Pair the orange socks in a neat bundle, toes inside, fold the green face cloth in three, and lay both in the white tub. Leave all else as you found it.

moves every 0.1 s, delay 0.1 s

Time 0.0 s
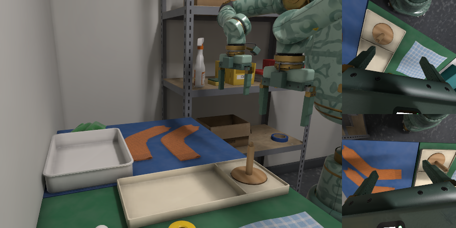C516 R555553484501600500556500417110e562479554 L571556412500600499556499417110e607469359

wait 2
L500500503502499500500
L500501507504498500500
L500502511506497500500e501503498
R501499500 L500502514509496500500e501502498
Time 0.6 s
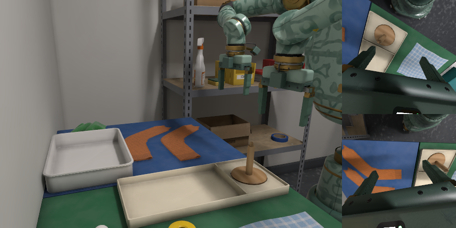C516 R555553484501600500556500417110e562479554 L571557415500600504558504419110e607470358

L499501519512495500500e501503498
L497500523514493499500e502507496
L496499527517491499500e502510496
L494498530519489499500e502511496
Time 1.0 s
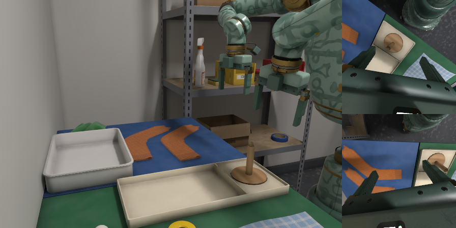C516 R555553485501600500556500417110e562479554 L569557424499597524566519427110e607473357

L491494532521487500500e503512495
L489491533524484499500e504514493
L485486533526482499500e504514494
L480483532528480499500e504516495
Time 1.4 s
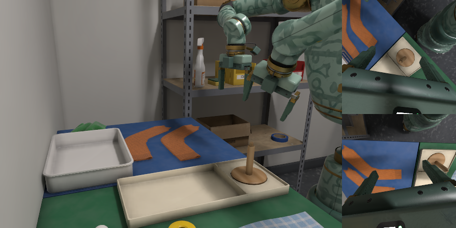C516 R555553485501600500556500417110e562479554 L564554438491585553579538452110e609478356

L473479528529477498500e505518495
L468476521531474497500e506520494
L463473513532471498500e507519493
L457471502532468498500e508519493
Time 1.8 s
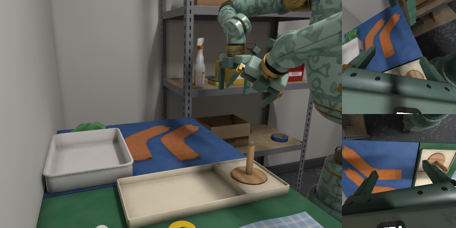C516 R555553485501600500556500417110e562479554 L551545447468557576588547502110e611485353

L453472491532466497500
L451475478533463495500
L451478465536460491500
L454480456543456484500e510522496
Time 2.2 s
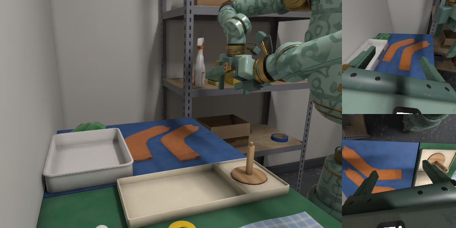C516 R555553485501600500556500417110e562479554 L531534438432525569573525563110e615494351

L462484455552457475500e508519499
L473489461559462470500e506516501
L482493469561467469500e505515503
L488498475562470470500e504513504
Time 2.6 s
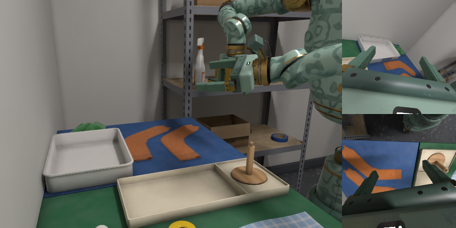C516 R555553485501600500556500417110e562479554 L519529422408514537523443579110e617500351

L493504477562472472500e503512504
L497509479560472473500e503511504
L501513480558471474500e503511504
L505517483556470475500e503510504
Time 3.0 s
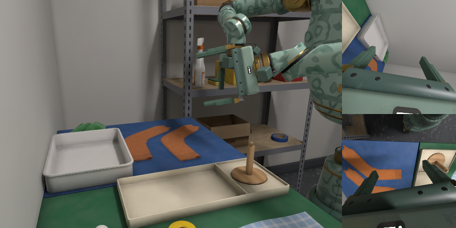C516 R555553484501600500556500417110e562479554 L518533413405527514473404503110e619505353

L509521485554470476500e503510504
L512522487551469477500e503508503
L516524487547468477500e503506501
L518526485542468478500e502503499
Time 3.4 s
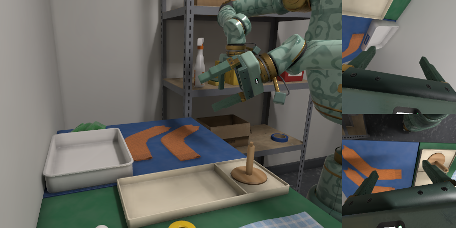C516 R555553485501600500556500417110e561479554 L523542407414551502465443426110e620508354

L520527481536468478500e502499496
L522528476530468478500e501495494
L524527472525467478500e501491491
L525524469521467479500e500488489
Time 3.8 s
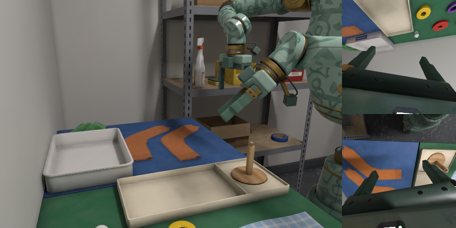C516 R555553485501600500556500417110e562479554 L532554398433574495498491400110e621507351

L525520468517468481500e500486488
L525517469514470482500e500486489
L524512473512472484500e501487490
L523508477509474486500e501488491
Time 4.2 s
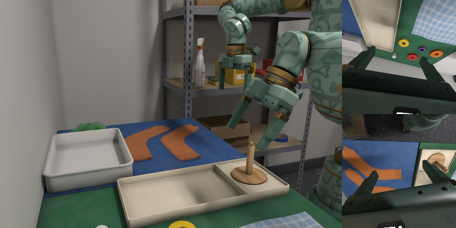C516 R555553484501600500556500417110e562479554 L543561386458590489541508409110e622502347

L521506480507477488500e500490493
L518504483506480489500e500491494
L516502486505482491500e500493495
L513501490503486493500e500494496
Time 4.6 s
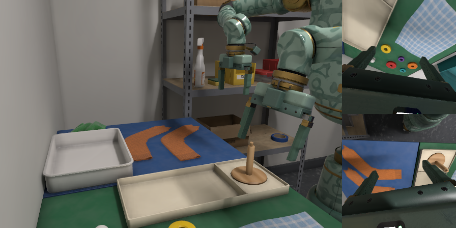C516 R555553485501600500556500417110e562479554 L551563379475596488567508427110e622498344

L510500493502490495500e500495497
L507500495501493496500
L504500497501496498500
hold
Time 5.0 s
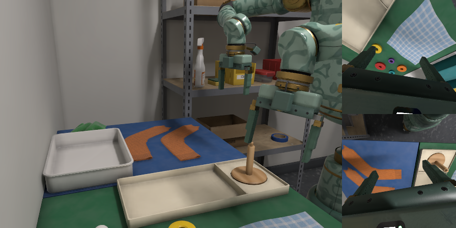C516 R555553485501600500556500417110e562479554 L554563377482598488576506435110e623497343

hold
R486510489499505500489 L497508494500500500489
R473521477499511500477 L494515487500500500477
R466526470499513500500 L492520484
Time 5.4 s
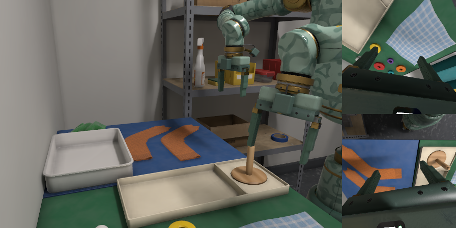C516 R550557480501600499549499413087e562492551 L553566374482598488576506435087e623499343

R466526469499513500489 L492519484500500500489
R466525470498513500500 L493519484
R467525470498513501488 L493518485500500500488
R466526470499513501500 L493518485
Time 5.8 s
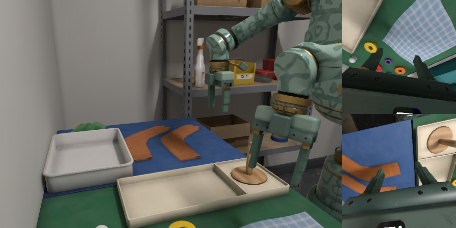C516 R537568467501600498533497406064e559512537 L550574368482598488576506435064e623503345

R466526470499514500489 L493519485500500501489
R466525470498514500500e496526460 L493519484499500501500
R466525470498513501488 L493519484499500500488
R466526471498513501500 L493518485
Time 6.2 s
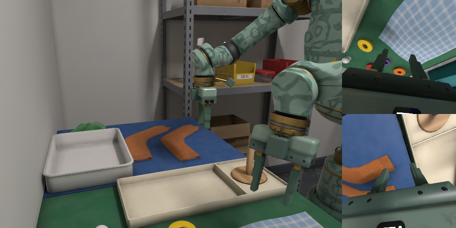C516 R523579454502600496514496401041e558523520 L547582361482598488576506435041e623506348

R466526471499514501489 L493518485500500500489
R466526470499514501500 L493519485
R468524472498512501500 L493517485
R480515482498508501500 L496511491
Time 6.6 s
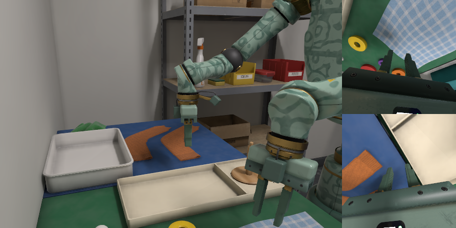C516 R510590442501600495496495400030e555526500 L544590355483598488576506435030e620509354

hold
R499499500
R500499501500500501500
hold
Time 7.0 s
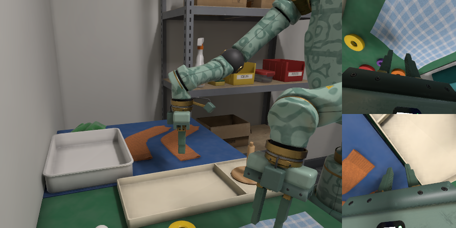C516 R508591441500600494493494400030e555526498 L544591354482598488576506435030e620509355

hold
R500499500 B502497493
B506493482
B510487468
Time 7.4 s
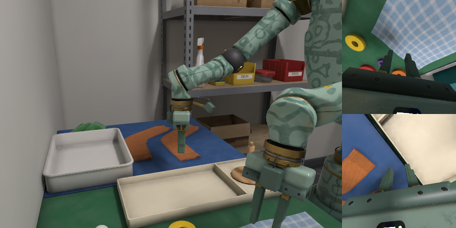C516 R507591444499600494491494401030e554526500 L541591356482598488574506433030e617509356

B514482456
B517477444
B520473435
B522470428
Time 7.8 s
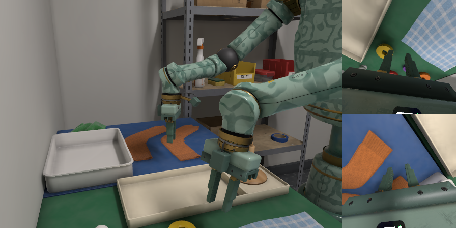C516 R497591470499600494476494403030e553526518 L517591378480598491563506423030e593509366

B523468423
B524467421
B524467421
B523468423
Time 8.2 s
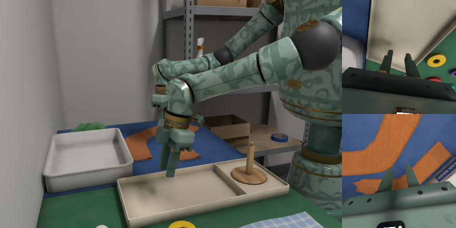C516 R490591510497600494455494411030e556526545 L490591417479598496544506411030e561509388

B521470427
B519473435
B517477444
B514482455
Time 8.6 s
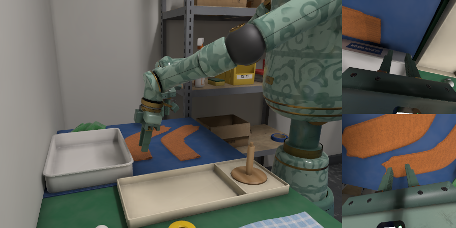C516 R492592545496600495439494421030e564526567 L474591454479598500527505404030e538509412

B510487467
B506492481
hold
hold
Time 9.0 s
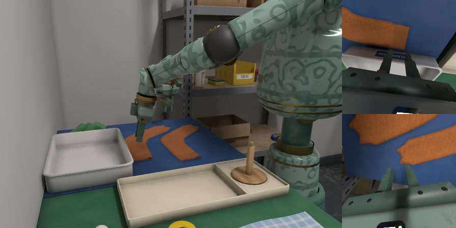C516 R495592557496600495434494426030e567526574 L470591467479598501520505402030e531509421

hold
hold
hold
hold
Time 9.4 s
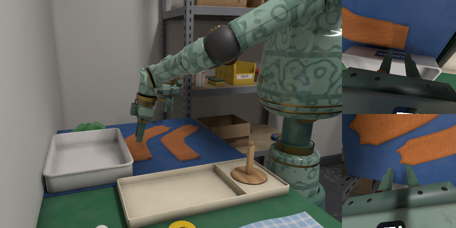C516 R495591557496600495434494425030e567526573 L470591466479598501520506402030e531509420

R501504500e500505500 L501504500e503511500
R501512499e500513500 L501512499e507527500
R501521499e500521499 L501521499e510539501
R500524500e500524499 L499524500e511541504
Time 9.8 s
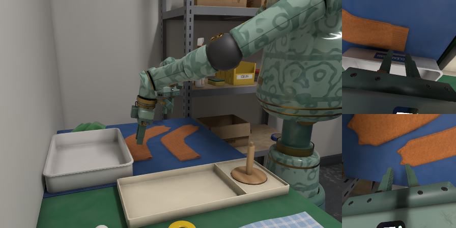C516 R495596556496600495434494425030e567531573 L470596466479598501520506402030e534518421

R500523500e500524500 L499524500e510540505
R500518500e500523502 L500519499e509538503
R500510500e500517503 L500510499e510532502
R500502500 L500502499e508518503
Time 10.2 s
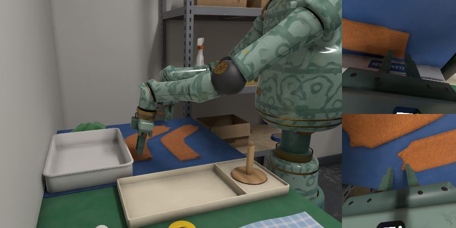C516 R495604556496600495434494425030e567540574 L470604466479598501520506402030e538534422

Le504505503
hold
hold
hold
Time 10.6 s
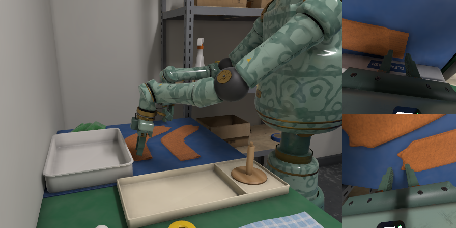C516 R494604557496600495434494425030e567540574 L470603466479598501520506402030e539535423

Le497497498
L501499501e492492494
Le488488491
Le487485491
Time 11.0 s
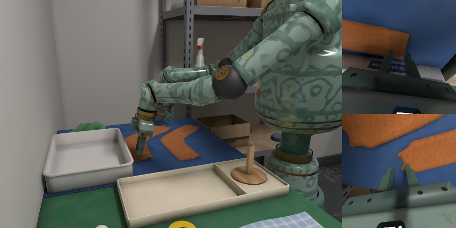C516 R495604557496600495434494425030e567540574 L470603466478598501520506402030e537532421

Le487484493
L500499500e487483495
Le488483496
Le488482498
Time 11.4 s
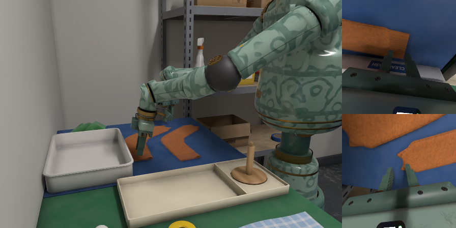C516 R495604557496600495434494425030e567540574 L470603466478598501520506402030e531526418

Le489482500
Le490481502
Le492484503
hold
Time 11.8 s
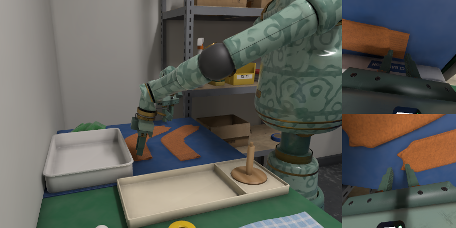C516 R494604557496600495434494425030e567540574 L470603466478598501520506402030e527518418

hold
hold
R498504497500499500500 L501505499500499500500
R493513492500497500500 L502514495500496500500
R491519490500496500500 L503519494501495500500
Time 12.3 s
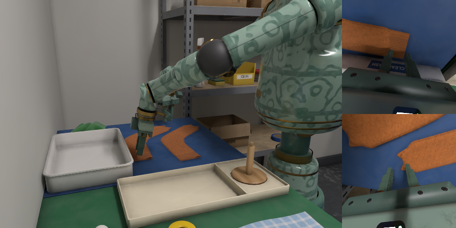C516 R494605556496600495435494425030e565540572 L470605466478598501522506403030e528519419

R493516492 L502518496
R497506496 L501513498500499500500
R499499499500499500500 L501510499
R499499500500499500500 L501507499
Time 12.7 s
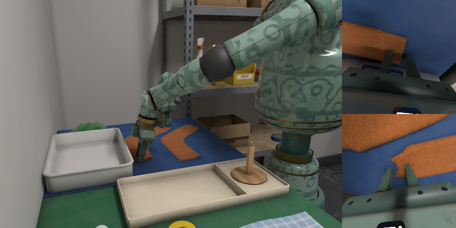C516 R492610553496600495437494423030e563541568 L471609464478598500526506403030e529521422

R498501499 L502505499
R498502498500500500485 L502505501501500500485
R498501496 L502504504
R497501495500500500480 L500504508501500500482
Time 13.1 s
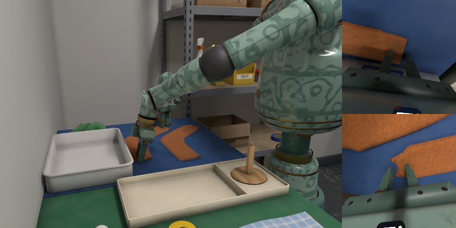C516 R491610552496600495438494422015e563541568 L471609464479598500526505404015e529521421

R495501495 L499503507
R495502496 L500503505
R497503497 L500503504
R499503498
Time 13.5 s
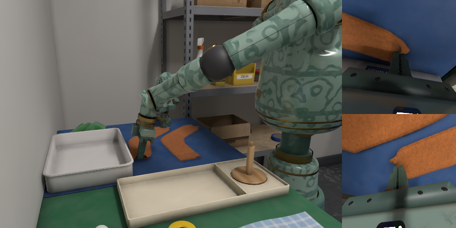C516 R490610551496600495437494422001e561540566 L470609467479598500526506404002e530521424

hold
L501503501
hold
hold
R503483503499499500500 L506485501502500498500
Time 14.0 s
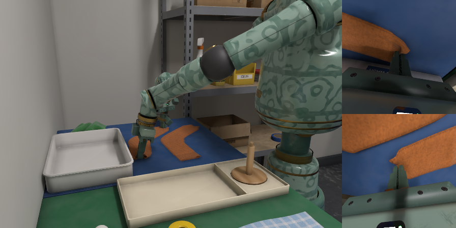C516 R489610550496600495437494422001e561540566 L470609467478598500526506404002e530521424

R505463506498498500500 L511466502503499497500
R507452508498498501500 L514454502504498497500
R509453508498498502500 L519454504505498496500
R510457510496497503500 L524458506507498495500e492478470
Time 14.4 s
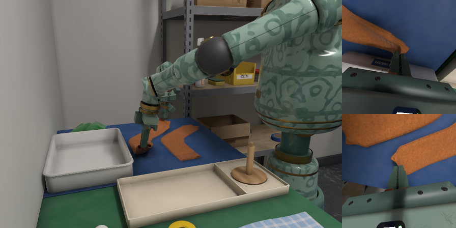C516 R492594553495600492440491421001e565538574 L476594469482598505529510405002e525514411

R512464511494496504500 L528464508509497495500
R518479509493497505500 L532478506509497495500
R524494506493497505500 L535493503509498496500
R530513503494498505500 L536512499509499497500
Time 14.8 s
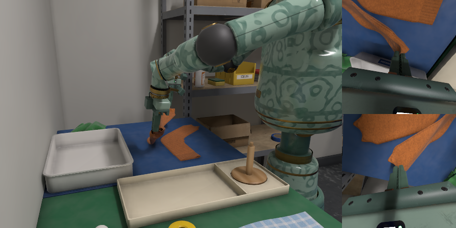C516 R498585557489598483444480419001e574537584 L488585471487598517533520408002e525510399

R533526501494498504500 L535526496509499498500
R534532499494498504500 L534532495508499498500
R533531499495499504500 L534531494508499499500
R533529499496499503500 L532528494506500500500
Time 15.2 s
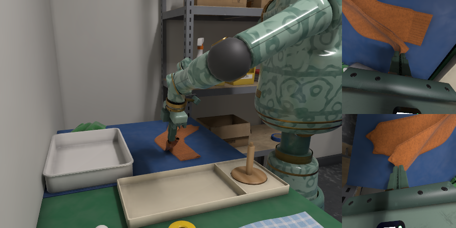C516 R512596557483595475448470420001e591540588 L503596470489595528535530411002e532519391

R531526499496500503500 L531526493505500501500
R530525499496500502500 L529525493504500502500
R528523499497500502521 L527523494504500502520
R518514499498500502500e519504496 L518514496503500501500
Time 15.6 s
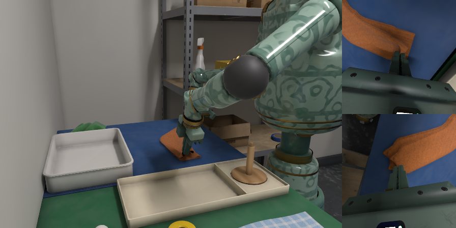C516 R525607557480593469449464422001e605542589 L515607468487593534534537413004e540527385

R507505499
R500501500500500500500
R500499501501500499512 L499499499499500500512
R504490505504500497500 L502491494496500499500e493490500
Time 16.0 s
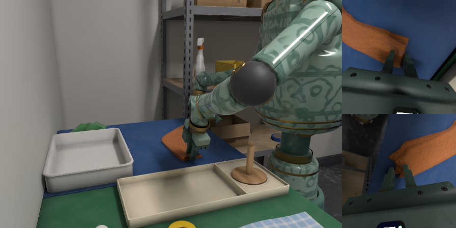C516 R526608557480593469449463422034e607542588 L516608468486593535534538414033e541528384

R506483507507500495506 L504481488493500497500
R502487502509500493500 L503465488494500498500
R497498495510500492507 L503456489497500499504
R494504492511500492500 L502450489
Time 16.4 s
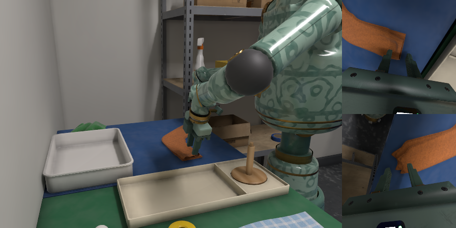C516 R527604558488597480447477419047e602540590 L518596463488595529535531411038e538520380

R494504492511500493500 L502450488
R497502495507500495500 L502454485
R499500498503500498500 L503461481499501499500
L506472473496506499500
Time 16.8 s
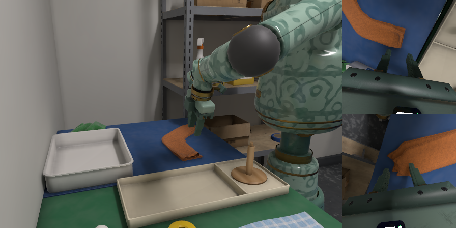C516 R525605556495599491446490417047e596543586 L519577457489595528535530411038e538509372

L507482465493512499500
L508491457492515499500
L508497453491516499500
L509500451491516499500
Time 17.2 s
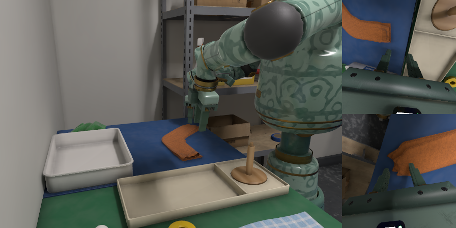C516 R525605556494599491446490417047e596543586 L523572440495598520518521404038e544501361

L509500451491516500500
L509500451491516500500
L509501450490515499500
L508501450490515499500
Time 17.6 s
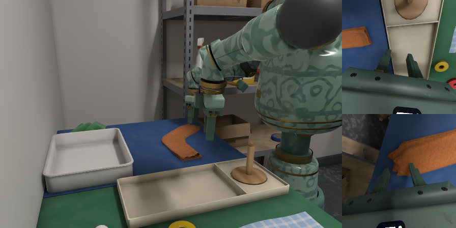C516 R525605556494599491446489417047e596543586 L527572420499600509496509400038e554497351

L507500454491514499500
L505500471494510500500
L502500488
hold
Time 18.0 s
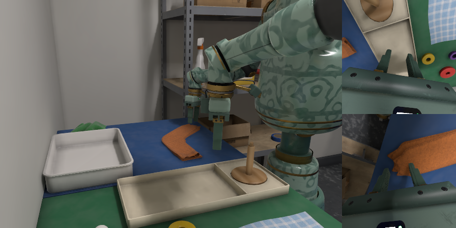C516 R526605556494599491446490417047e596543586 L529573408500600501481501402038e561495347

hold
R500501499500500500503
R501506498500499500500
R501511498500498500500
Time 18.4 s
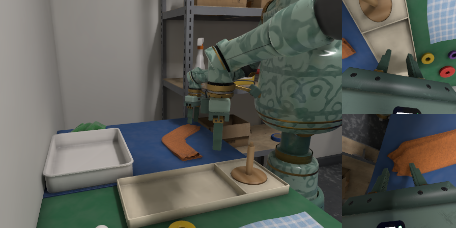C516 R525606555494599491446490416050e596543586 L529573408500600500482500402038e561495347

R500513498500498500500
R500512499
R500508499500499500500
R501506499
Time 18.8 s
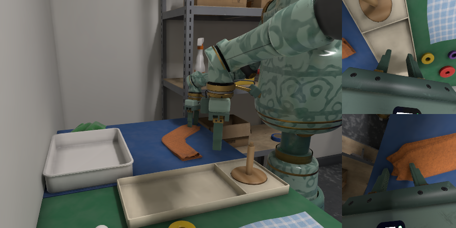C516 R525610555495599491448490415050e595544584 L529573408500600500482500402038e561495347

R501505500
R501503499499500500483
R499503497
R498502494499500500474
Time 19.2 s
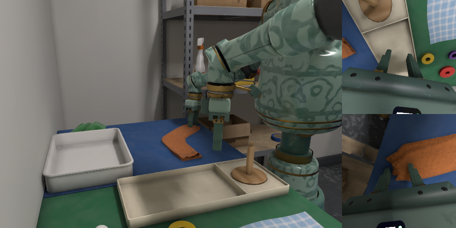C516 R525610555495600492448490415033e595544584 L529573408500600500482500402038e561495347

R496502492
R496502493500500500491
R496502493500500500491
R497502493
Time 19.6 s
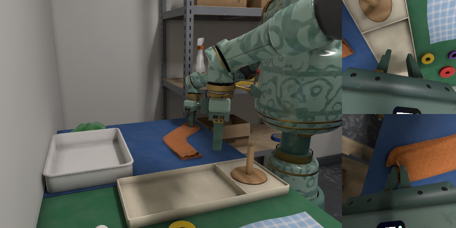C516 R524610552495599491448490415007e593545582 L529573408500600500482500402038e561495347

R497502494
R498502496
R499502498
hold
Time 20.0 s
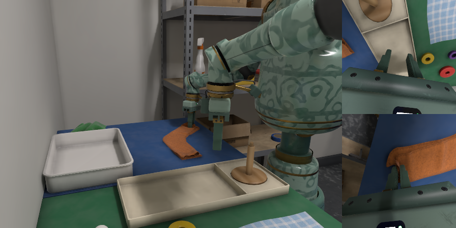C516 R523610550495599491448490415007e592546581 L529573408500600500482500402038e561495347

hold
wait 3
R497486491503498498500
R493471482506495495500
R488466474510492495495
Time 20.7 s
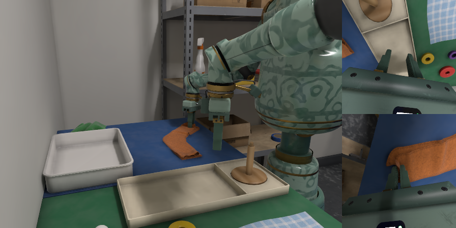C516 R522606548496600494450493414007e588546580 L529573408500600500482500402038e561495347

R487471469512491495500
R486477465514491496500
R486483464514491496500
R486490465514490495500
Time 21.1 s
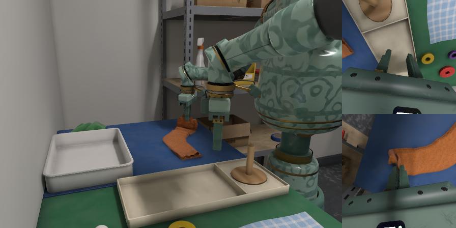C516 R517596535502599512461512409005e572546569 L529573408500600500482500402038e561495347

R486496465514490495500
R486503466513490495500e465494460
R488508468513491495500e469492460
R489513472511492495500
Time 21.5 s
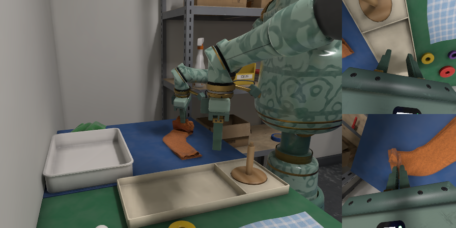C516 R511595520506595532475532409005e558543552 L529573408500600500482500402038e561495347

R491519475509494496500
R493525479507495497500
R494527483505496498521
R496519490
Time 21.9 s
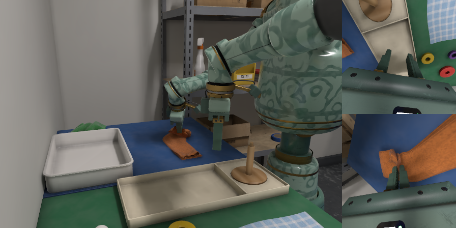C516 R508603511508589545485546413004e553541535 L529573408500600500482500402038e561495347

R499508496500499500500
L501499501
R501499499499500501508
R499491495496502502500
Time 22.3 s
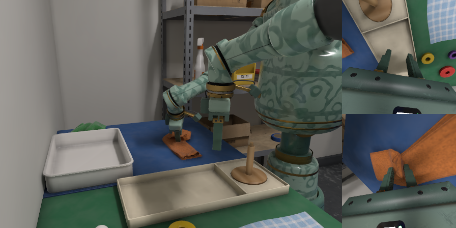C516 R507607509507588547486547413033e552541534 L529572408500600500482500402038e561495347

R499486488494502503503
R503489475491495501500
R509497463489486499500
R512501456489481499500
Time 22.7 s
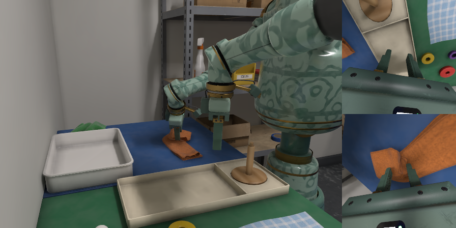C516 R508603501505593537489538408036e553542534 L529573408500600500482500402038e561495347

R512501455489480499504
R512501455488480499500
R513501456488480499503
R513502456489480499500
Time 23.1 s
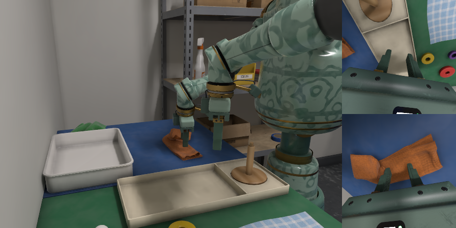C516 R513603483498597522517522404043e556544530 L529573408500600500482500402038e561495347

R512501458489481499500
R507500474493488499500
R503500490
Re497498502
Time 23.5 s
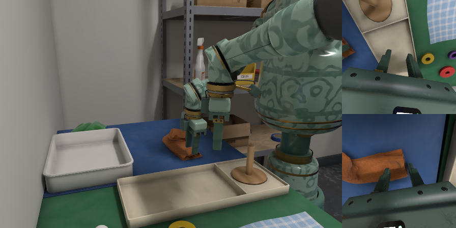C516 R518604469496599510538511408043e556544526 L529573408500600500482500402038e561495347

hold
hold
R500501500500500500503
R499507502
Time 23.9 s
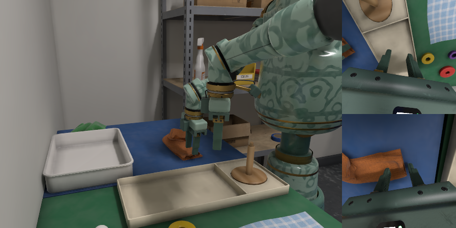C516 R518604469496599510538510408045e555543527 L529573408500600500482500402038e561495347

R498514503
R498516504499501500500
R499514502
R499509502
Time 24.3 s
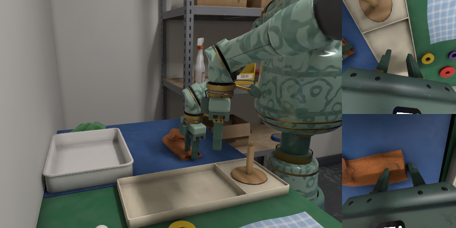C516 R517609470496600509537510408046e556544526 L529573408500600500482500402038e561495347

R500505500
R500504501
R500503501501500500485
R499503503
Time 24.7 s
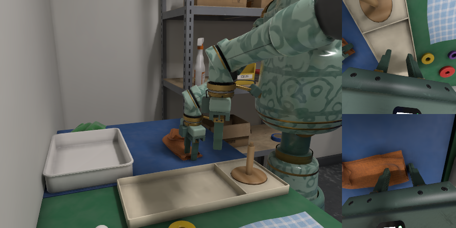C516 R517610470497600508537509408046e556544527 L529573408500600500482500402038e561495347

R499502506501500500469
R497501509
R497502508500500500492
R497502509500500500492
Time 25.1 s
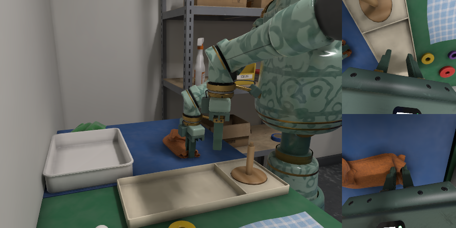C516 R516610472497600509538510408007e556544528 L529573408500600500482500402038e561495347

R499503509
R499502507
R499502505
R499502503 L500500500
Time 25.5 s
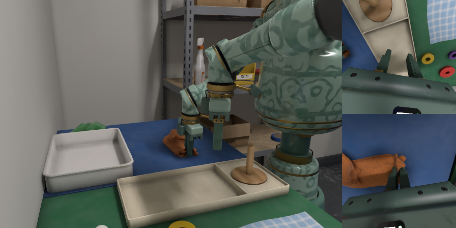C516 R515610475497600509538509408006e556544530 L529573408500600500482500402038e561495347

hold
hold
Le498496501
R499493507499502500500
R498476517496505499500
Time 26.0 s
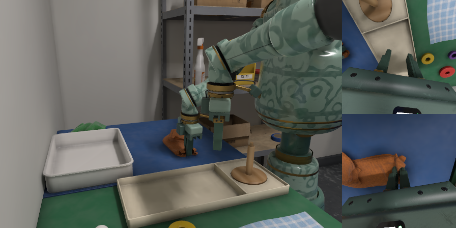C516 R515610475497600509537509408006e556544531 L529573408500600500482500402038e561494347

R497465527492508498500
R497464534489510499500
R496470539487511500500
R495476543486512500500
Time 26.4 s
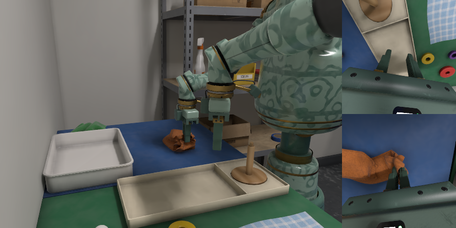C516 R513597486499600497526497404005e558544549 L529573408500600500482500402038e561494347

R495483544485512500500
R496490544485512499500
R496497542485511499500
R495503540485511499500
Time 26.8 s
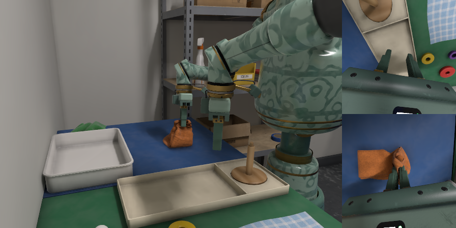C516 R511591504498597476509476403005e566543568 L529573408500600500482500402038e561494347

R496510536486510499500
R497517532488508498495
R497524527491506498500
R497530523493505499500
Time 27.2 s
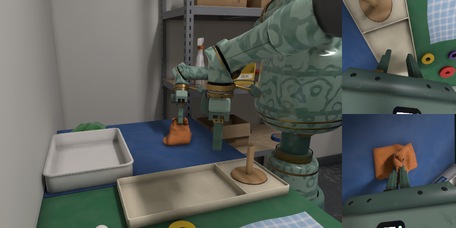C516 R508596518496591458496458409004e575544576 L529573408500600500482500402038e561494347

R499525515495504500522
R500513507
R500503502500501500500
hold
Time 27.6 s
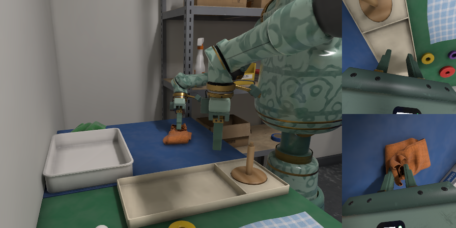C516 R508604524495588453492453412026e577545575 L529573408500600500482500402038e561494347

hold
hold
R501495503502499500508
R502486508505496501500
R502484510509499503516
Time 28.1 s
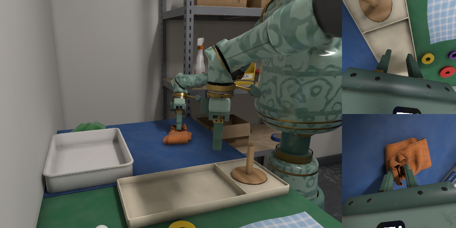C516 R508603525495589455493455411034e577544577 L529573408500600500482500402038e561494347

R502491507513506507500
R503497503516512509511e514506501
R504498501516514510500
R503498501512511508500
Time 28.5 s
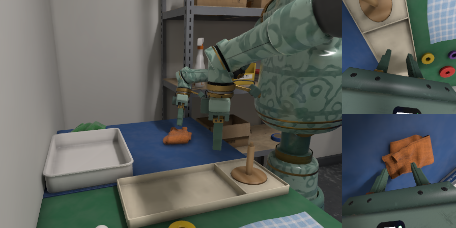C516 R509600527482595474488471405057e581545578 L529573408500600500482500402038e561494347

R501499501506506504500
hold
R500500500500500500500
hold
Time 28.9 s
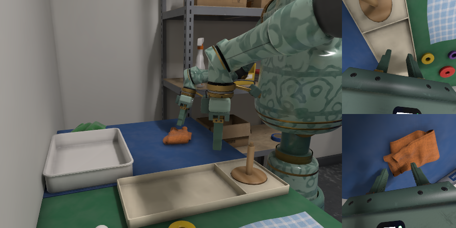C516 R509599527475595483482478404057e582546578 L529573408500600500482500402038e561494347

R501504500500499500503
R500512500
R500517500
R500515499499499500500
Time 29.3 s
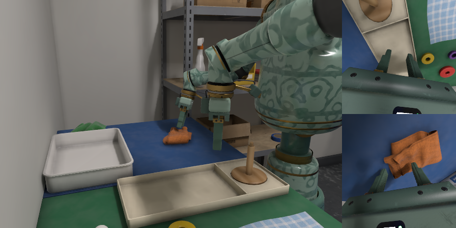C516 R509603527476595483482478404060e583547577 L529573408500600500482500402038e561494347

R501509500
R501507501
R501506501
R500505500
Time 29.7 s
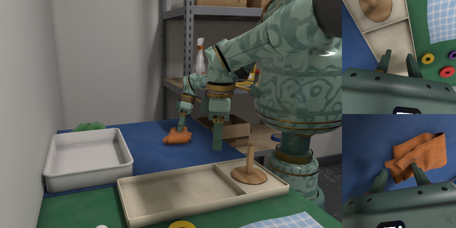C516 R509607527476595482483477404060e583547576 L529573408500600500482500402038e561494347

R499503499
R499502499
R500501498500500500479
R500500495
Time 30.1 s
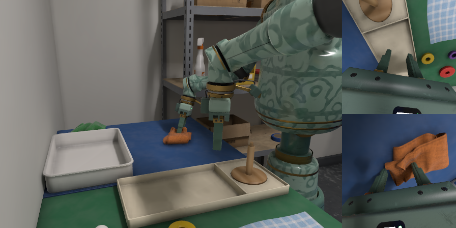C516 R509608527476595482483477404056e583547575 L529573408500600500482500402038e561494347

R499500492500500500464
R498499492
R498500493500500500479
R499500493
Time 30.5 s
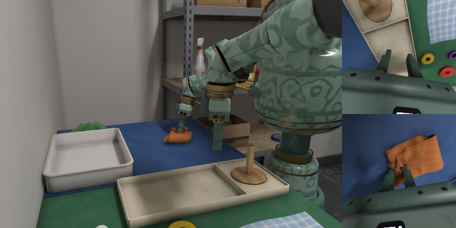C516 R508608524475595482483477404009e582548573 L529573408500600500482500402038e561494347

R500501494
R499501495
R499501497
hold
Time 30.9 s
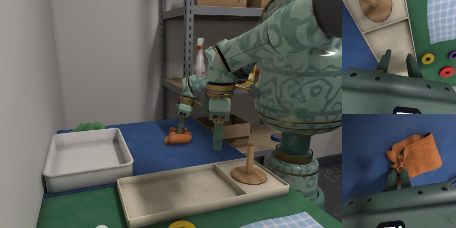C516 R508608522475595482483477404009e581549572 L529573408500600500482500402038e561494347

hold
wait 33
R499482493 L491490509503506503500
R498463487 L483480519506513506500
R496452484 L479475523507516508500
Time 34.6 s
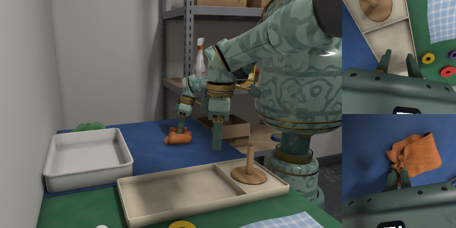C516 R508603520475595482483477404008e579548572 L527570410497600503476502403038e560493347

R495451486 L480475523507516509500
R492452491501499499500 L480475524507516509500
R490453497502498498500 L480475524507516509500
R486454505504496498500 L479475524507516508500
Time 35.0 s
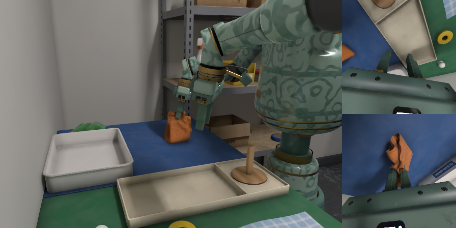C516 R505583515476596483484479404008e570544572 L518560420487598514454507412038e557491349

R483455510505495497500 L479475523507516508500
R482456514505495496500 L480475524507516509500
R481455515505495496500 L481474524507516509500
R481455516505494497500 L481474523507516509500
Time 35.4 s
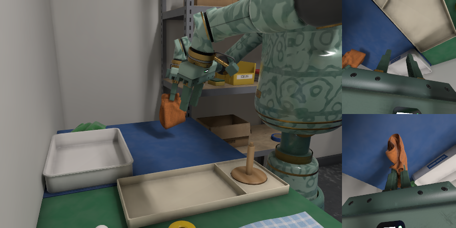C516 R498565519481597488490486402008e557532573 L509549429480594527434507426038e553490351

R481455516506494497500e473465503 L481474523508516508500
R481456516506494497500e474464501 L481475523508516508500
R481456515505495497500e476462500 L481474524507516509500
R481456516505495497500 L481474524507516509500
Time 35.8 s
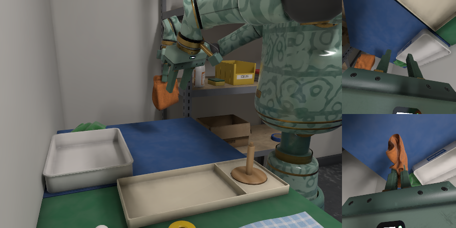C516 R489546526486599494497494400008e546517574 L501539439477588542417505444038e549489354

R483458515505495497500e481454502 L483475523507515508500
R490473509504496498500e488467502 L490485514505510505500
R496489503 L497494505
hold
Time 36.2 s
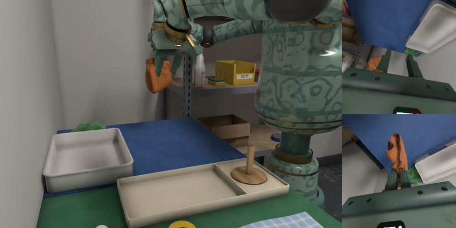C516 R483533531490599500503500400008e540504574 L494531446477582552409501459038e546489356

hold
hold
R501500500
hold
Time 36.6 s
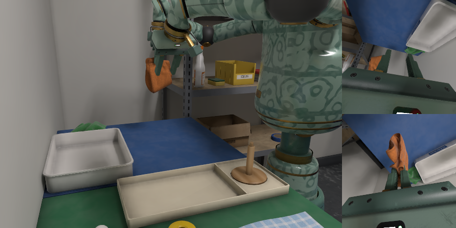C516 R483533531490599500503500400008e540504574 L495531446477582552409501459038e546489356

hold
hold
hold
hold
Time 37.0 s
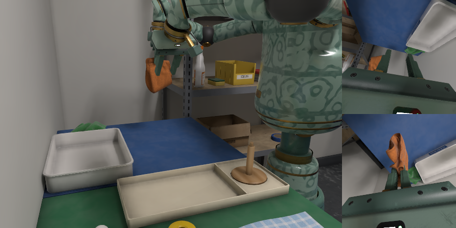C516 R483533531490599500503500400008e541504574 L495531446477582552409501459038e546489356

hold
hold
B501497507
B502492521
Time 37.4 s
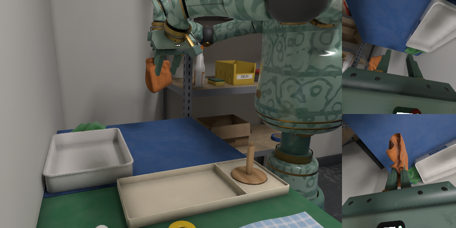C516 R483533531490599500503500400008e540504574 L495531446477582552409501459038e547489356

B504486538
B506481552
B508477563
B509474570
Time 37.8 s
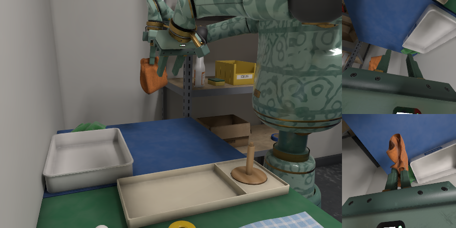C516 R476532521490599499515500401008e525504571 L497531439471582549414501449038e562489356

B510473574
B510473573
B509475568
B507478559
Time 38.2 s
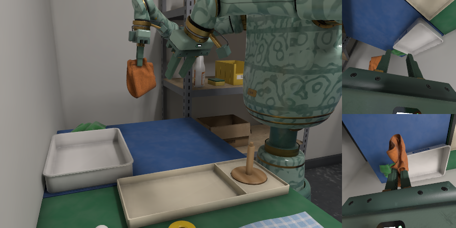C516 R466533503490599497535500406008e503504562 L504531427461582542427501432038e584489359

B505483547
B504488532
B502494516
hold
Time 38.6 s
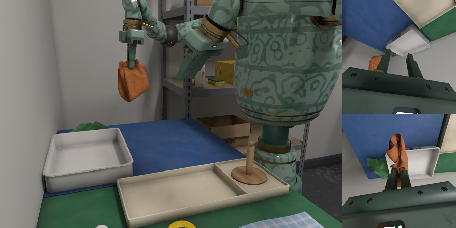C516 R462532492491599495546500411008e494504556 L509531420456582537436501423038e595489362

hold
hold
hold
hold
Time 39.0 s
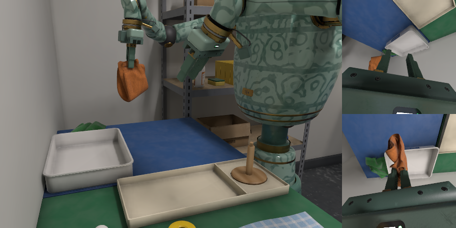C516 R462532491491599495546500411008e494504556 L509531420456582537436501423038e594489362

hold
hold
hold
hold
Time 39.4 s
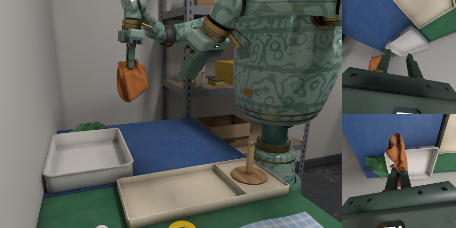C516 R462533491491599495546500411008e494504556 L509531420456582537436501423038e594489362

R500501500e499497503 L500502500
R500507500e496493507 L500507500e499511500
R500514500e494494510 L500514500e499521499
R500520500e494500509 L500520500e498528499
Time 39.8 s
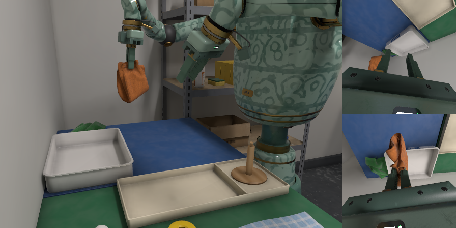C516 R461535491491599496546500411008e492502558 L509533420456582537436501423038e594493362

R500525500e495506508 L500525500e498530499
R501526500e495509506 L500527500e499530499
R501522500e495511504 L501523500e498526498
R500520500e495513503 L501521500500500500500e498525498
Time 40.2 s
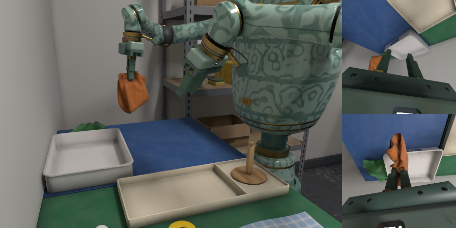C516 R461545491491599496546500411008e490506561 L508544420457582537436501423038e594505361

R500520500500500499500e495513503 L501520500e497524498
R501520500e495513502 L500520500e497524498
R501520500e495514503 L500521500e497524498
R501521501500499500500e495515503 L500521500e497524498
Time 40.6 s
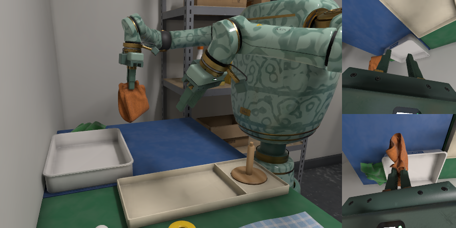C516 R461554491491600496546500411008e488511562 L508552420457582537436501423038e593515360

R500520500e495515503 L501520500e497524497
R500520500e494515502 L501520500e497525497
R501522500e494515503 L501523501e497527497
R501522501e494515503 L500523501e497527497
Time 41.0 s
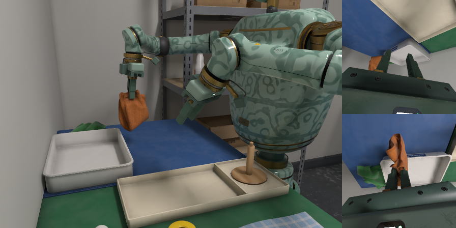C516 R461563491491600496546500411008e486518563 L508561420457582537436501423038e592526359

R501519500e494513503 L500520501e497525497
R501514500e494510502 L501514500e497523497
R501508500e496504502 L501508500e498516497
R501502501e498498502 L501502500e499508499
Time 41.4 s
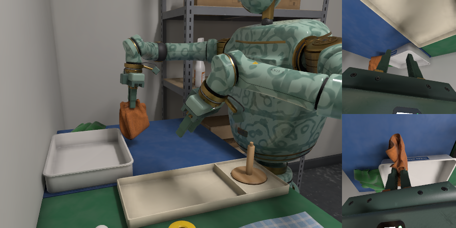C516 R461571491491600495546500411008e483522564 L508569420457582537436501423038e591535358

hold
R501499500500500501500
hold
R500501500
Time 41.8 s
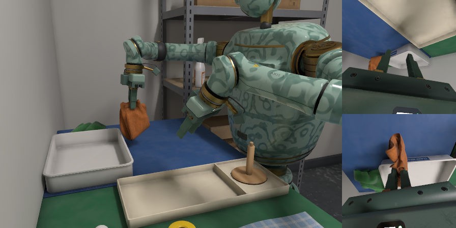C516 R461570491491599495546500411008e483521564 L509569420457582537436501423038e591536358

hold
hold
hold
hold
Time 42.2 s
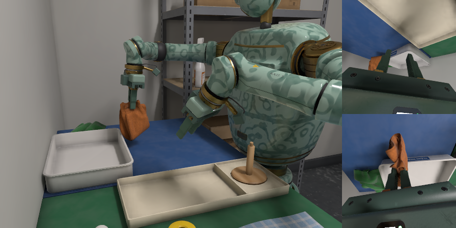C516 R461571491490599495546500411008e483521564 L509569420457582537436501423038e590536358

hold
hold
hold
hold
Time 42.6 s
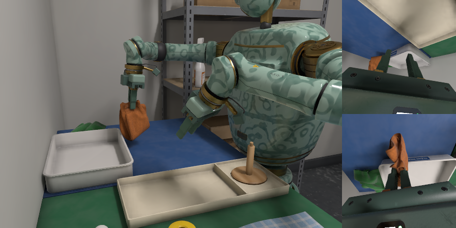C516 R461571491491599495546500411008e483521564 L508569420457582537436501423038e590536358

hold
hold
hold
R507501519500490495500
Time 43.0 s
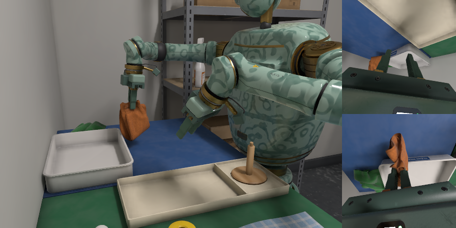C516 R461571491491599495546500411008e483521564 L508569420457582537436501423038e590536358

R514503539500480491500
R517504550500475488500
R517504550500475488500
R517505549501475488500
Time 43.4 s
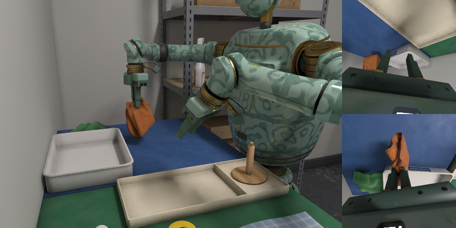C516 R466572507504600495567493426008e489524579 L509569420457582537436501423038e591536358

R517505549501475488500
R516506549501475487500
R512508546501476488500
R501518536500483490500
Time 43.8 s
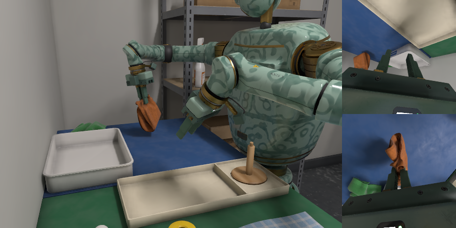C516 R472574526522598500586481453008e495525590 L509569420457582537436501423038e591536358

R489528526499491493500
R477534519499497495500
R470535516499499497500
R467533515499500498500
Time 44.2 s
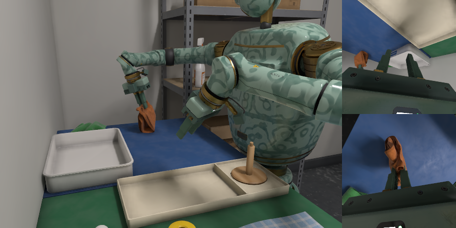C516 R466586537532595502589471464008e495531589 L509569420457582537436501423038e591536358

R467530514498500498500
R467527514
R467525514499500499500
R467523514
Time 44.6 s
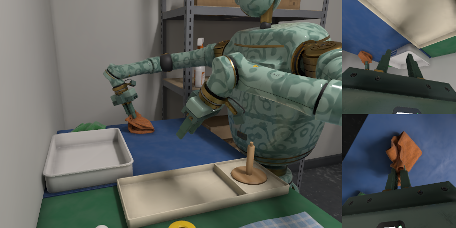C516 R452598542535594501587467464008e491538581 L508569420457582537436501423038e590536358

R470521513499500499526
R481514509
hold
hold
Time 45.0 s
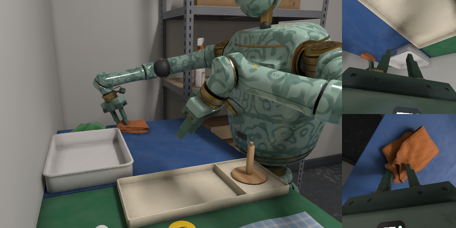C516 R442606547538593500587465465034e488541572 L508569420457582537436501423038e590536358

R500497500501500501516
R496489502501500502500
R492478504502500504500
R491465504504500508500
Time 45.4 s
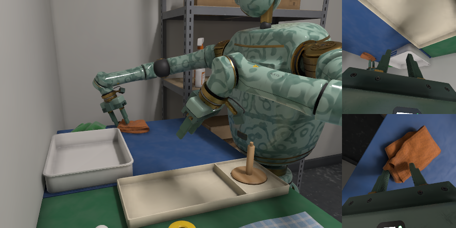C516 R441603547535594501587467464050e488539573 L508569420457582537436501423038e590536358

R490459502505501512496
R479464495503502513500
R465474487500502512497
R457480481498503511500 L500500500
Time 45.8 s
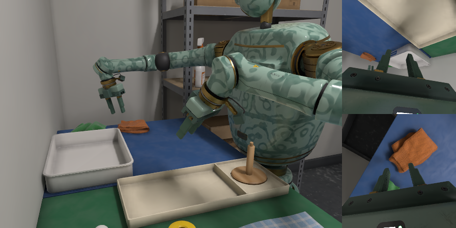C516 R434588546520598504591483462043e487532573 L509569420457582537436501423038e591536358

R455481480498503511497
R456480481498503511500
R458481482498503511500
R473488488499502508500
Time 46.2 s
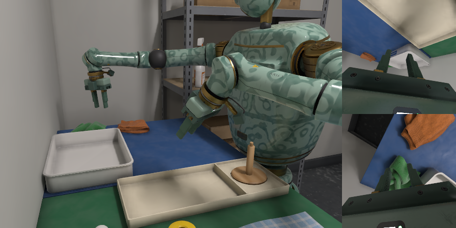C516 R415580538505600500591495458040e482527554 L509569420457582537436501423038e590536358

hold
hold
hold
R506500489498487501497
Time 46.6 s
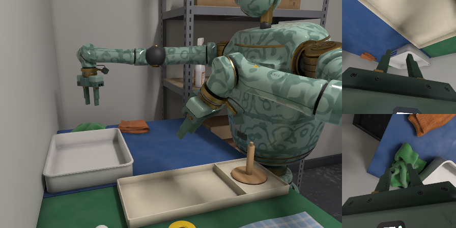C516 R411578536500600500590500457040e481526551 L509569420457582537436501423038e590536358

R512499477495474502495
R516499473494467503500
R517500473493467503497
R516504472493467503500
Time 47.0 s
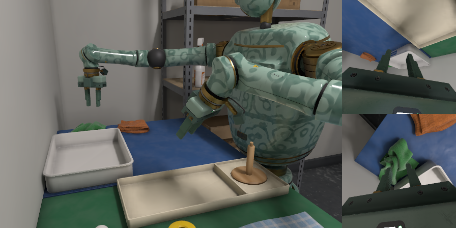C516 R416578527499600493600501491032e483530560 L509569420457582537436501423038e591536358

R515510473494468502500
R514522476495474502500e503514503
R513533478496482501500
R512543481497486501500
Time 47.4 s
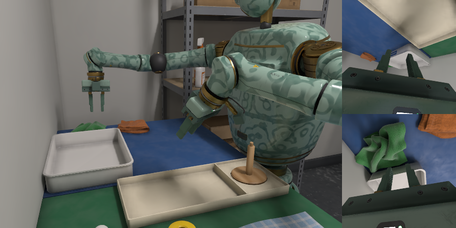C516 R422585517500599485595504532032e484536561 L509569420457582537436501423038e591536358

R511546482497488501500
R507531489498492501500
R503512497
R501500500
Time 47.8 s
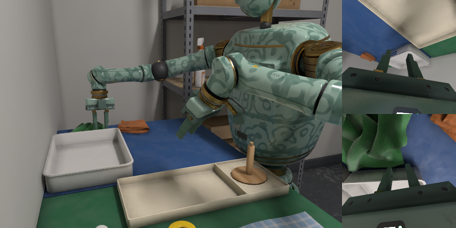C516 R426600511502598482589506545032e485544560 L508569420457582537436501423038e590536358

hold
R500499500
hold
R501504500
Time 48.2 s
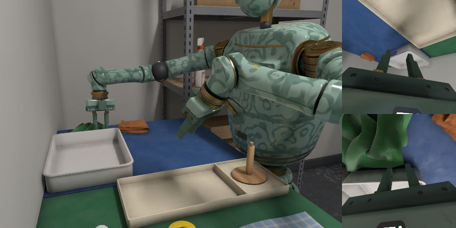C516 R426600511502598482589506545032e486544560 L509569420457582537436501423038e591536358

R502513499
R503519498500501499500
R503518498
R502515498
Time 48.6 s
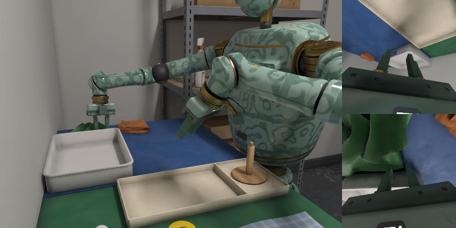C516 R427606510503598482589506544032e486547559 L509569420457582537436501423038e591536358

R501512500499500500500
hold
hold
hold
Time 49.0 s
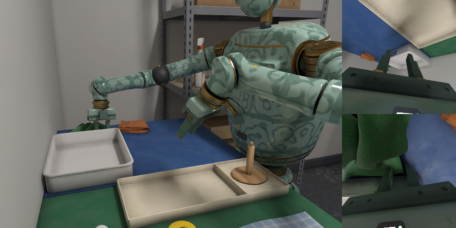C516 R427610510503598481589506544032e487548558 L509569420457582537436501423038e591536358

R501501500
R500502500500500500484
R498501500
R496501499500500500468
R496502497
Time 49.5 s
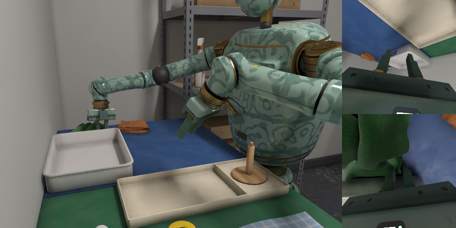C516 R426610510503598481590506544005e486548557 L509569420457582537436501423038e591536358

hold
R498503499
hold
hold
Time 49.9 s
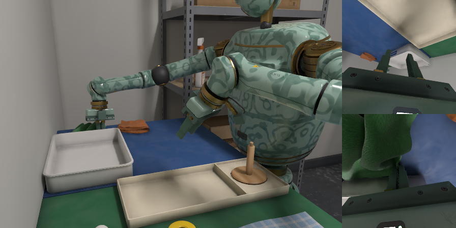C516 R425610509503598481589506544003e486548555 L509569420457582537436501423038e591536358

hold
R502497500501500500500
R503491501501501501500
R505483501501502501500
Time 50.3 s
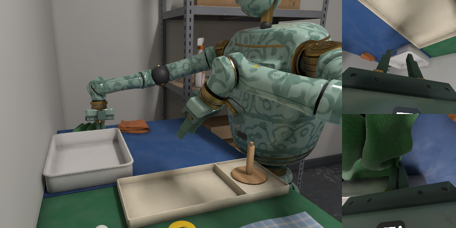C516 R425609509502598482590506544003e486547556 L509569420457582537436501423038e591536358

R506476501501502501500
R508468500502502502500
R510463501502502502500
R513457501502503502500
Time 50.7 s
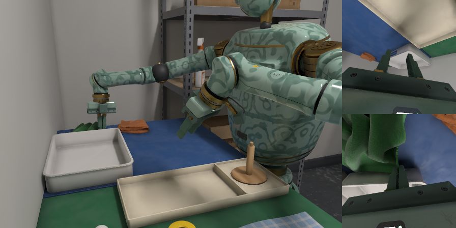C516 R428598510499599484591508542003e486543563 L509569420457582537436501423038e591536358

R516452501503504502500 L501499501500500500504
R519451501503504502500 L499500506500501501500
R521451501503504502500 L498501512501502501504
R522452501503504503500 L495502519502503502500
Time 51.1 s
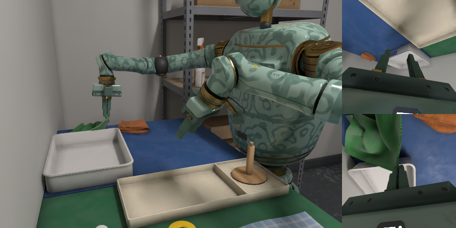C516 R434579510494599488592510537003e486534570 L508569422456582538435501424043e589536358

R524452502503504503500 L494503525503504502500
R526453502503504503500 L492504532503506503500
R528454502503505503500 L490504538504507504504
R529455501503505503500 L488505546505508504500
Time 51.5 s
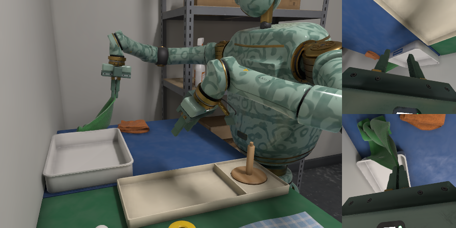C516 R444560511488599492594514532003e487523576 L505571433457579544430501429047e580541362

R530456502503505503500 L487506551506509504500
R531456502504505504500 L486506553506510505500
R532458502504506504500 L487505553506510505500
R530462501503506504500 L488505548505509505500
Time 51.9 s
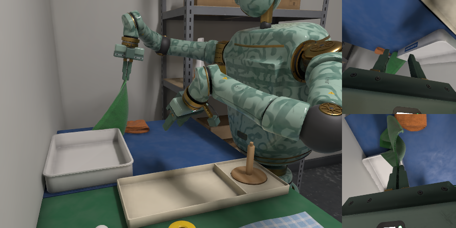C516 R456542512482598498595518526003e489509578 L498573453459572556421502439047e566549371

R527466501503505504500 L489504542504507504503
R523472501503504503500 L491503535504506504500
R520477501502504503500 L493503529504505503500
R515483501502503502500 L495503521503504502500
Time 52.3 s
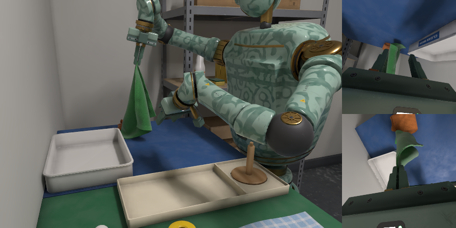C516 R467530513476597503595523520003e493498579 L493575470461566564415500448050e558555380

R511488501501502502500 L496501515
R506494500 L498500508501501501500
R503498500500501500500
R501499500
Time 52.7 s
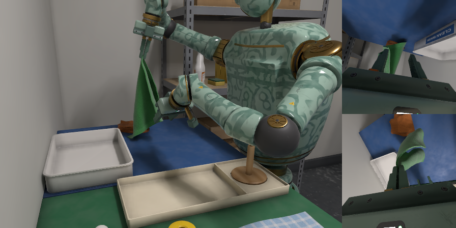C516 R470525513474596505595525517003e494495579 L492576476462564567413500451050e556556383

L501500499
hold
hold
hold
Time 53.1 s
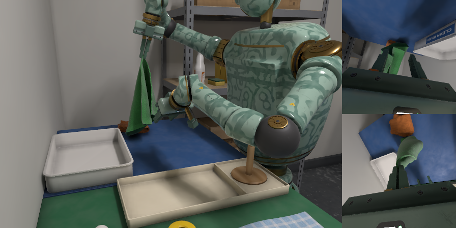C516 R470525513475597505595524517003e494494579 L492576475462564567413500450050e556556383

hold
R501499500
hold
hold
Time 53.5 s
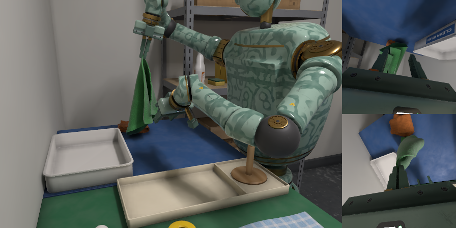C516 R470525513475597505595524517003e494494579 L492576475462564567413500450050e556556383

hold
hold
hold
hold
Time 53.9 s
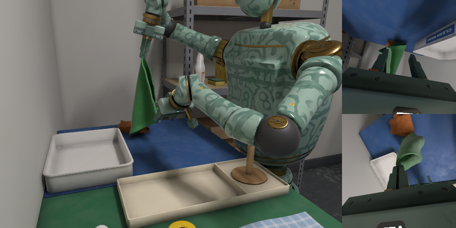C516 R470525513475597505595524517003e494494579 L492576475462564567413500450050e556556383

hold
hold
hold
hold
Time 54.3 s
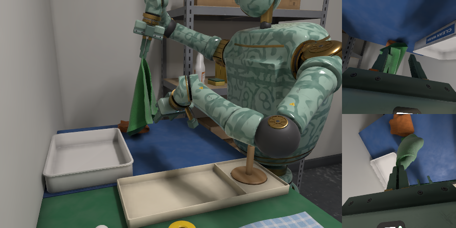C516 R470525513475597505595524517003e494494579 L492576475462564567413500450050e556556383

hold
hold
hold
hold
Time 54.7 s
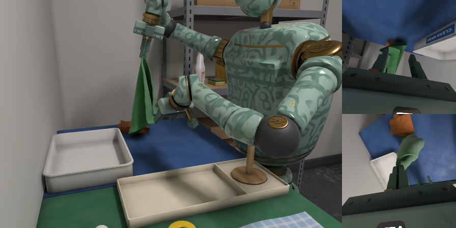C516 R470525513475597505595524517003e494494579 L492576475462564567413500450050e556556383

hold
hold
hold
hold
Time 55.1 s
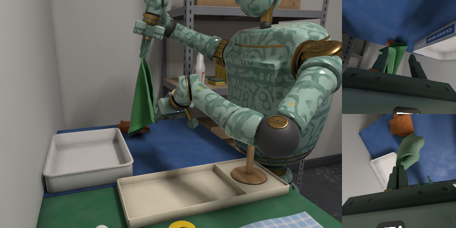C516 R470525513475597505595524517003e494494579 L492576475462564567413500450050e556556383

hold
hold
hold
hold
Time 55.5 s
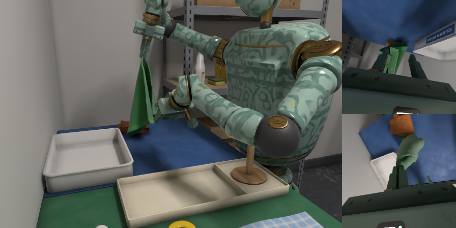C516 R470525513475597505595524517003e494494579 L492576475462564567413500450050e556556383

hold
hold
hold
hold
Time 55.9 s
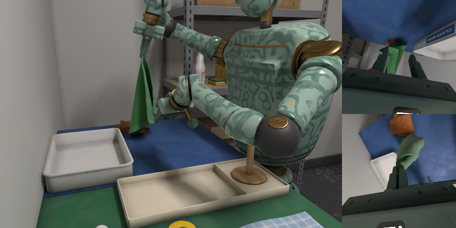C516 R470525513475597505595524517003e494494579 L492576475462564567413500450050e556556383

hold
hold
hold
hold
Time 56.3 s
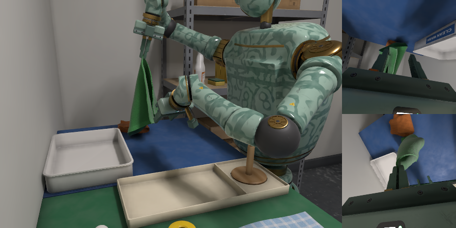C516 R470525513475597505595524517003e494494579 L492576475462564567413500450050e556556383

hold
L492503510503511497496
L484505521506522495493
L479506526508526494500
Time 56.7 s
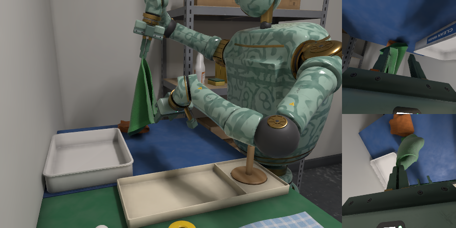C516 R471525513474597505595524517003e494494579 L490577478471563572409504459043e552556387

L481505526508526494496
L484505526509527494500
L486506526508525494500
L492510527505515496500
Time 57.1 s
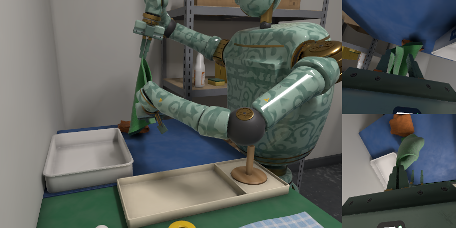C516 R471525513474597505595524517003e494494579 L482580488507554584401515498039e538555409

L498512526502505499500
L504515525
L505514523500499500476
L503510515
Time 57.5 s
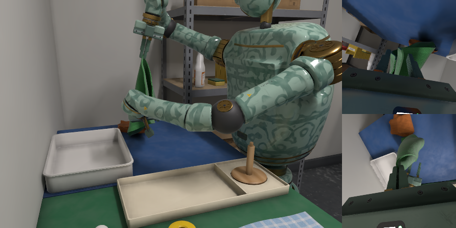C516 R471525513474597505595524517003e494494579 L481585499516551584402517508039e536557420

L501504506
hold
L500499500500500500492
L500500500500500500492
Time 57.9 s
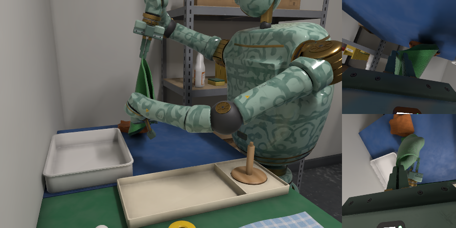C516 R471525513475597505595524517003e494494579 L481587502515551584402517507005e536557421

L500500501500500500495
hold
L501499500
hold
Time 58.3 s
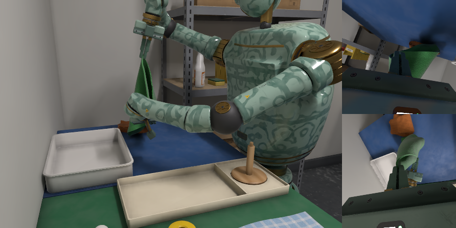C516 R470525513475597505595524517003e494494579 L481587502515551584402517508003e536557421

hold
hold
hold
hold
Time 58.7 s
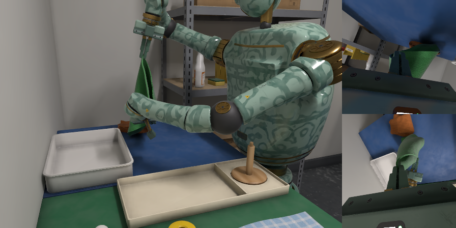C516 R470525513475597505595524517003e494494579 L481587502515551584402517507003e536557421

L501499500
hold
hold
hold
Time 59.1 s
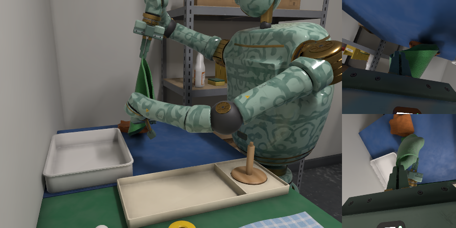C516 R470525513475597505595524517003e494494579 L481587502515551584402517507003e536557421

hold
hold
hold
hold
R495498499499498501500 L500489481491496503500
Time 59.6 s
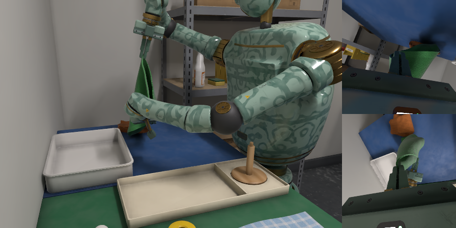C516 R470525513475597505595524517003e494494579 L481587502515551584402517507003e536557421

R489497498499497501500 L499478462482493506500
R487497497498496501500 L499471451478491507500
R487499497498496501500 L499471452478491507500
R487502499498497501500 L498469454479492506500
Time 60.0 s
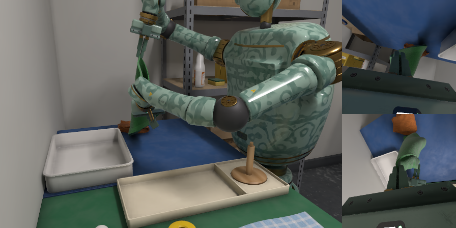C516 R466525512474596502594526521003e493497578 L481578487503571571401510494003e537545403

R488504499498497502500 L497467456480492506500
R489506497498497502500 L497465456479492506500
R490508496498496501500 L497463457479492506500
R491510494498496501500 L496461460479492506500
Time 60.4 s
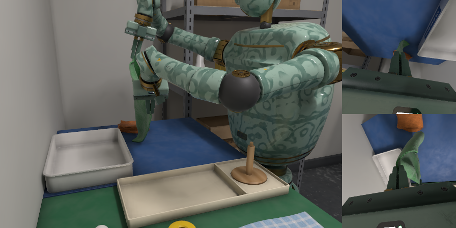C516 R461527511472596498593527524003e491501578 L480565469490588547402498481003e538527393

R491511492498496501500 L495460461479491506500
R492511488498497501500 L493459463478491507500
R492511485498496502500 L493458464478491507500
R492511482497496502500 L492457466477490507500
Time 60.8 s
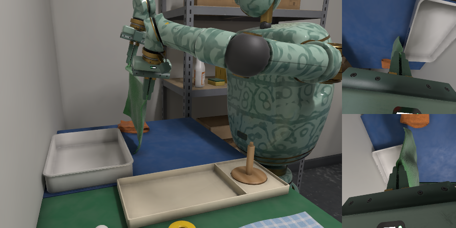C516 R457532507472596494591529529003e489506575 L478549453478596517405483472003e540507393

R493510482497496501500 L492459469477491507500
R496506488 L494473480485494505500
hold
R501500499500500501500
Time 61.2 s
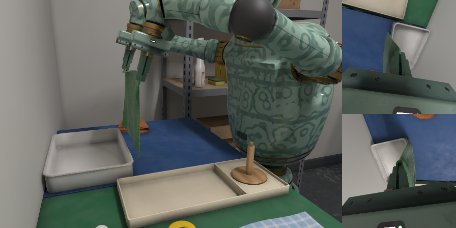C516 R455535501471595490590530532003e487509572 L476535443471595490410469468003e542495397

L501500500
hold
hold
hold
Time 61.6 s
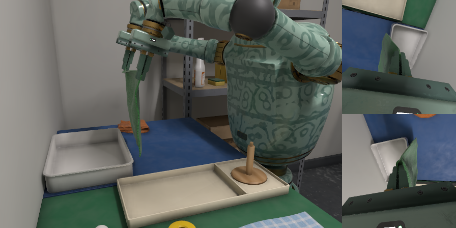C516 R455535501471595490590531532003e487509572 L476535443471595490410469468003e542495397

hold
hold
hold
hold
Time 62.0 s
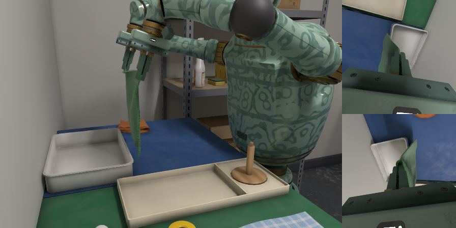C516 R455535501471595490590531532003e487509572 L476535443471595490410469468003e542495397

hold
hold
hold
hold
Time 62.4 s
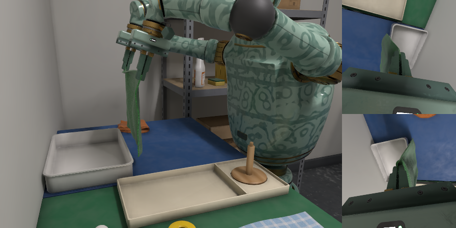C516 R455535501471595490590531532003e487509572 L476535443471595490410469468003e542495397

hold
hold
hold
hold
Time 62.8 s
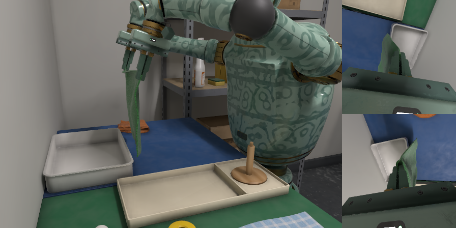C516 R455535501471595490590531532003e487509572 L476535443471595490410469468003e542495397

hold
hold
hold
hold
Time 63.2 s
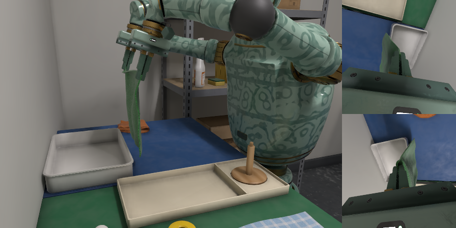C516 R455535501471595490590531532003e487509572 L476535443471595490410469468003e542495397

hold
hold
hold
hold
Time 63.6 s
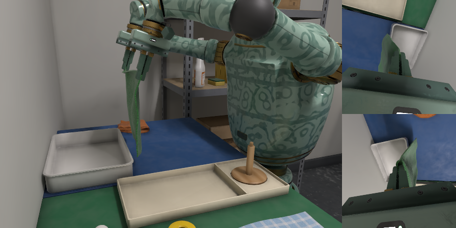C516 R455535501471595490590531532003e487509572 L476535443471595490410469468003e542495397

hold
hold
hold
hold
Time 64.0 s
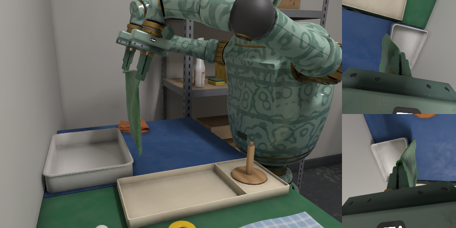C516 R455535501471595490590531532003e487509572 L476535443471595490410469468003e542495397

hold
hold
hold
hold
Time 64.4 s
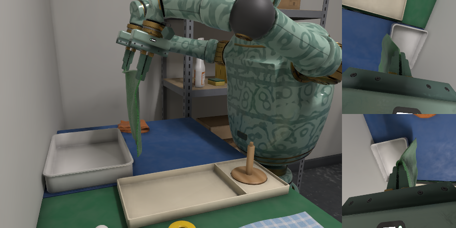C516 R455535501471595490590531532003e487509572 L476535443471595490410469468003e542495397

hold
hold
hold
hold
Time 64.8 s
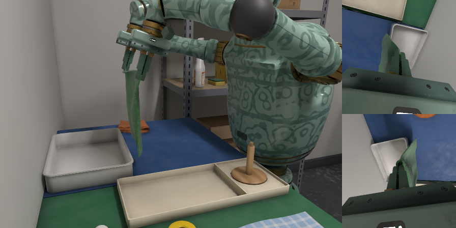C516 R455535501471595490590531532003e487509572 L476535443471595490410469468003e542495397

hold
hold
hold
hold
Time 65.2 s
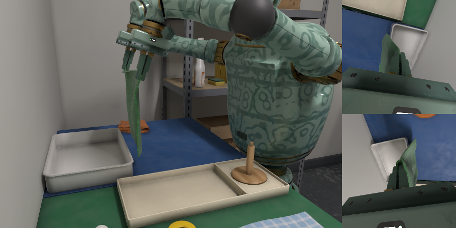C516 R455535501471595490590531532003e487509572 L476535443471595490410469468003e542495397

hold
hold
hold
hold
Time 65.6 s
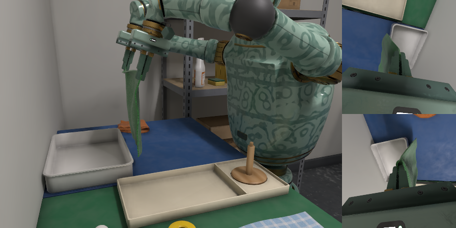C516 R455535501471595490590531532003e487509572 L476535443471595490410469468003e542495397

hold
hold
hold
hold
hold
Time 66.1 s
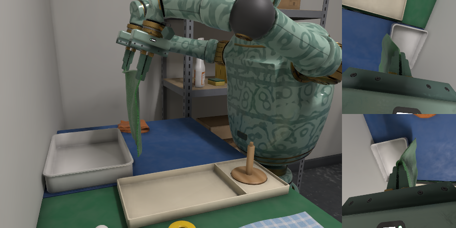C516 R455535501471595490590531532003e487509572 L476535443471595490410469468003e542495397

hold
R511515504501500498500 L512516503500499498500
R523530509502500495500 L524531507501499495500
R534533513503500492500 L534534510502500492500
R540527514503500491500 L540527513503500491500
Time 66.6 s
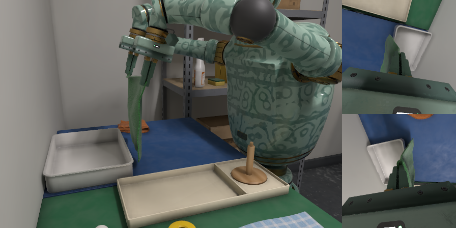C516 R461543503475596491591527532003e488513576 L482543445475596491409473467003e542498394

R543526514504500490500 L543525513503500490500
R543527514504499490500 L543526513503500490500
R540531513504499490500 L539531512503500490500
R537535512503500490500 L537534512503500490500
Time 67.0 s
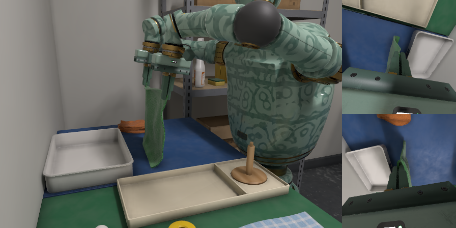C516 R478554509487599496593514534002e491515582 L499555451487599495407486467003e543501391

R535537512503501490500 L535536511503500490500
R534537511503500490500 L534537510503500490500
R533538511503500490500 L533538510504500490500
R532539511503500490500 L533539510504500490500
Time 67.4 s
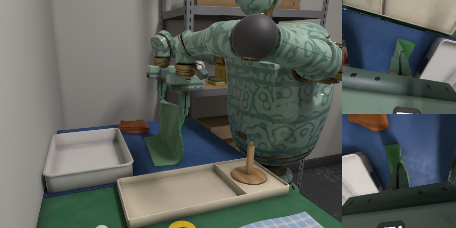C516 R492570514500600501594499534002e493522586 L513570456501600500406501466003e542509390

R531540511504500488500 L532540510504500489500
R530541510504500487500 L530541510504500488500
R529542509504500487500 L529542509504500487500
R527539509504500488500 L527539508504500487500
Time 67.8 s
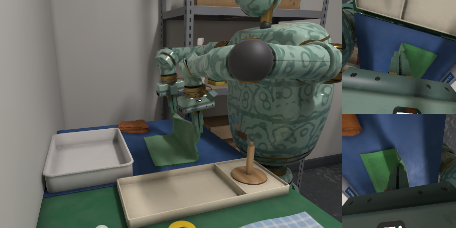C516 R504587519517598506593482533002e494531588 L525587460516598506407517467003e540523390

R517524506503500492500 L517524505
R507509502 L507509502501500497500
hold
hold
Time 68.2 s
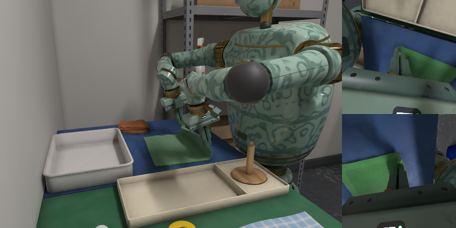C516 R510596521526596509591472532002e495535588 L531596462526596509409527468003e540528390

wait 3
L499499499
hold
L500500500
hold
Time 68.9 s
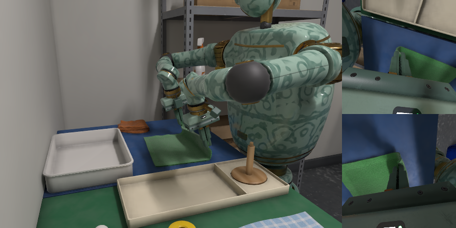C516 R510595521526596509591472532002e495535588 L531596462526596509409527468003e540528390

hold
hold
R491498501502504495500 L486497500501505495500
R481498501503508490500 L472497500503509489500
R476505499503508487500 L465505499504508487500
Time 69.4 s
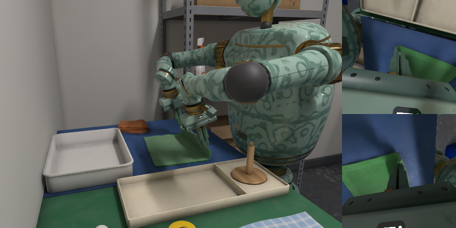C516 R507595521533594510590466526002e494535587 L525595462533594509410534474003e538529393

R479515498502505488500 L466516497503504488500
R482526497502502491500 L472527495502502492500
R484530497501500495527 L478531495501500496527
R490522498 L488522497500500499500
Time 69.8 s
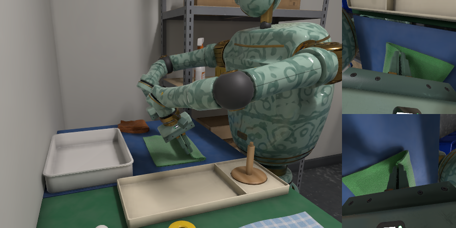C516 R498604520546588512585453521002e492540581 L513604460546588511414547479005e535537402

L496509499
R500500500
hold
hold
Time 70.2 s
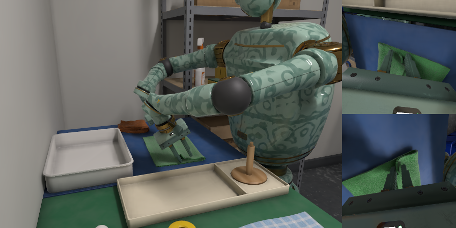C516 R497606520546588511586453522029e492541581 L512606460546588511414547479029e535538403

R499498499500500501506 L499498500500500500506
R495487499499500504500 L495487499499500504500
R488476497498500508500 L488477497498500508500
R479471496498500512500 L479472495497500512500
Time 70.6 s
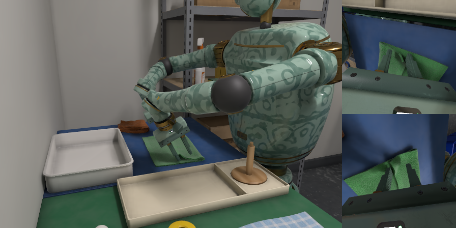C516 R495602519541591510588458522035e492538582 L509602459541591510412542478035e535535402

R472476494497500515500 L472477494497500515500
R467494494497500516500 L467494494497500516500
R465513494497500516500 L465512494497500516500
R464522494497500516500 L464523494497500516500
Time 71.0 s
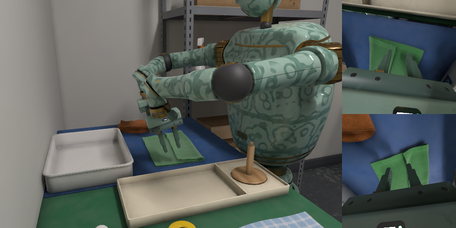C516 R482599516520598506595479524035e491536582 L497599456521598505405521477035e534531402

R466522494496500515500 L466522495497500515500
R479514496497500510500 L479514497498500510500
L492505499499500505500
hold
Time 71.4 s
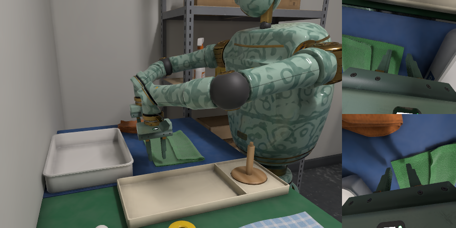C516 R472605514506600502597493525035e492540581 L487605454507600502403507477035e534535403

hold
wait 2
L501500500
R501501500
L501500500
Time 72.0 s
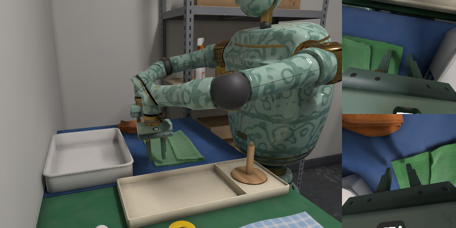C516 R473605514506600502597494524035e492540581 L487605454506600501403506476035e534535403

hold
hold
R500500500 L501501501
R498506498500501500500 L500507503
R497513496 L499513505500499500500
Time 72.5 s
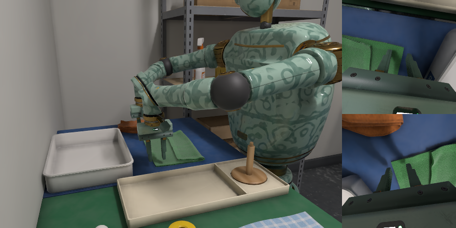C516 R472606514506600502597494524035e492541581 L487606455506600501403506476035e534536404

R498515496 L500515504
R499512497 L500513503
R500507499 L501508501
R500505500 L501507501
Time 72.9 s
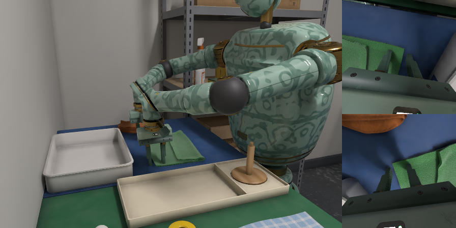C516 R472610513506600502597494524035e492543579 L487610456506600501403506476035e534539406

R500504500 L501505501
R501503500500500500482 L501504501500500500483
R503503501 L503504501
R505503503500500501474 L507503501500500500465
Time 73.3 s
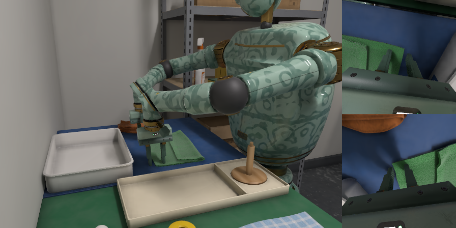C516 R472610513506600502597493524017e492543579 L487610456506600501403506476018e534539406

R507503503 L507503501
R507503502 L507504501
R506503502 L507503501
R505502502 L505503499
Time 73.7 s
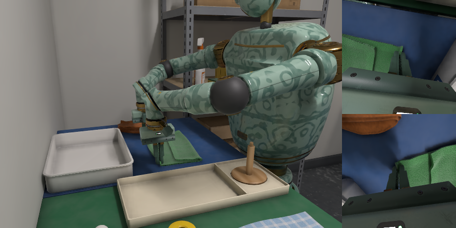C516 R474610513505600501597494524004e492543580 L490610457506600501403506476003e534538404

hold
hold
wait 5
R493499497 L497500495
R485496492500499501500 L491497492499499501500
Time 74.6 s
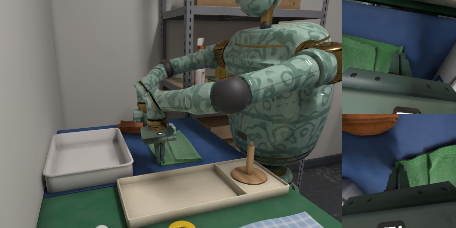C516 R475610513506600501597494524004e492543580 L490609457506600502403506476003e534538404

R479496488500497502500 L487497489499497502500
R478497488499496503500 L486497489499496503500
R478497489499495504500 L486498489499496504500
R480498490499495504500 L487498490499496504500
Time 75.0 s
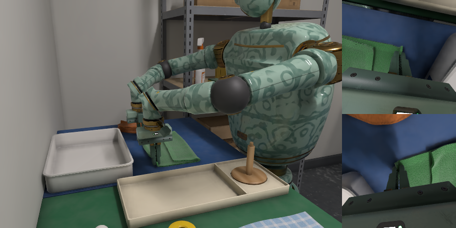C516 R466609508503600501596497528004e490543574 L485608453503600501404503472003e534538403

R487499493 L492499493499497502500
hold
hold
hold
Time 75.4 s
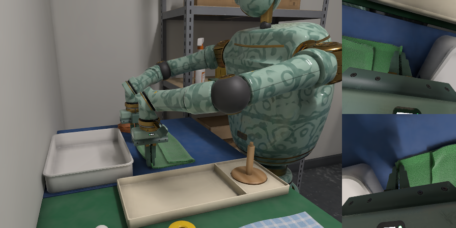C516 R462609506501600500595499531004e489544572 L482608450501600500405501469003e534537403

R512487504500499503500 L511490503499500503500
R524475508499499504500 L522480507499499504500
R533472511 L532477509
R537479512500499499500 L536482510500500499500
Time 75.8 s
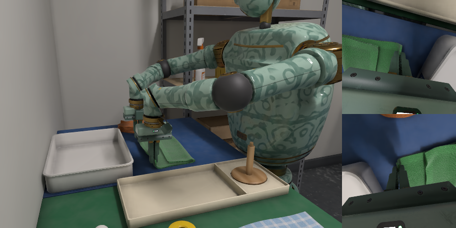C516 R468602508497600499595503532004e491540579 L487603452496600499405496468003e536533398

R538488513501499498500 L537489510501500497500
R539494513502500498500 L537494510
R541501513 L538501511500500498500
R541509513 L538508511
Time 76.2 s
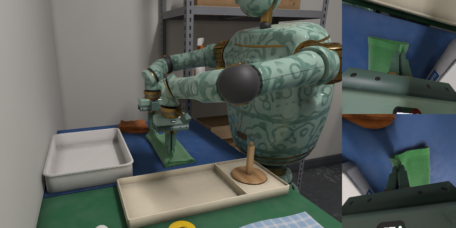C516 R483598513498600500595502532004e494537586 L502599457498600500405498468003e537529395

R537519512500500499500 L535517510
R531524510500500499524 L530521509500500499525
R520517506 L519516505
L508506502
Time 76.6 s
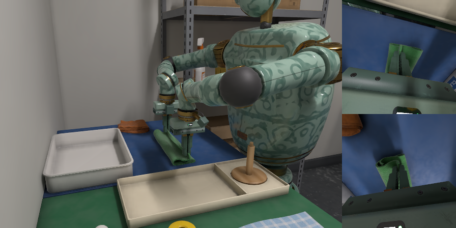C516 R497605518499600500595501532021e498541590 L515606461499600500405499468017e538533395

hold
hold
hold
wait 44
R501499500500500500516 L501499500500500500516
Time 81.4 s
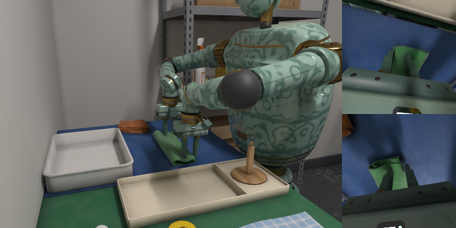C516 R498606518499600500595500532028e498541590 L516606462500600500405500468028e538533395

R505493501 L505493501
R508486502500501500508 L508486502500499500518
R505478502500510500500 L505478502500490500500
R500476500500520500500 L500476500500480500500
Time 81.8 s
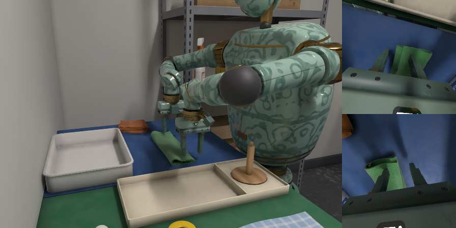C516 R500601519499600500596501527050e497538591 L518601462500600500407500463050e537529395

R496486496500529500500 L494485501500471500500
R494498493500535500500 L492498502500465500500
R493505492499538499500 L491505502500462500500
R492505492499539500500 L490505502501461500500
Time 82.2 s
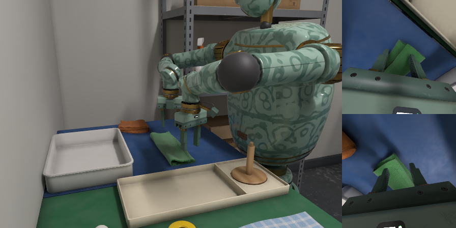C516 R497598516500600500598500480050e495536588 L514598463499600499434499425050e536523397

R492505492500539500500 L491505503501461500500
R492505492500539500500 L491505503501462500500
R492505492499538500500 L490505502500462500500
R493505492499538500500 L490505502500461500500
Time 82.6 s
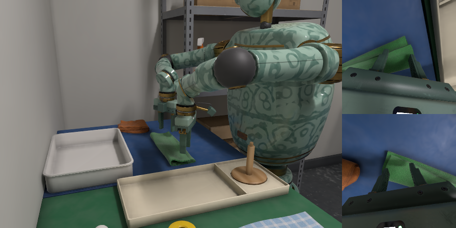C516 R494601513500600500573500431050e493537585 L510601464499600500484500401050e534521400

R493505492499539500500 L491505503500461500500
R493505493500536500500 L491505503501464500500
R496503495500523500500 L495503502501477500500
hold
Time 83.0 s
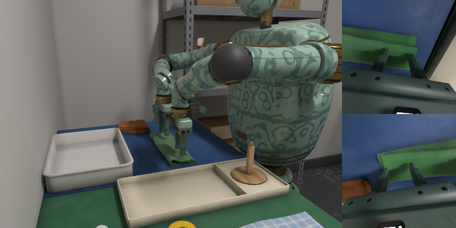C516 R491603510500600501533501406050e491537581 L507603464500600500531500405050e533520403

R501499500 L500499500
hold
R500499500500500500500
hold
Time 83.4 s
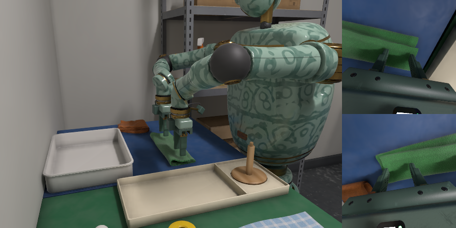C516 R491603510500600500532500405050e491537581 L507603464500600500532500405050e533520403

R499503499 L500503500
R498510499499501500500 L497510501
R497515498 L495515501
R497514499 L497514501
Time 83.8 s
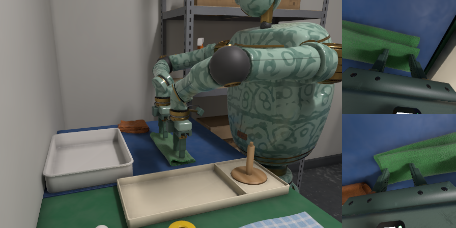C516 R490606510500600500531500405050e492539581 L505606465500600500532500405050e533522404

R499510499 L499510500
R500506500 L500506500
hold
L500503500
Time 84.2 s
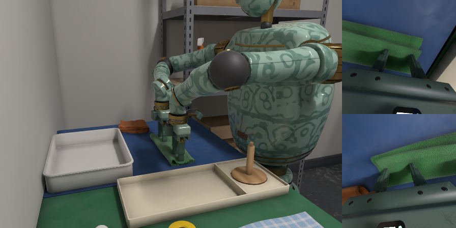C516 R490608509500600500532500405050e492540581 L505608465499600500532500405050e532524404

R500502500500500500490 L500503501500500500490
R501502498500500500490 L500503502500500500490
R502503497500500500490 L500503503500500500490
R501503496500500500490 L499503503500500499490
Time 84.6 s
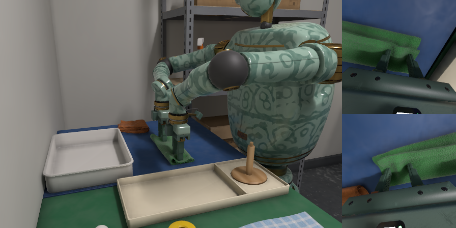C516 R490609509499600500531500405039e491540580 L505608465499600500532500405040e532524405

R501502496500500499490 L499503504500500499490
R501502497500500499490 L500503503500500500490
R502503497500500500490 L500503503500500500490
R501503498500500500490 L500503502500500500490
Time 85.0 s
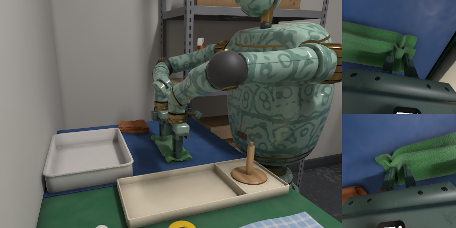C516 R491608507500600500532500405021e491540578 L504608467500600500532500405022e532524407

R500502499500500500490 L500503501500500500490
R499502500500500500492 L500503499500500500492
R500503501500500500493 L500503499500500500492
R500503502501500500494 L500503499500500499493
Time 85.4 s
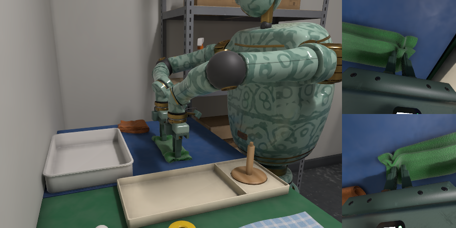C516 R491608507500600499532499405011e491540578 L504608467499600500531500405014e531524407

R500503502501500500494 L500503499500500499493
R500503502501501500495 L501503498499499500493
R500503502500501500495
R500503502500500500495
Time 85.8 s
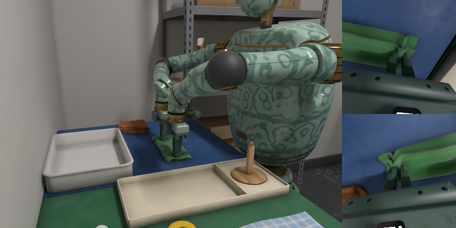C516 R491608507500600499532499405010e491540578 L504608468499600500532500405013e531524407

hold
hold
R494483499 L495484496
R487465497502501501500 L488466493499500500500
R478457493502501503500 L478459489499500502500
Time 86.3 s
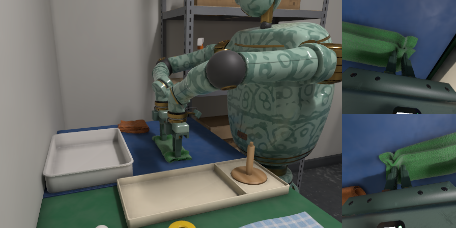C516 R489604506500600499532499405009e489537578 L503604467499600500532500405012e532520406

R471461490501500504500 L472462487498500503500
R465466488500499504500 L465467485498500503500
R461471487499500504500 L461471484498500503500
R458477485499500505500 L459478482498499504500
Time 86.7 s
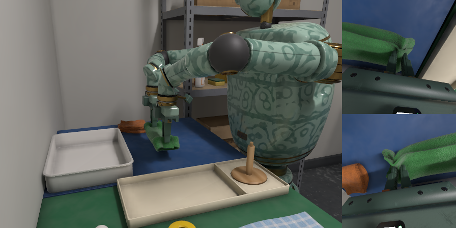C516 R477589501495600499532500405009e486529573 L490589462496600499531500405012e532513406

R455483484499500505500 L457484481497499505500
R453491483499500505500 L455492481497500505500
R452496483499500506500 L453498480497500505500
R451500483499500506500 L452501479498499505500
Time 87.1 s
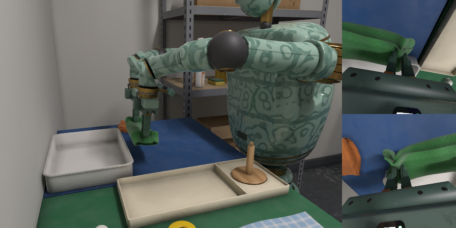C516 R459584493490599497532500405009e483528563 L473584454490599496532500405012e531515410

R451501483499500506500 L451501479498499506500
R451501483499500506500 L451502479498499506500
R454501484499500506500 L455502481497500505500
R470500491 L472501487498500504500
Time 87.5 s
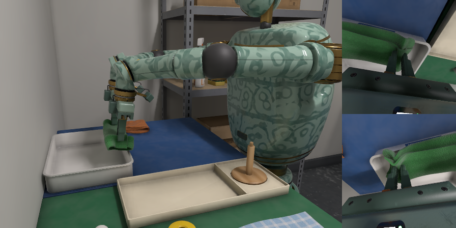C516 R440585485483598495533501405009e482531550 L453585446484599495532500405012e527523423

R488500498 L490500494
hold
hold
hold
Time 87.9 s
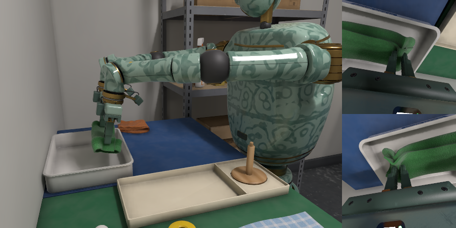C516 R435585483481598494533501406009e482531548 L448585444481598494532501405012e527524425

hold
hold
R499517501499501501500 L500517497499499500500
R499535501 L500536496498498500500
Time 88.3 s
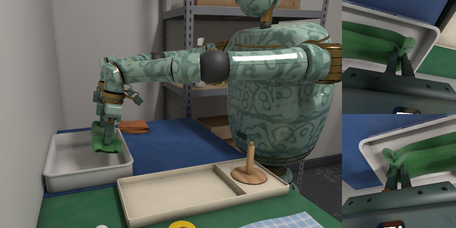C516 R435585483481598494533501406009e482532548 L448585444481598494532501405012e527525426

R498542501 L500543497
R498535501500500501500 L500536497
R500529501 L501530497
R500525502500500501513 L501525497499500501510
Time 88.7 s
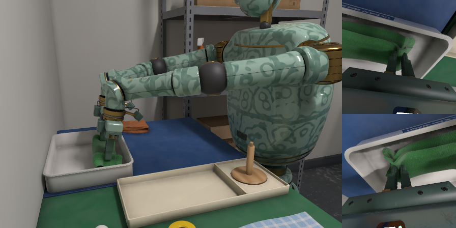C516 R434601482480598493533500405009e483541547 L448601444481598493533500406012e528535432

R499515503 L501515498
R500505501
R501500500500500500497 L501502500500499500497
hold
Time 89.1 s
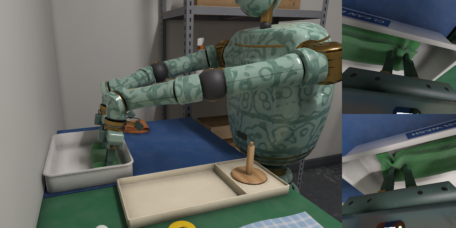C516 R434606483480598493533500405022e484543547 L448606443480598492533499406022e528537433

hold
R500500500500500500514 L501502500500500500514
R499500503 L501502497
R498500507500500500512 L502501493500500500519
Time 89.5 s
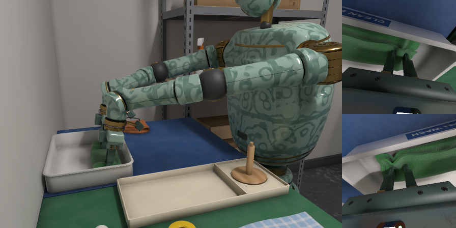C516 R434606483480598493533500405033e484543547 L448606443480598492534499406034e528537432

R497499509 L503501490
R498496508 L504497491
R501483506 L505484494e498485478
R504468504 L506469498e499475477
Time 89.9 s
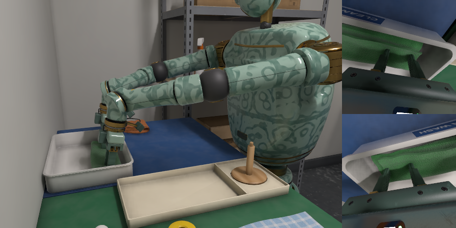C516 R433605486480598493533500405046e484542550 L449605440480598492534499406046e528534424

R509455504 L510455502e500467475
R516450505500500500503 L516449506e502463474
R524452508 L524451508
R529460512 L531459508500501500500
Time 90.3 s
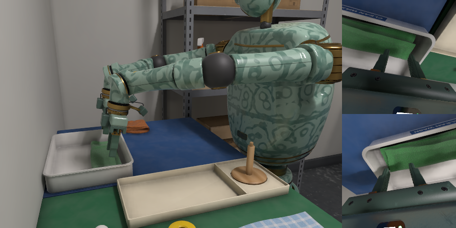C516 R438587488480598493533500405049e483532557 L454587441480598492534499406046e530519413

R519476528501500500500 L535476497500503499500
R504491543501500500505 L537492484500505499497
R495499551 L537501476500506499500
R494501552 L537502475500505499500
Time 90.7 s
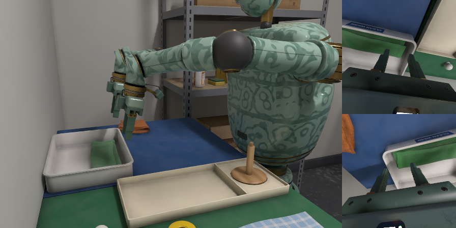C516 R443579501479598493533500405054e486529572 L468579439480598493529499404043e537512397

R495500551 L537501475500505499500
R495502548500499499503 L537502475500506499497
R496505540500493498500 L537503475500506500500
R497508532500485497500 L534503476500505500500
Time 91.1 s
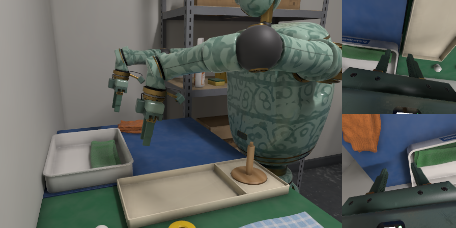C516 R440580521480598493534500406057e493529586 L484580429479598494521499402040e548511382

R499511524499479496500 L522501485500503499500
R500512519499476495500 L509500494500502499500
R500514517499474495500
R500514516499474495500
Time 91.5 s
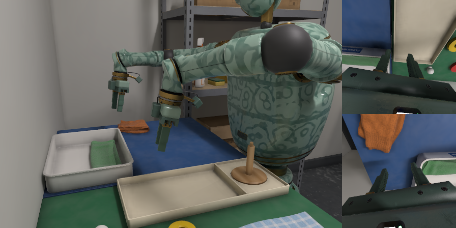C516 R439584531490599487561496421057e496532590 L491581424479598496517499401040e553511377

R501514516499474495500
R501514516500474495500
R501514516500474495500
R500514516499474495500
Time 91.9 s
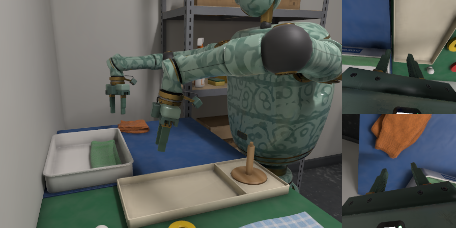C516 R439590538503599484585489448057e495535589 L491581424480598496517499401040e553511377

R500514517499474495500
R501514517499474495500
R501513518499475496500
R501513516499476496500
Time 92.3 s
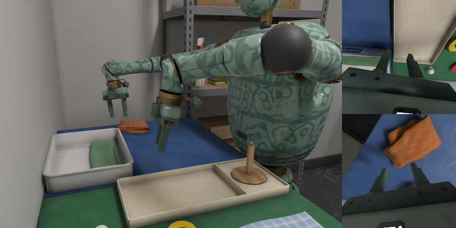C516 R439596545517598486597481483057e494538585 L491581424480598496517499401040e553511377

R500508511500485497500
R500502503500494499500
hold
R501499500
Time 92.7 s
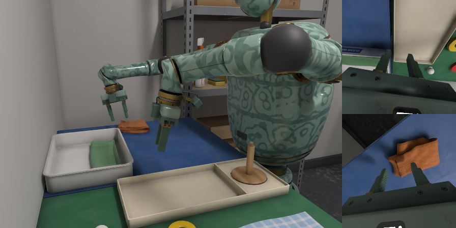C516 R438599548522597489597478501057e493539583 L491581424480598496517499401040e553511377

R501501500501500500504
R504509498
R507516496
R510519496
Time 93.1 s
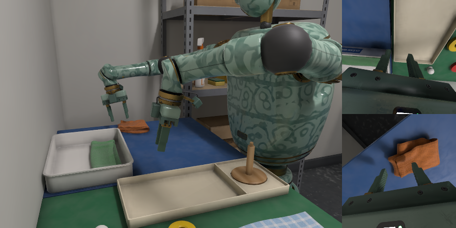C516 R439601548522597490597478501061e493540583 L491581424480598496517499401040e553511377

R509516497
R506514498
R502512499
R501509499500501500500
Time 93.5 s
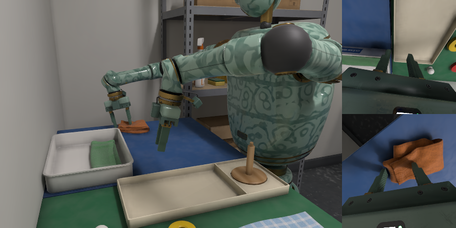C516 R442608547522597490597478501061e494543584 L491581424480598496517499401040e553511377

R502507500
R501506500
R502504501500500499480
R504503501
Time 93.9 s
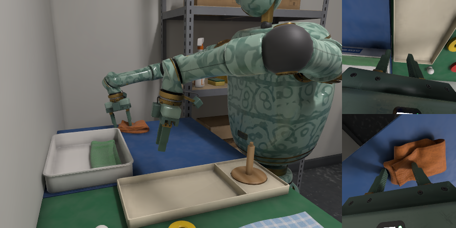C516 R442609547521597490598479500060e495543584 L491581424479598496517499401040e553511377

R507502501500500498463
R509500500
R509501500500500500479
R509501500
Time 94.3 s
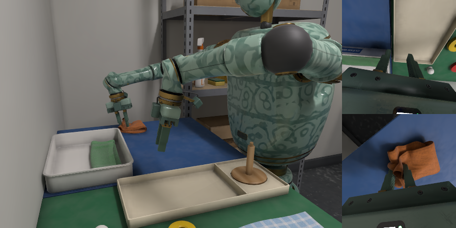C516 R445609547522597490598478500011e496543586 L491581424480598496517499401040e553511377

R509501501
R508502501
R505502500
hold
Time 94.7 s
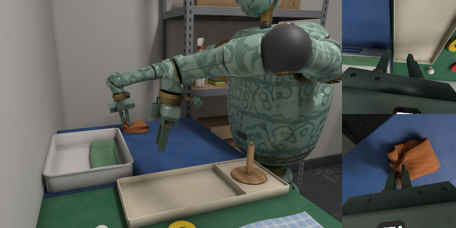C516 R448608547522597490598478500010e497542589 L491581424480598496517499401040e553511377

hold
hold
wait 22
R501490498
R500478495500501501500
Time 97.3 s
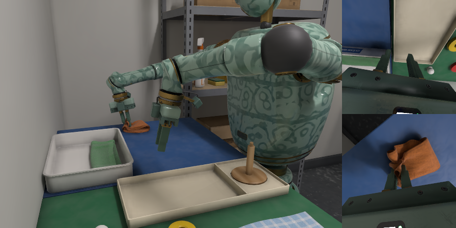C516 R448607546522597490598478500010e497542589 L491581424480598496517499401040e553511377

R498462490500503501500
R496452486500504501500
R495448481500506502500
R494451476499509502500
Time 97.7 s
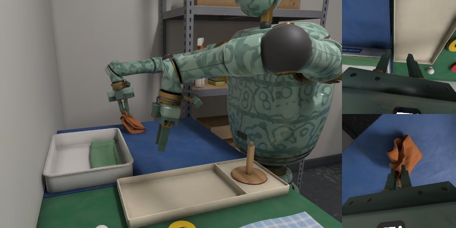C516 R446589541519598489598480495010e495535589 L491581424480598495517499401040e553511377

R493456470498512503500
R491460465498515504500
R490463461498517505500
R489466458498518506500
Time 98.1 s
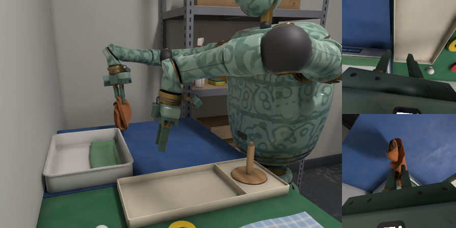C516 R443572527511598483596485475010e491528583 L491581424480598495517499401040e553511377

R489472456498518506500
R489479455498518506500
R488487455498518506500
R488492454498519506500
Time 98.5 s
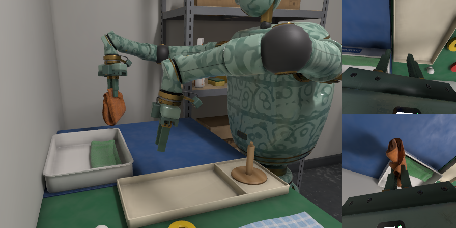C516 R439563508498598480587492452010e486524573 L491581424480598495517499401040e553511377

R488497454498519506500
R488500453498519506500
R488502453497519506500
R488502452497519506500
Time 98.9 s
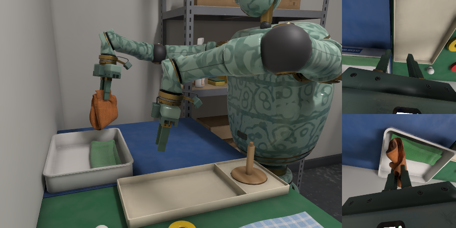C516 R434563488485597479572497430010e482523559 L491581424480598495517499401040e553511377

R488503452498518506500
R487505451498517506500
R487506450498516506500
R487509449498515505500
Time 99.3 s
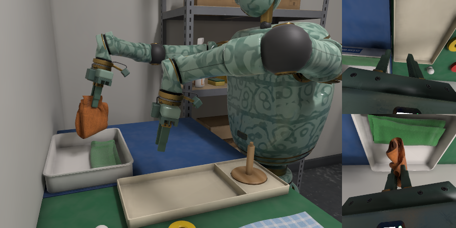C516 R429565468473594482553499415010e482523539 L491581424480598495517499401040e553511377

R486510447499514505500
R486512448499514505500
R489510457499511504500
R493508469499508503500
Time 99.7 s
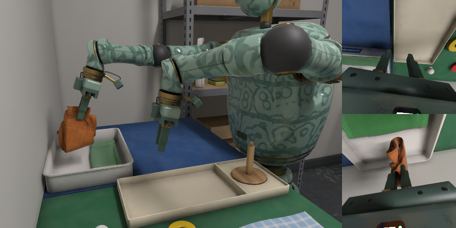C516 R424569447464592486537500407009e489523511 L491581424480598496517499401040e553511377

R496504485
R499502496500502502500
R499500501
hold
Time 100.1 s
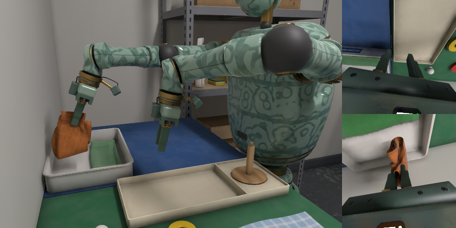C516 R423570443461591487533501406009e494522503 L491581424480598496517499401040e553511377

hold
hold
hold
hold
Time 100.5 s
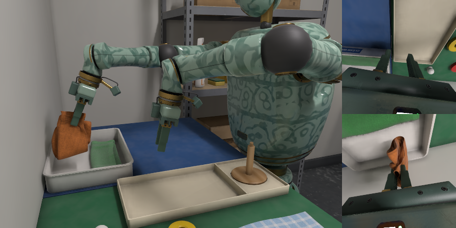C516 R423570443462591487533501406009e494522503 L491581424480598496517499401040e553511377

hold
hold
hold
hold
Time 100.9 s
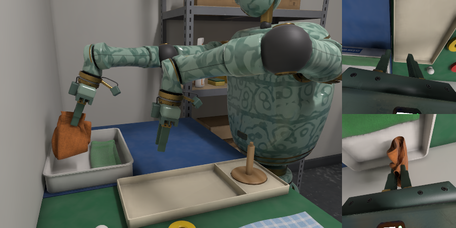C516 R423570443462591487533501406009e494522503 L491581424480598496517499401040e553511377

hold
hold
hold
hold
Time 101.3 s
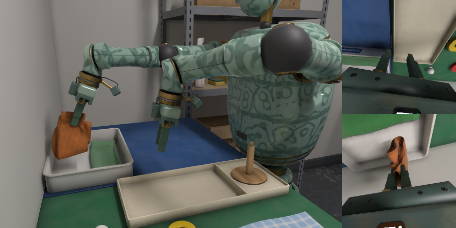C516 R423570443462591487533501406009e494522503 L491581424480598496517499401040e553511377

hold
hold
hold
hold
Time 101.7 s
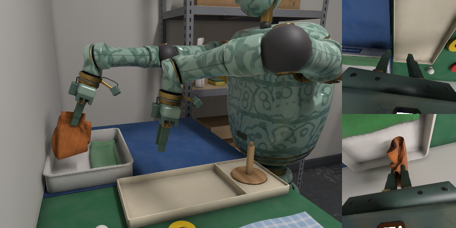C516 R423570443462591487533501406009e494522503 L491581424480598496517499401040e553511377

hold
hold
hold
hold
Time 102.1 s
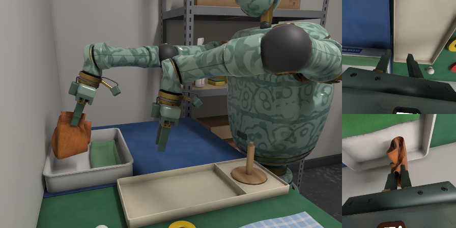C516 R423570443462591487533501406009e494522503 L491581424480598496517499401040e553511377

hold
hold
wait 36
R495518500495501502500
R490537501491501504500
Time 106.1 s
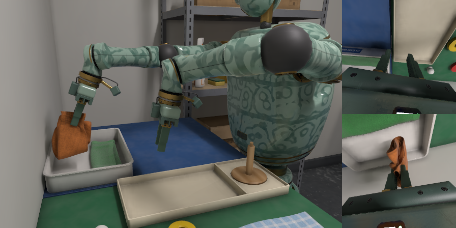C516 R423572443461591485533499406009e493524505 L491581424480598496517499401040e553511377

R487544511488501502500
R487538521487501499500
R488533530486500497500e485523549
R489530534487500497500
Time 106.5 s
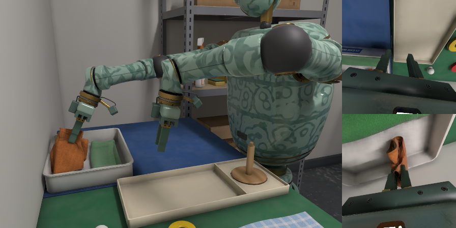C516 R417589450461587470532483407009e487535520 L491581424480598496517499401040e553511377

R490527535488500497500
R490523534489500497500
R490522533490500497500
R491521531491500497524
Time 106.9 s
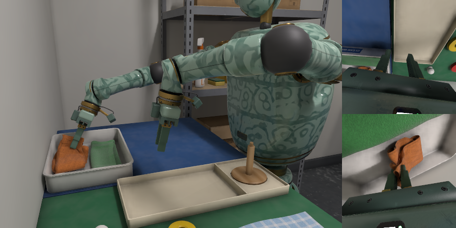C516 R413600464466583457531467411009e485543536 L491581424480598496517499401040e553511377

R494513520
R498504508
hold
R500498500500500500516
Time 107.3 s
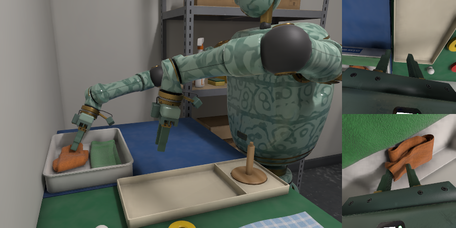C516 R411603469467582453530463412033e485546539 L491581424480598496517499401040e553511377

R499489504502500501500
R498477509505500502500
R498465510509500503500
R500458508512500503500
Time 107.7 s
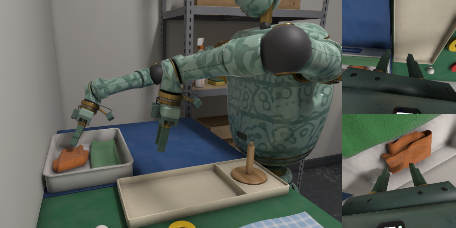C516 R410595472465584459531469410049e484542542 L491581424480598496517499401040e552511377

R507456506509500503500e495472511
R516458507505500501500e497475522
R526465510504500498500
R532474512507499495500
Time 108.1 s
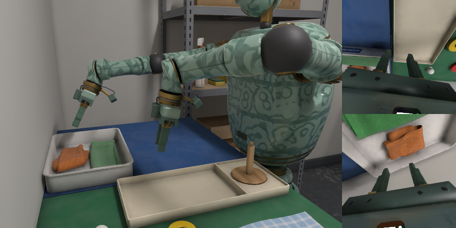C516 R416579475463587467532479408049e482532549 L491581424480598496517499401040e552511377

R539482513512498492500
R544488515515498489500
R547491517517498488500
R544492516516498489500
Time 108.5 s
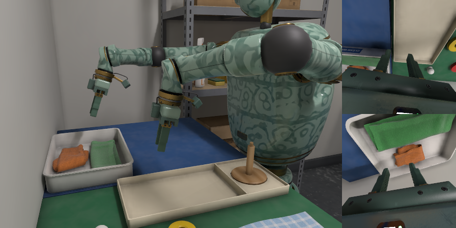C516 R432573482474595484532493406049e482524553 L491581424480598496517499401040e553511377

R528495511510499493500
R512498504504500496500
R503500501
hold
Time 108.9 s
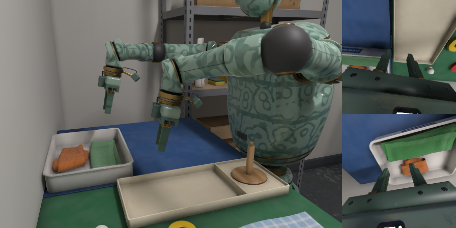C516 R439572485480598493533500405049e482521554 L491581424480598496517499401040e553511377

hold
hold
hold
hold
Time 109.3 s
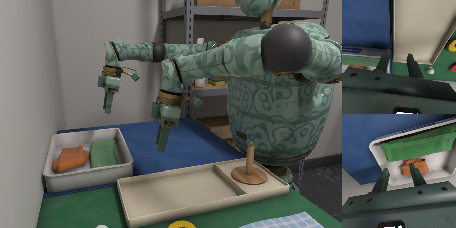C516 R439572485481598493533500405049e482521554 L491581424480598496517499401040e553511377

hold
hold
hold
hold
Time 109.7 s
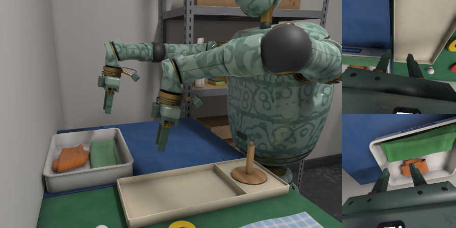C516 R439572485481598493533500405049e482521554 L491581424480598496517499401040e553511377

done
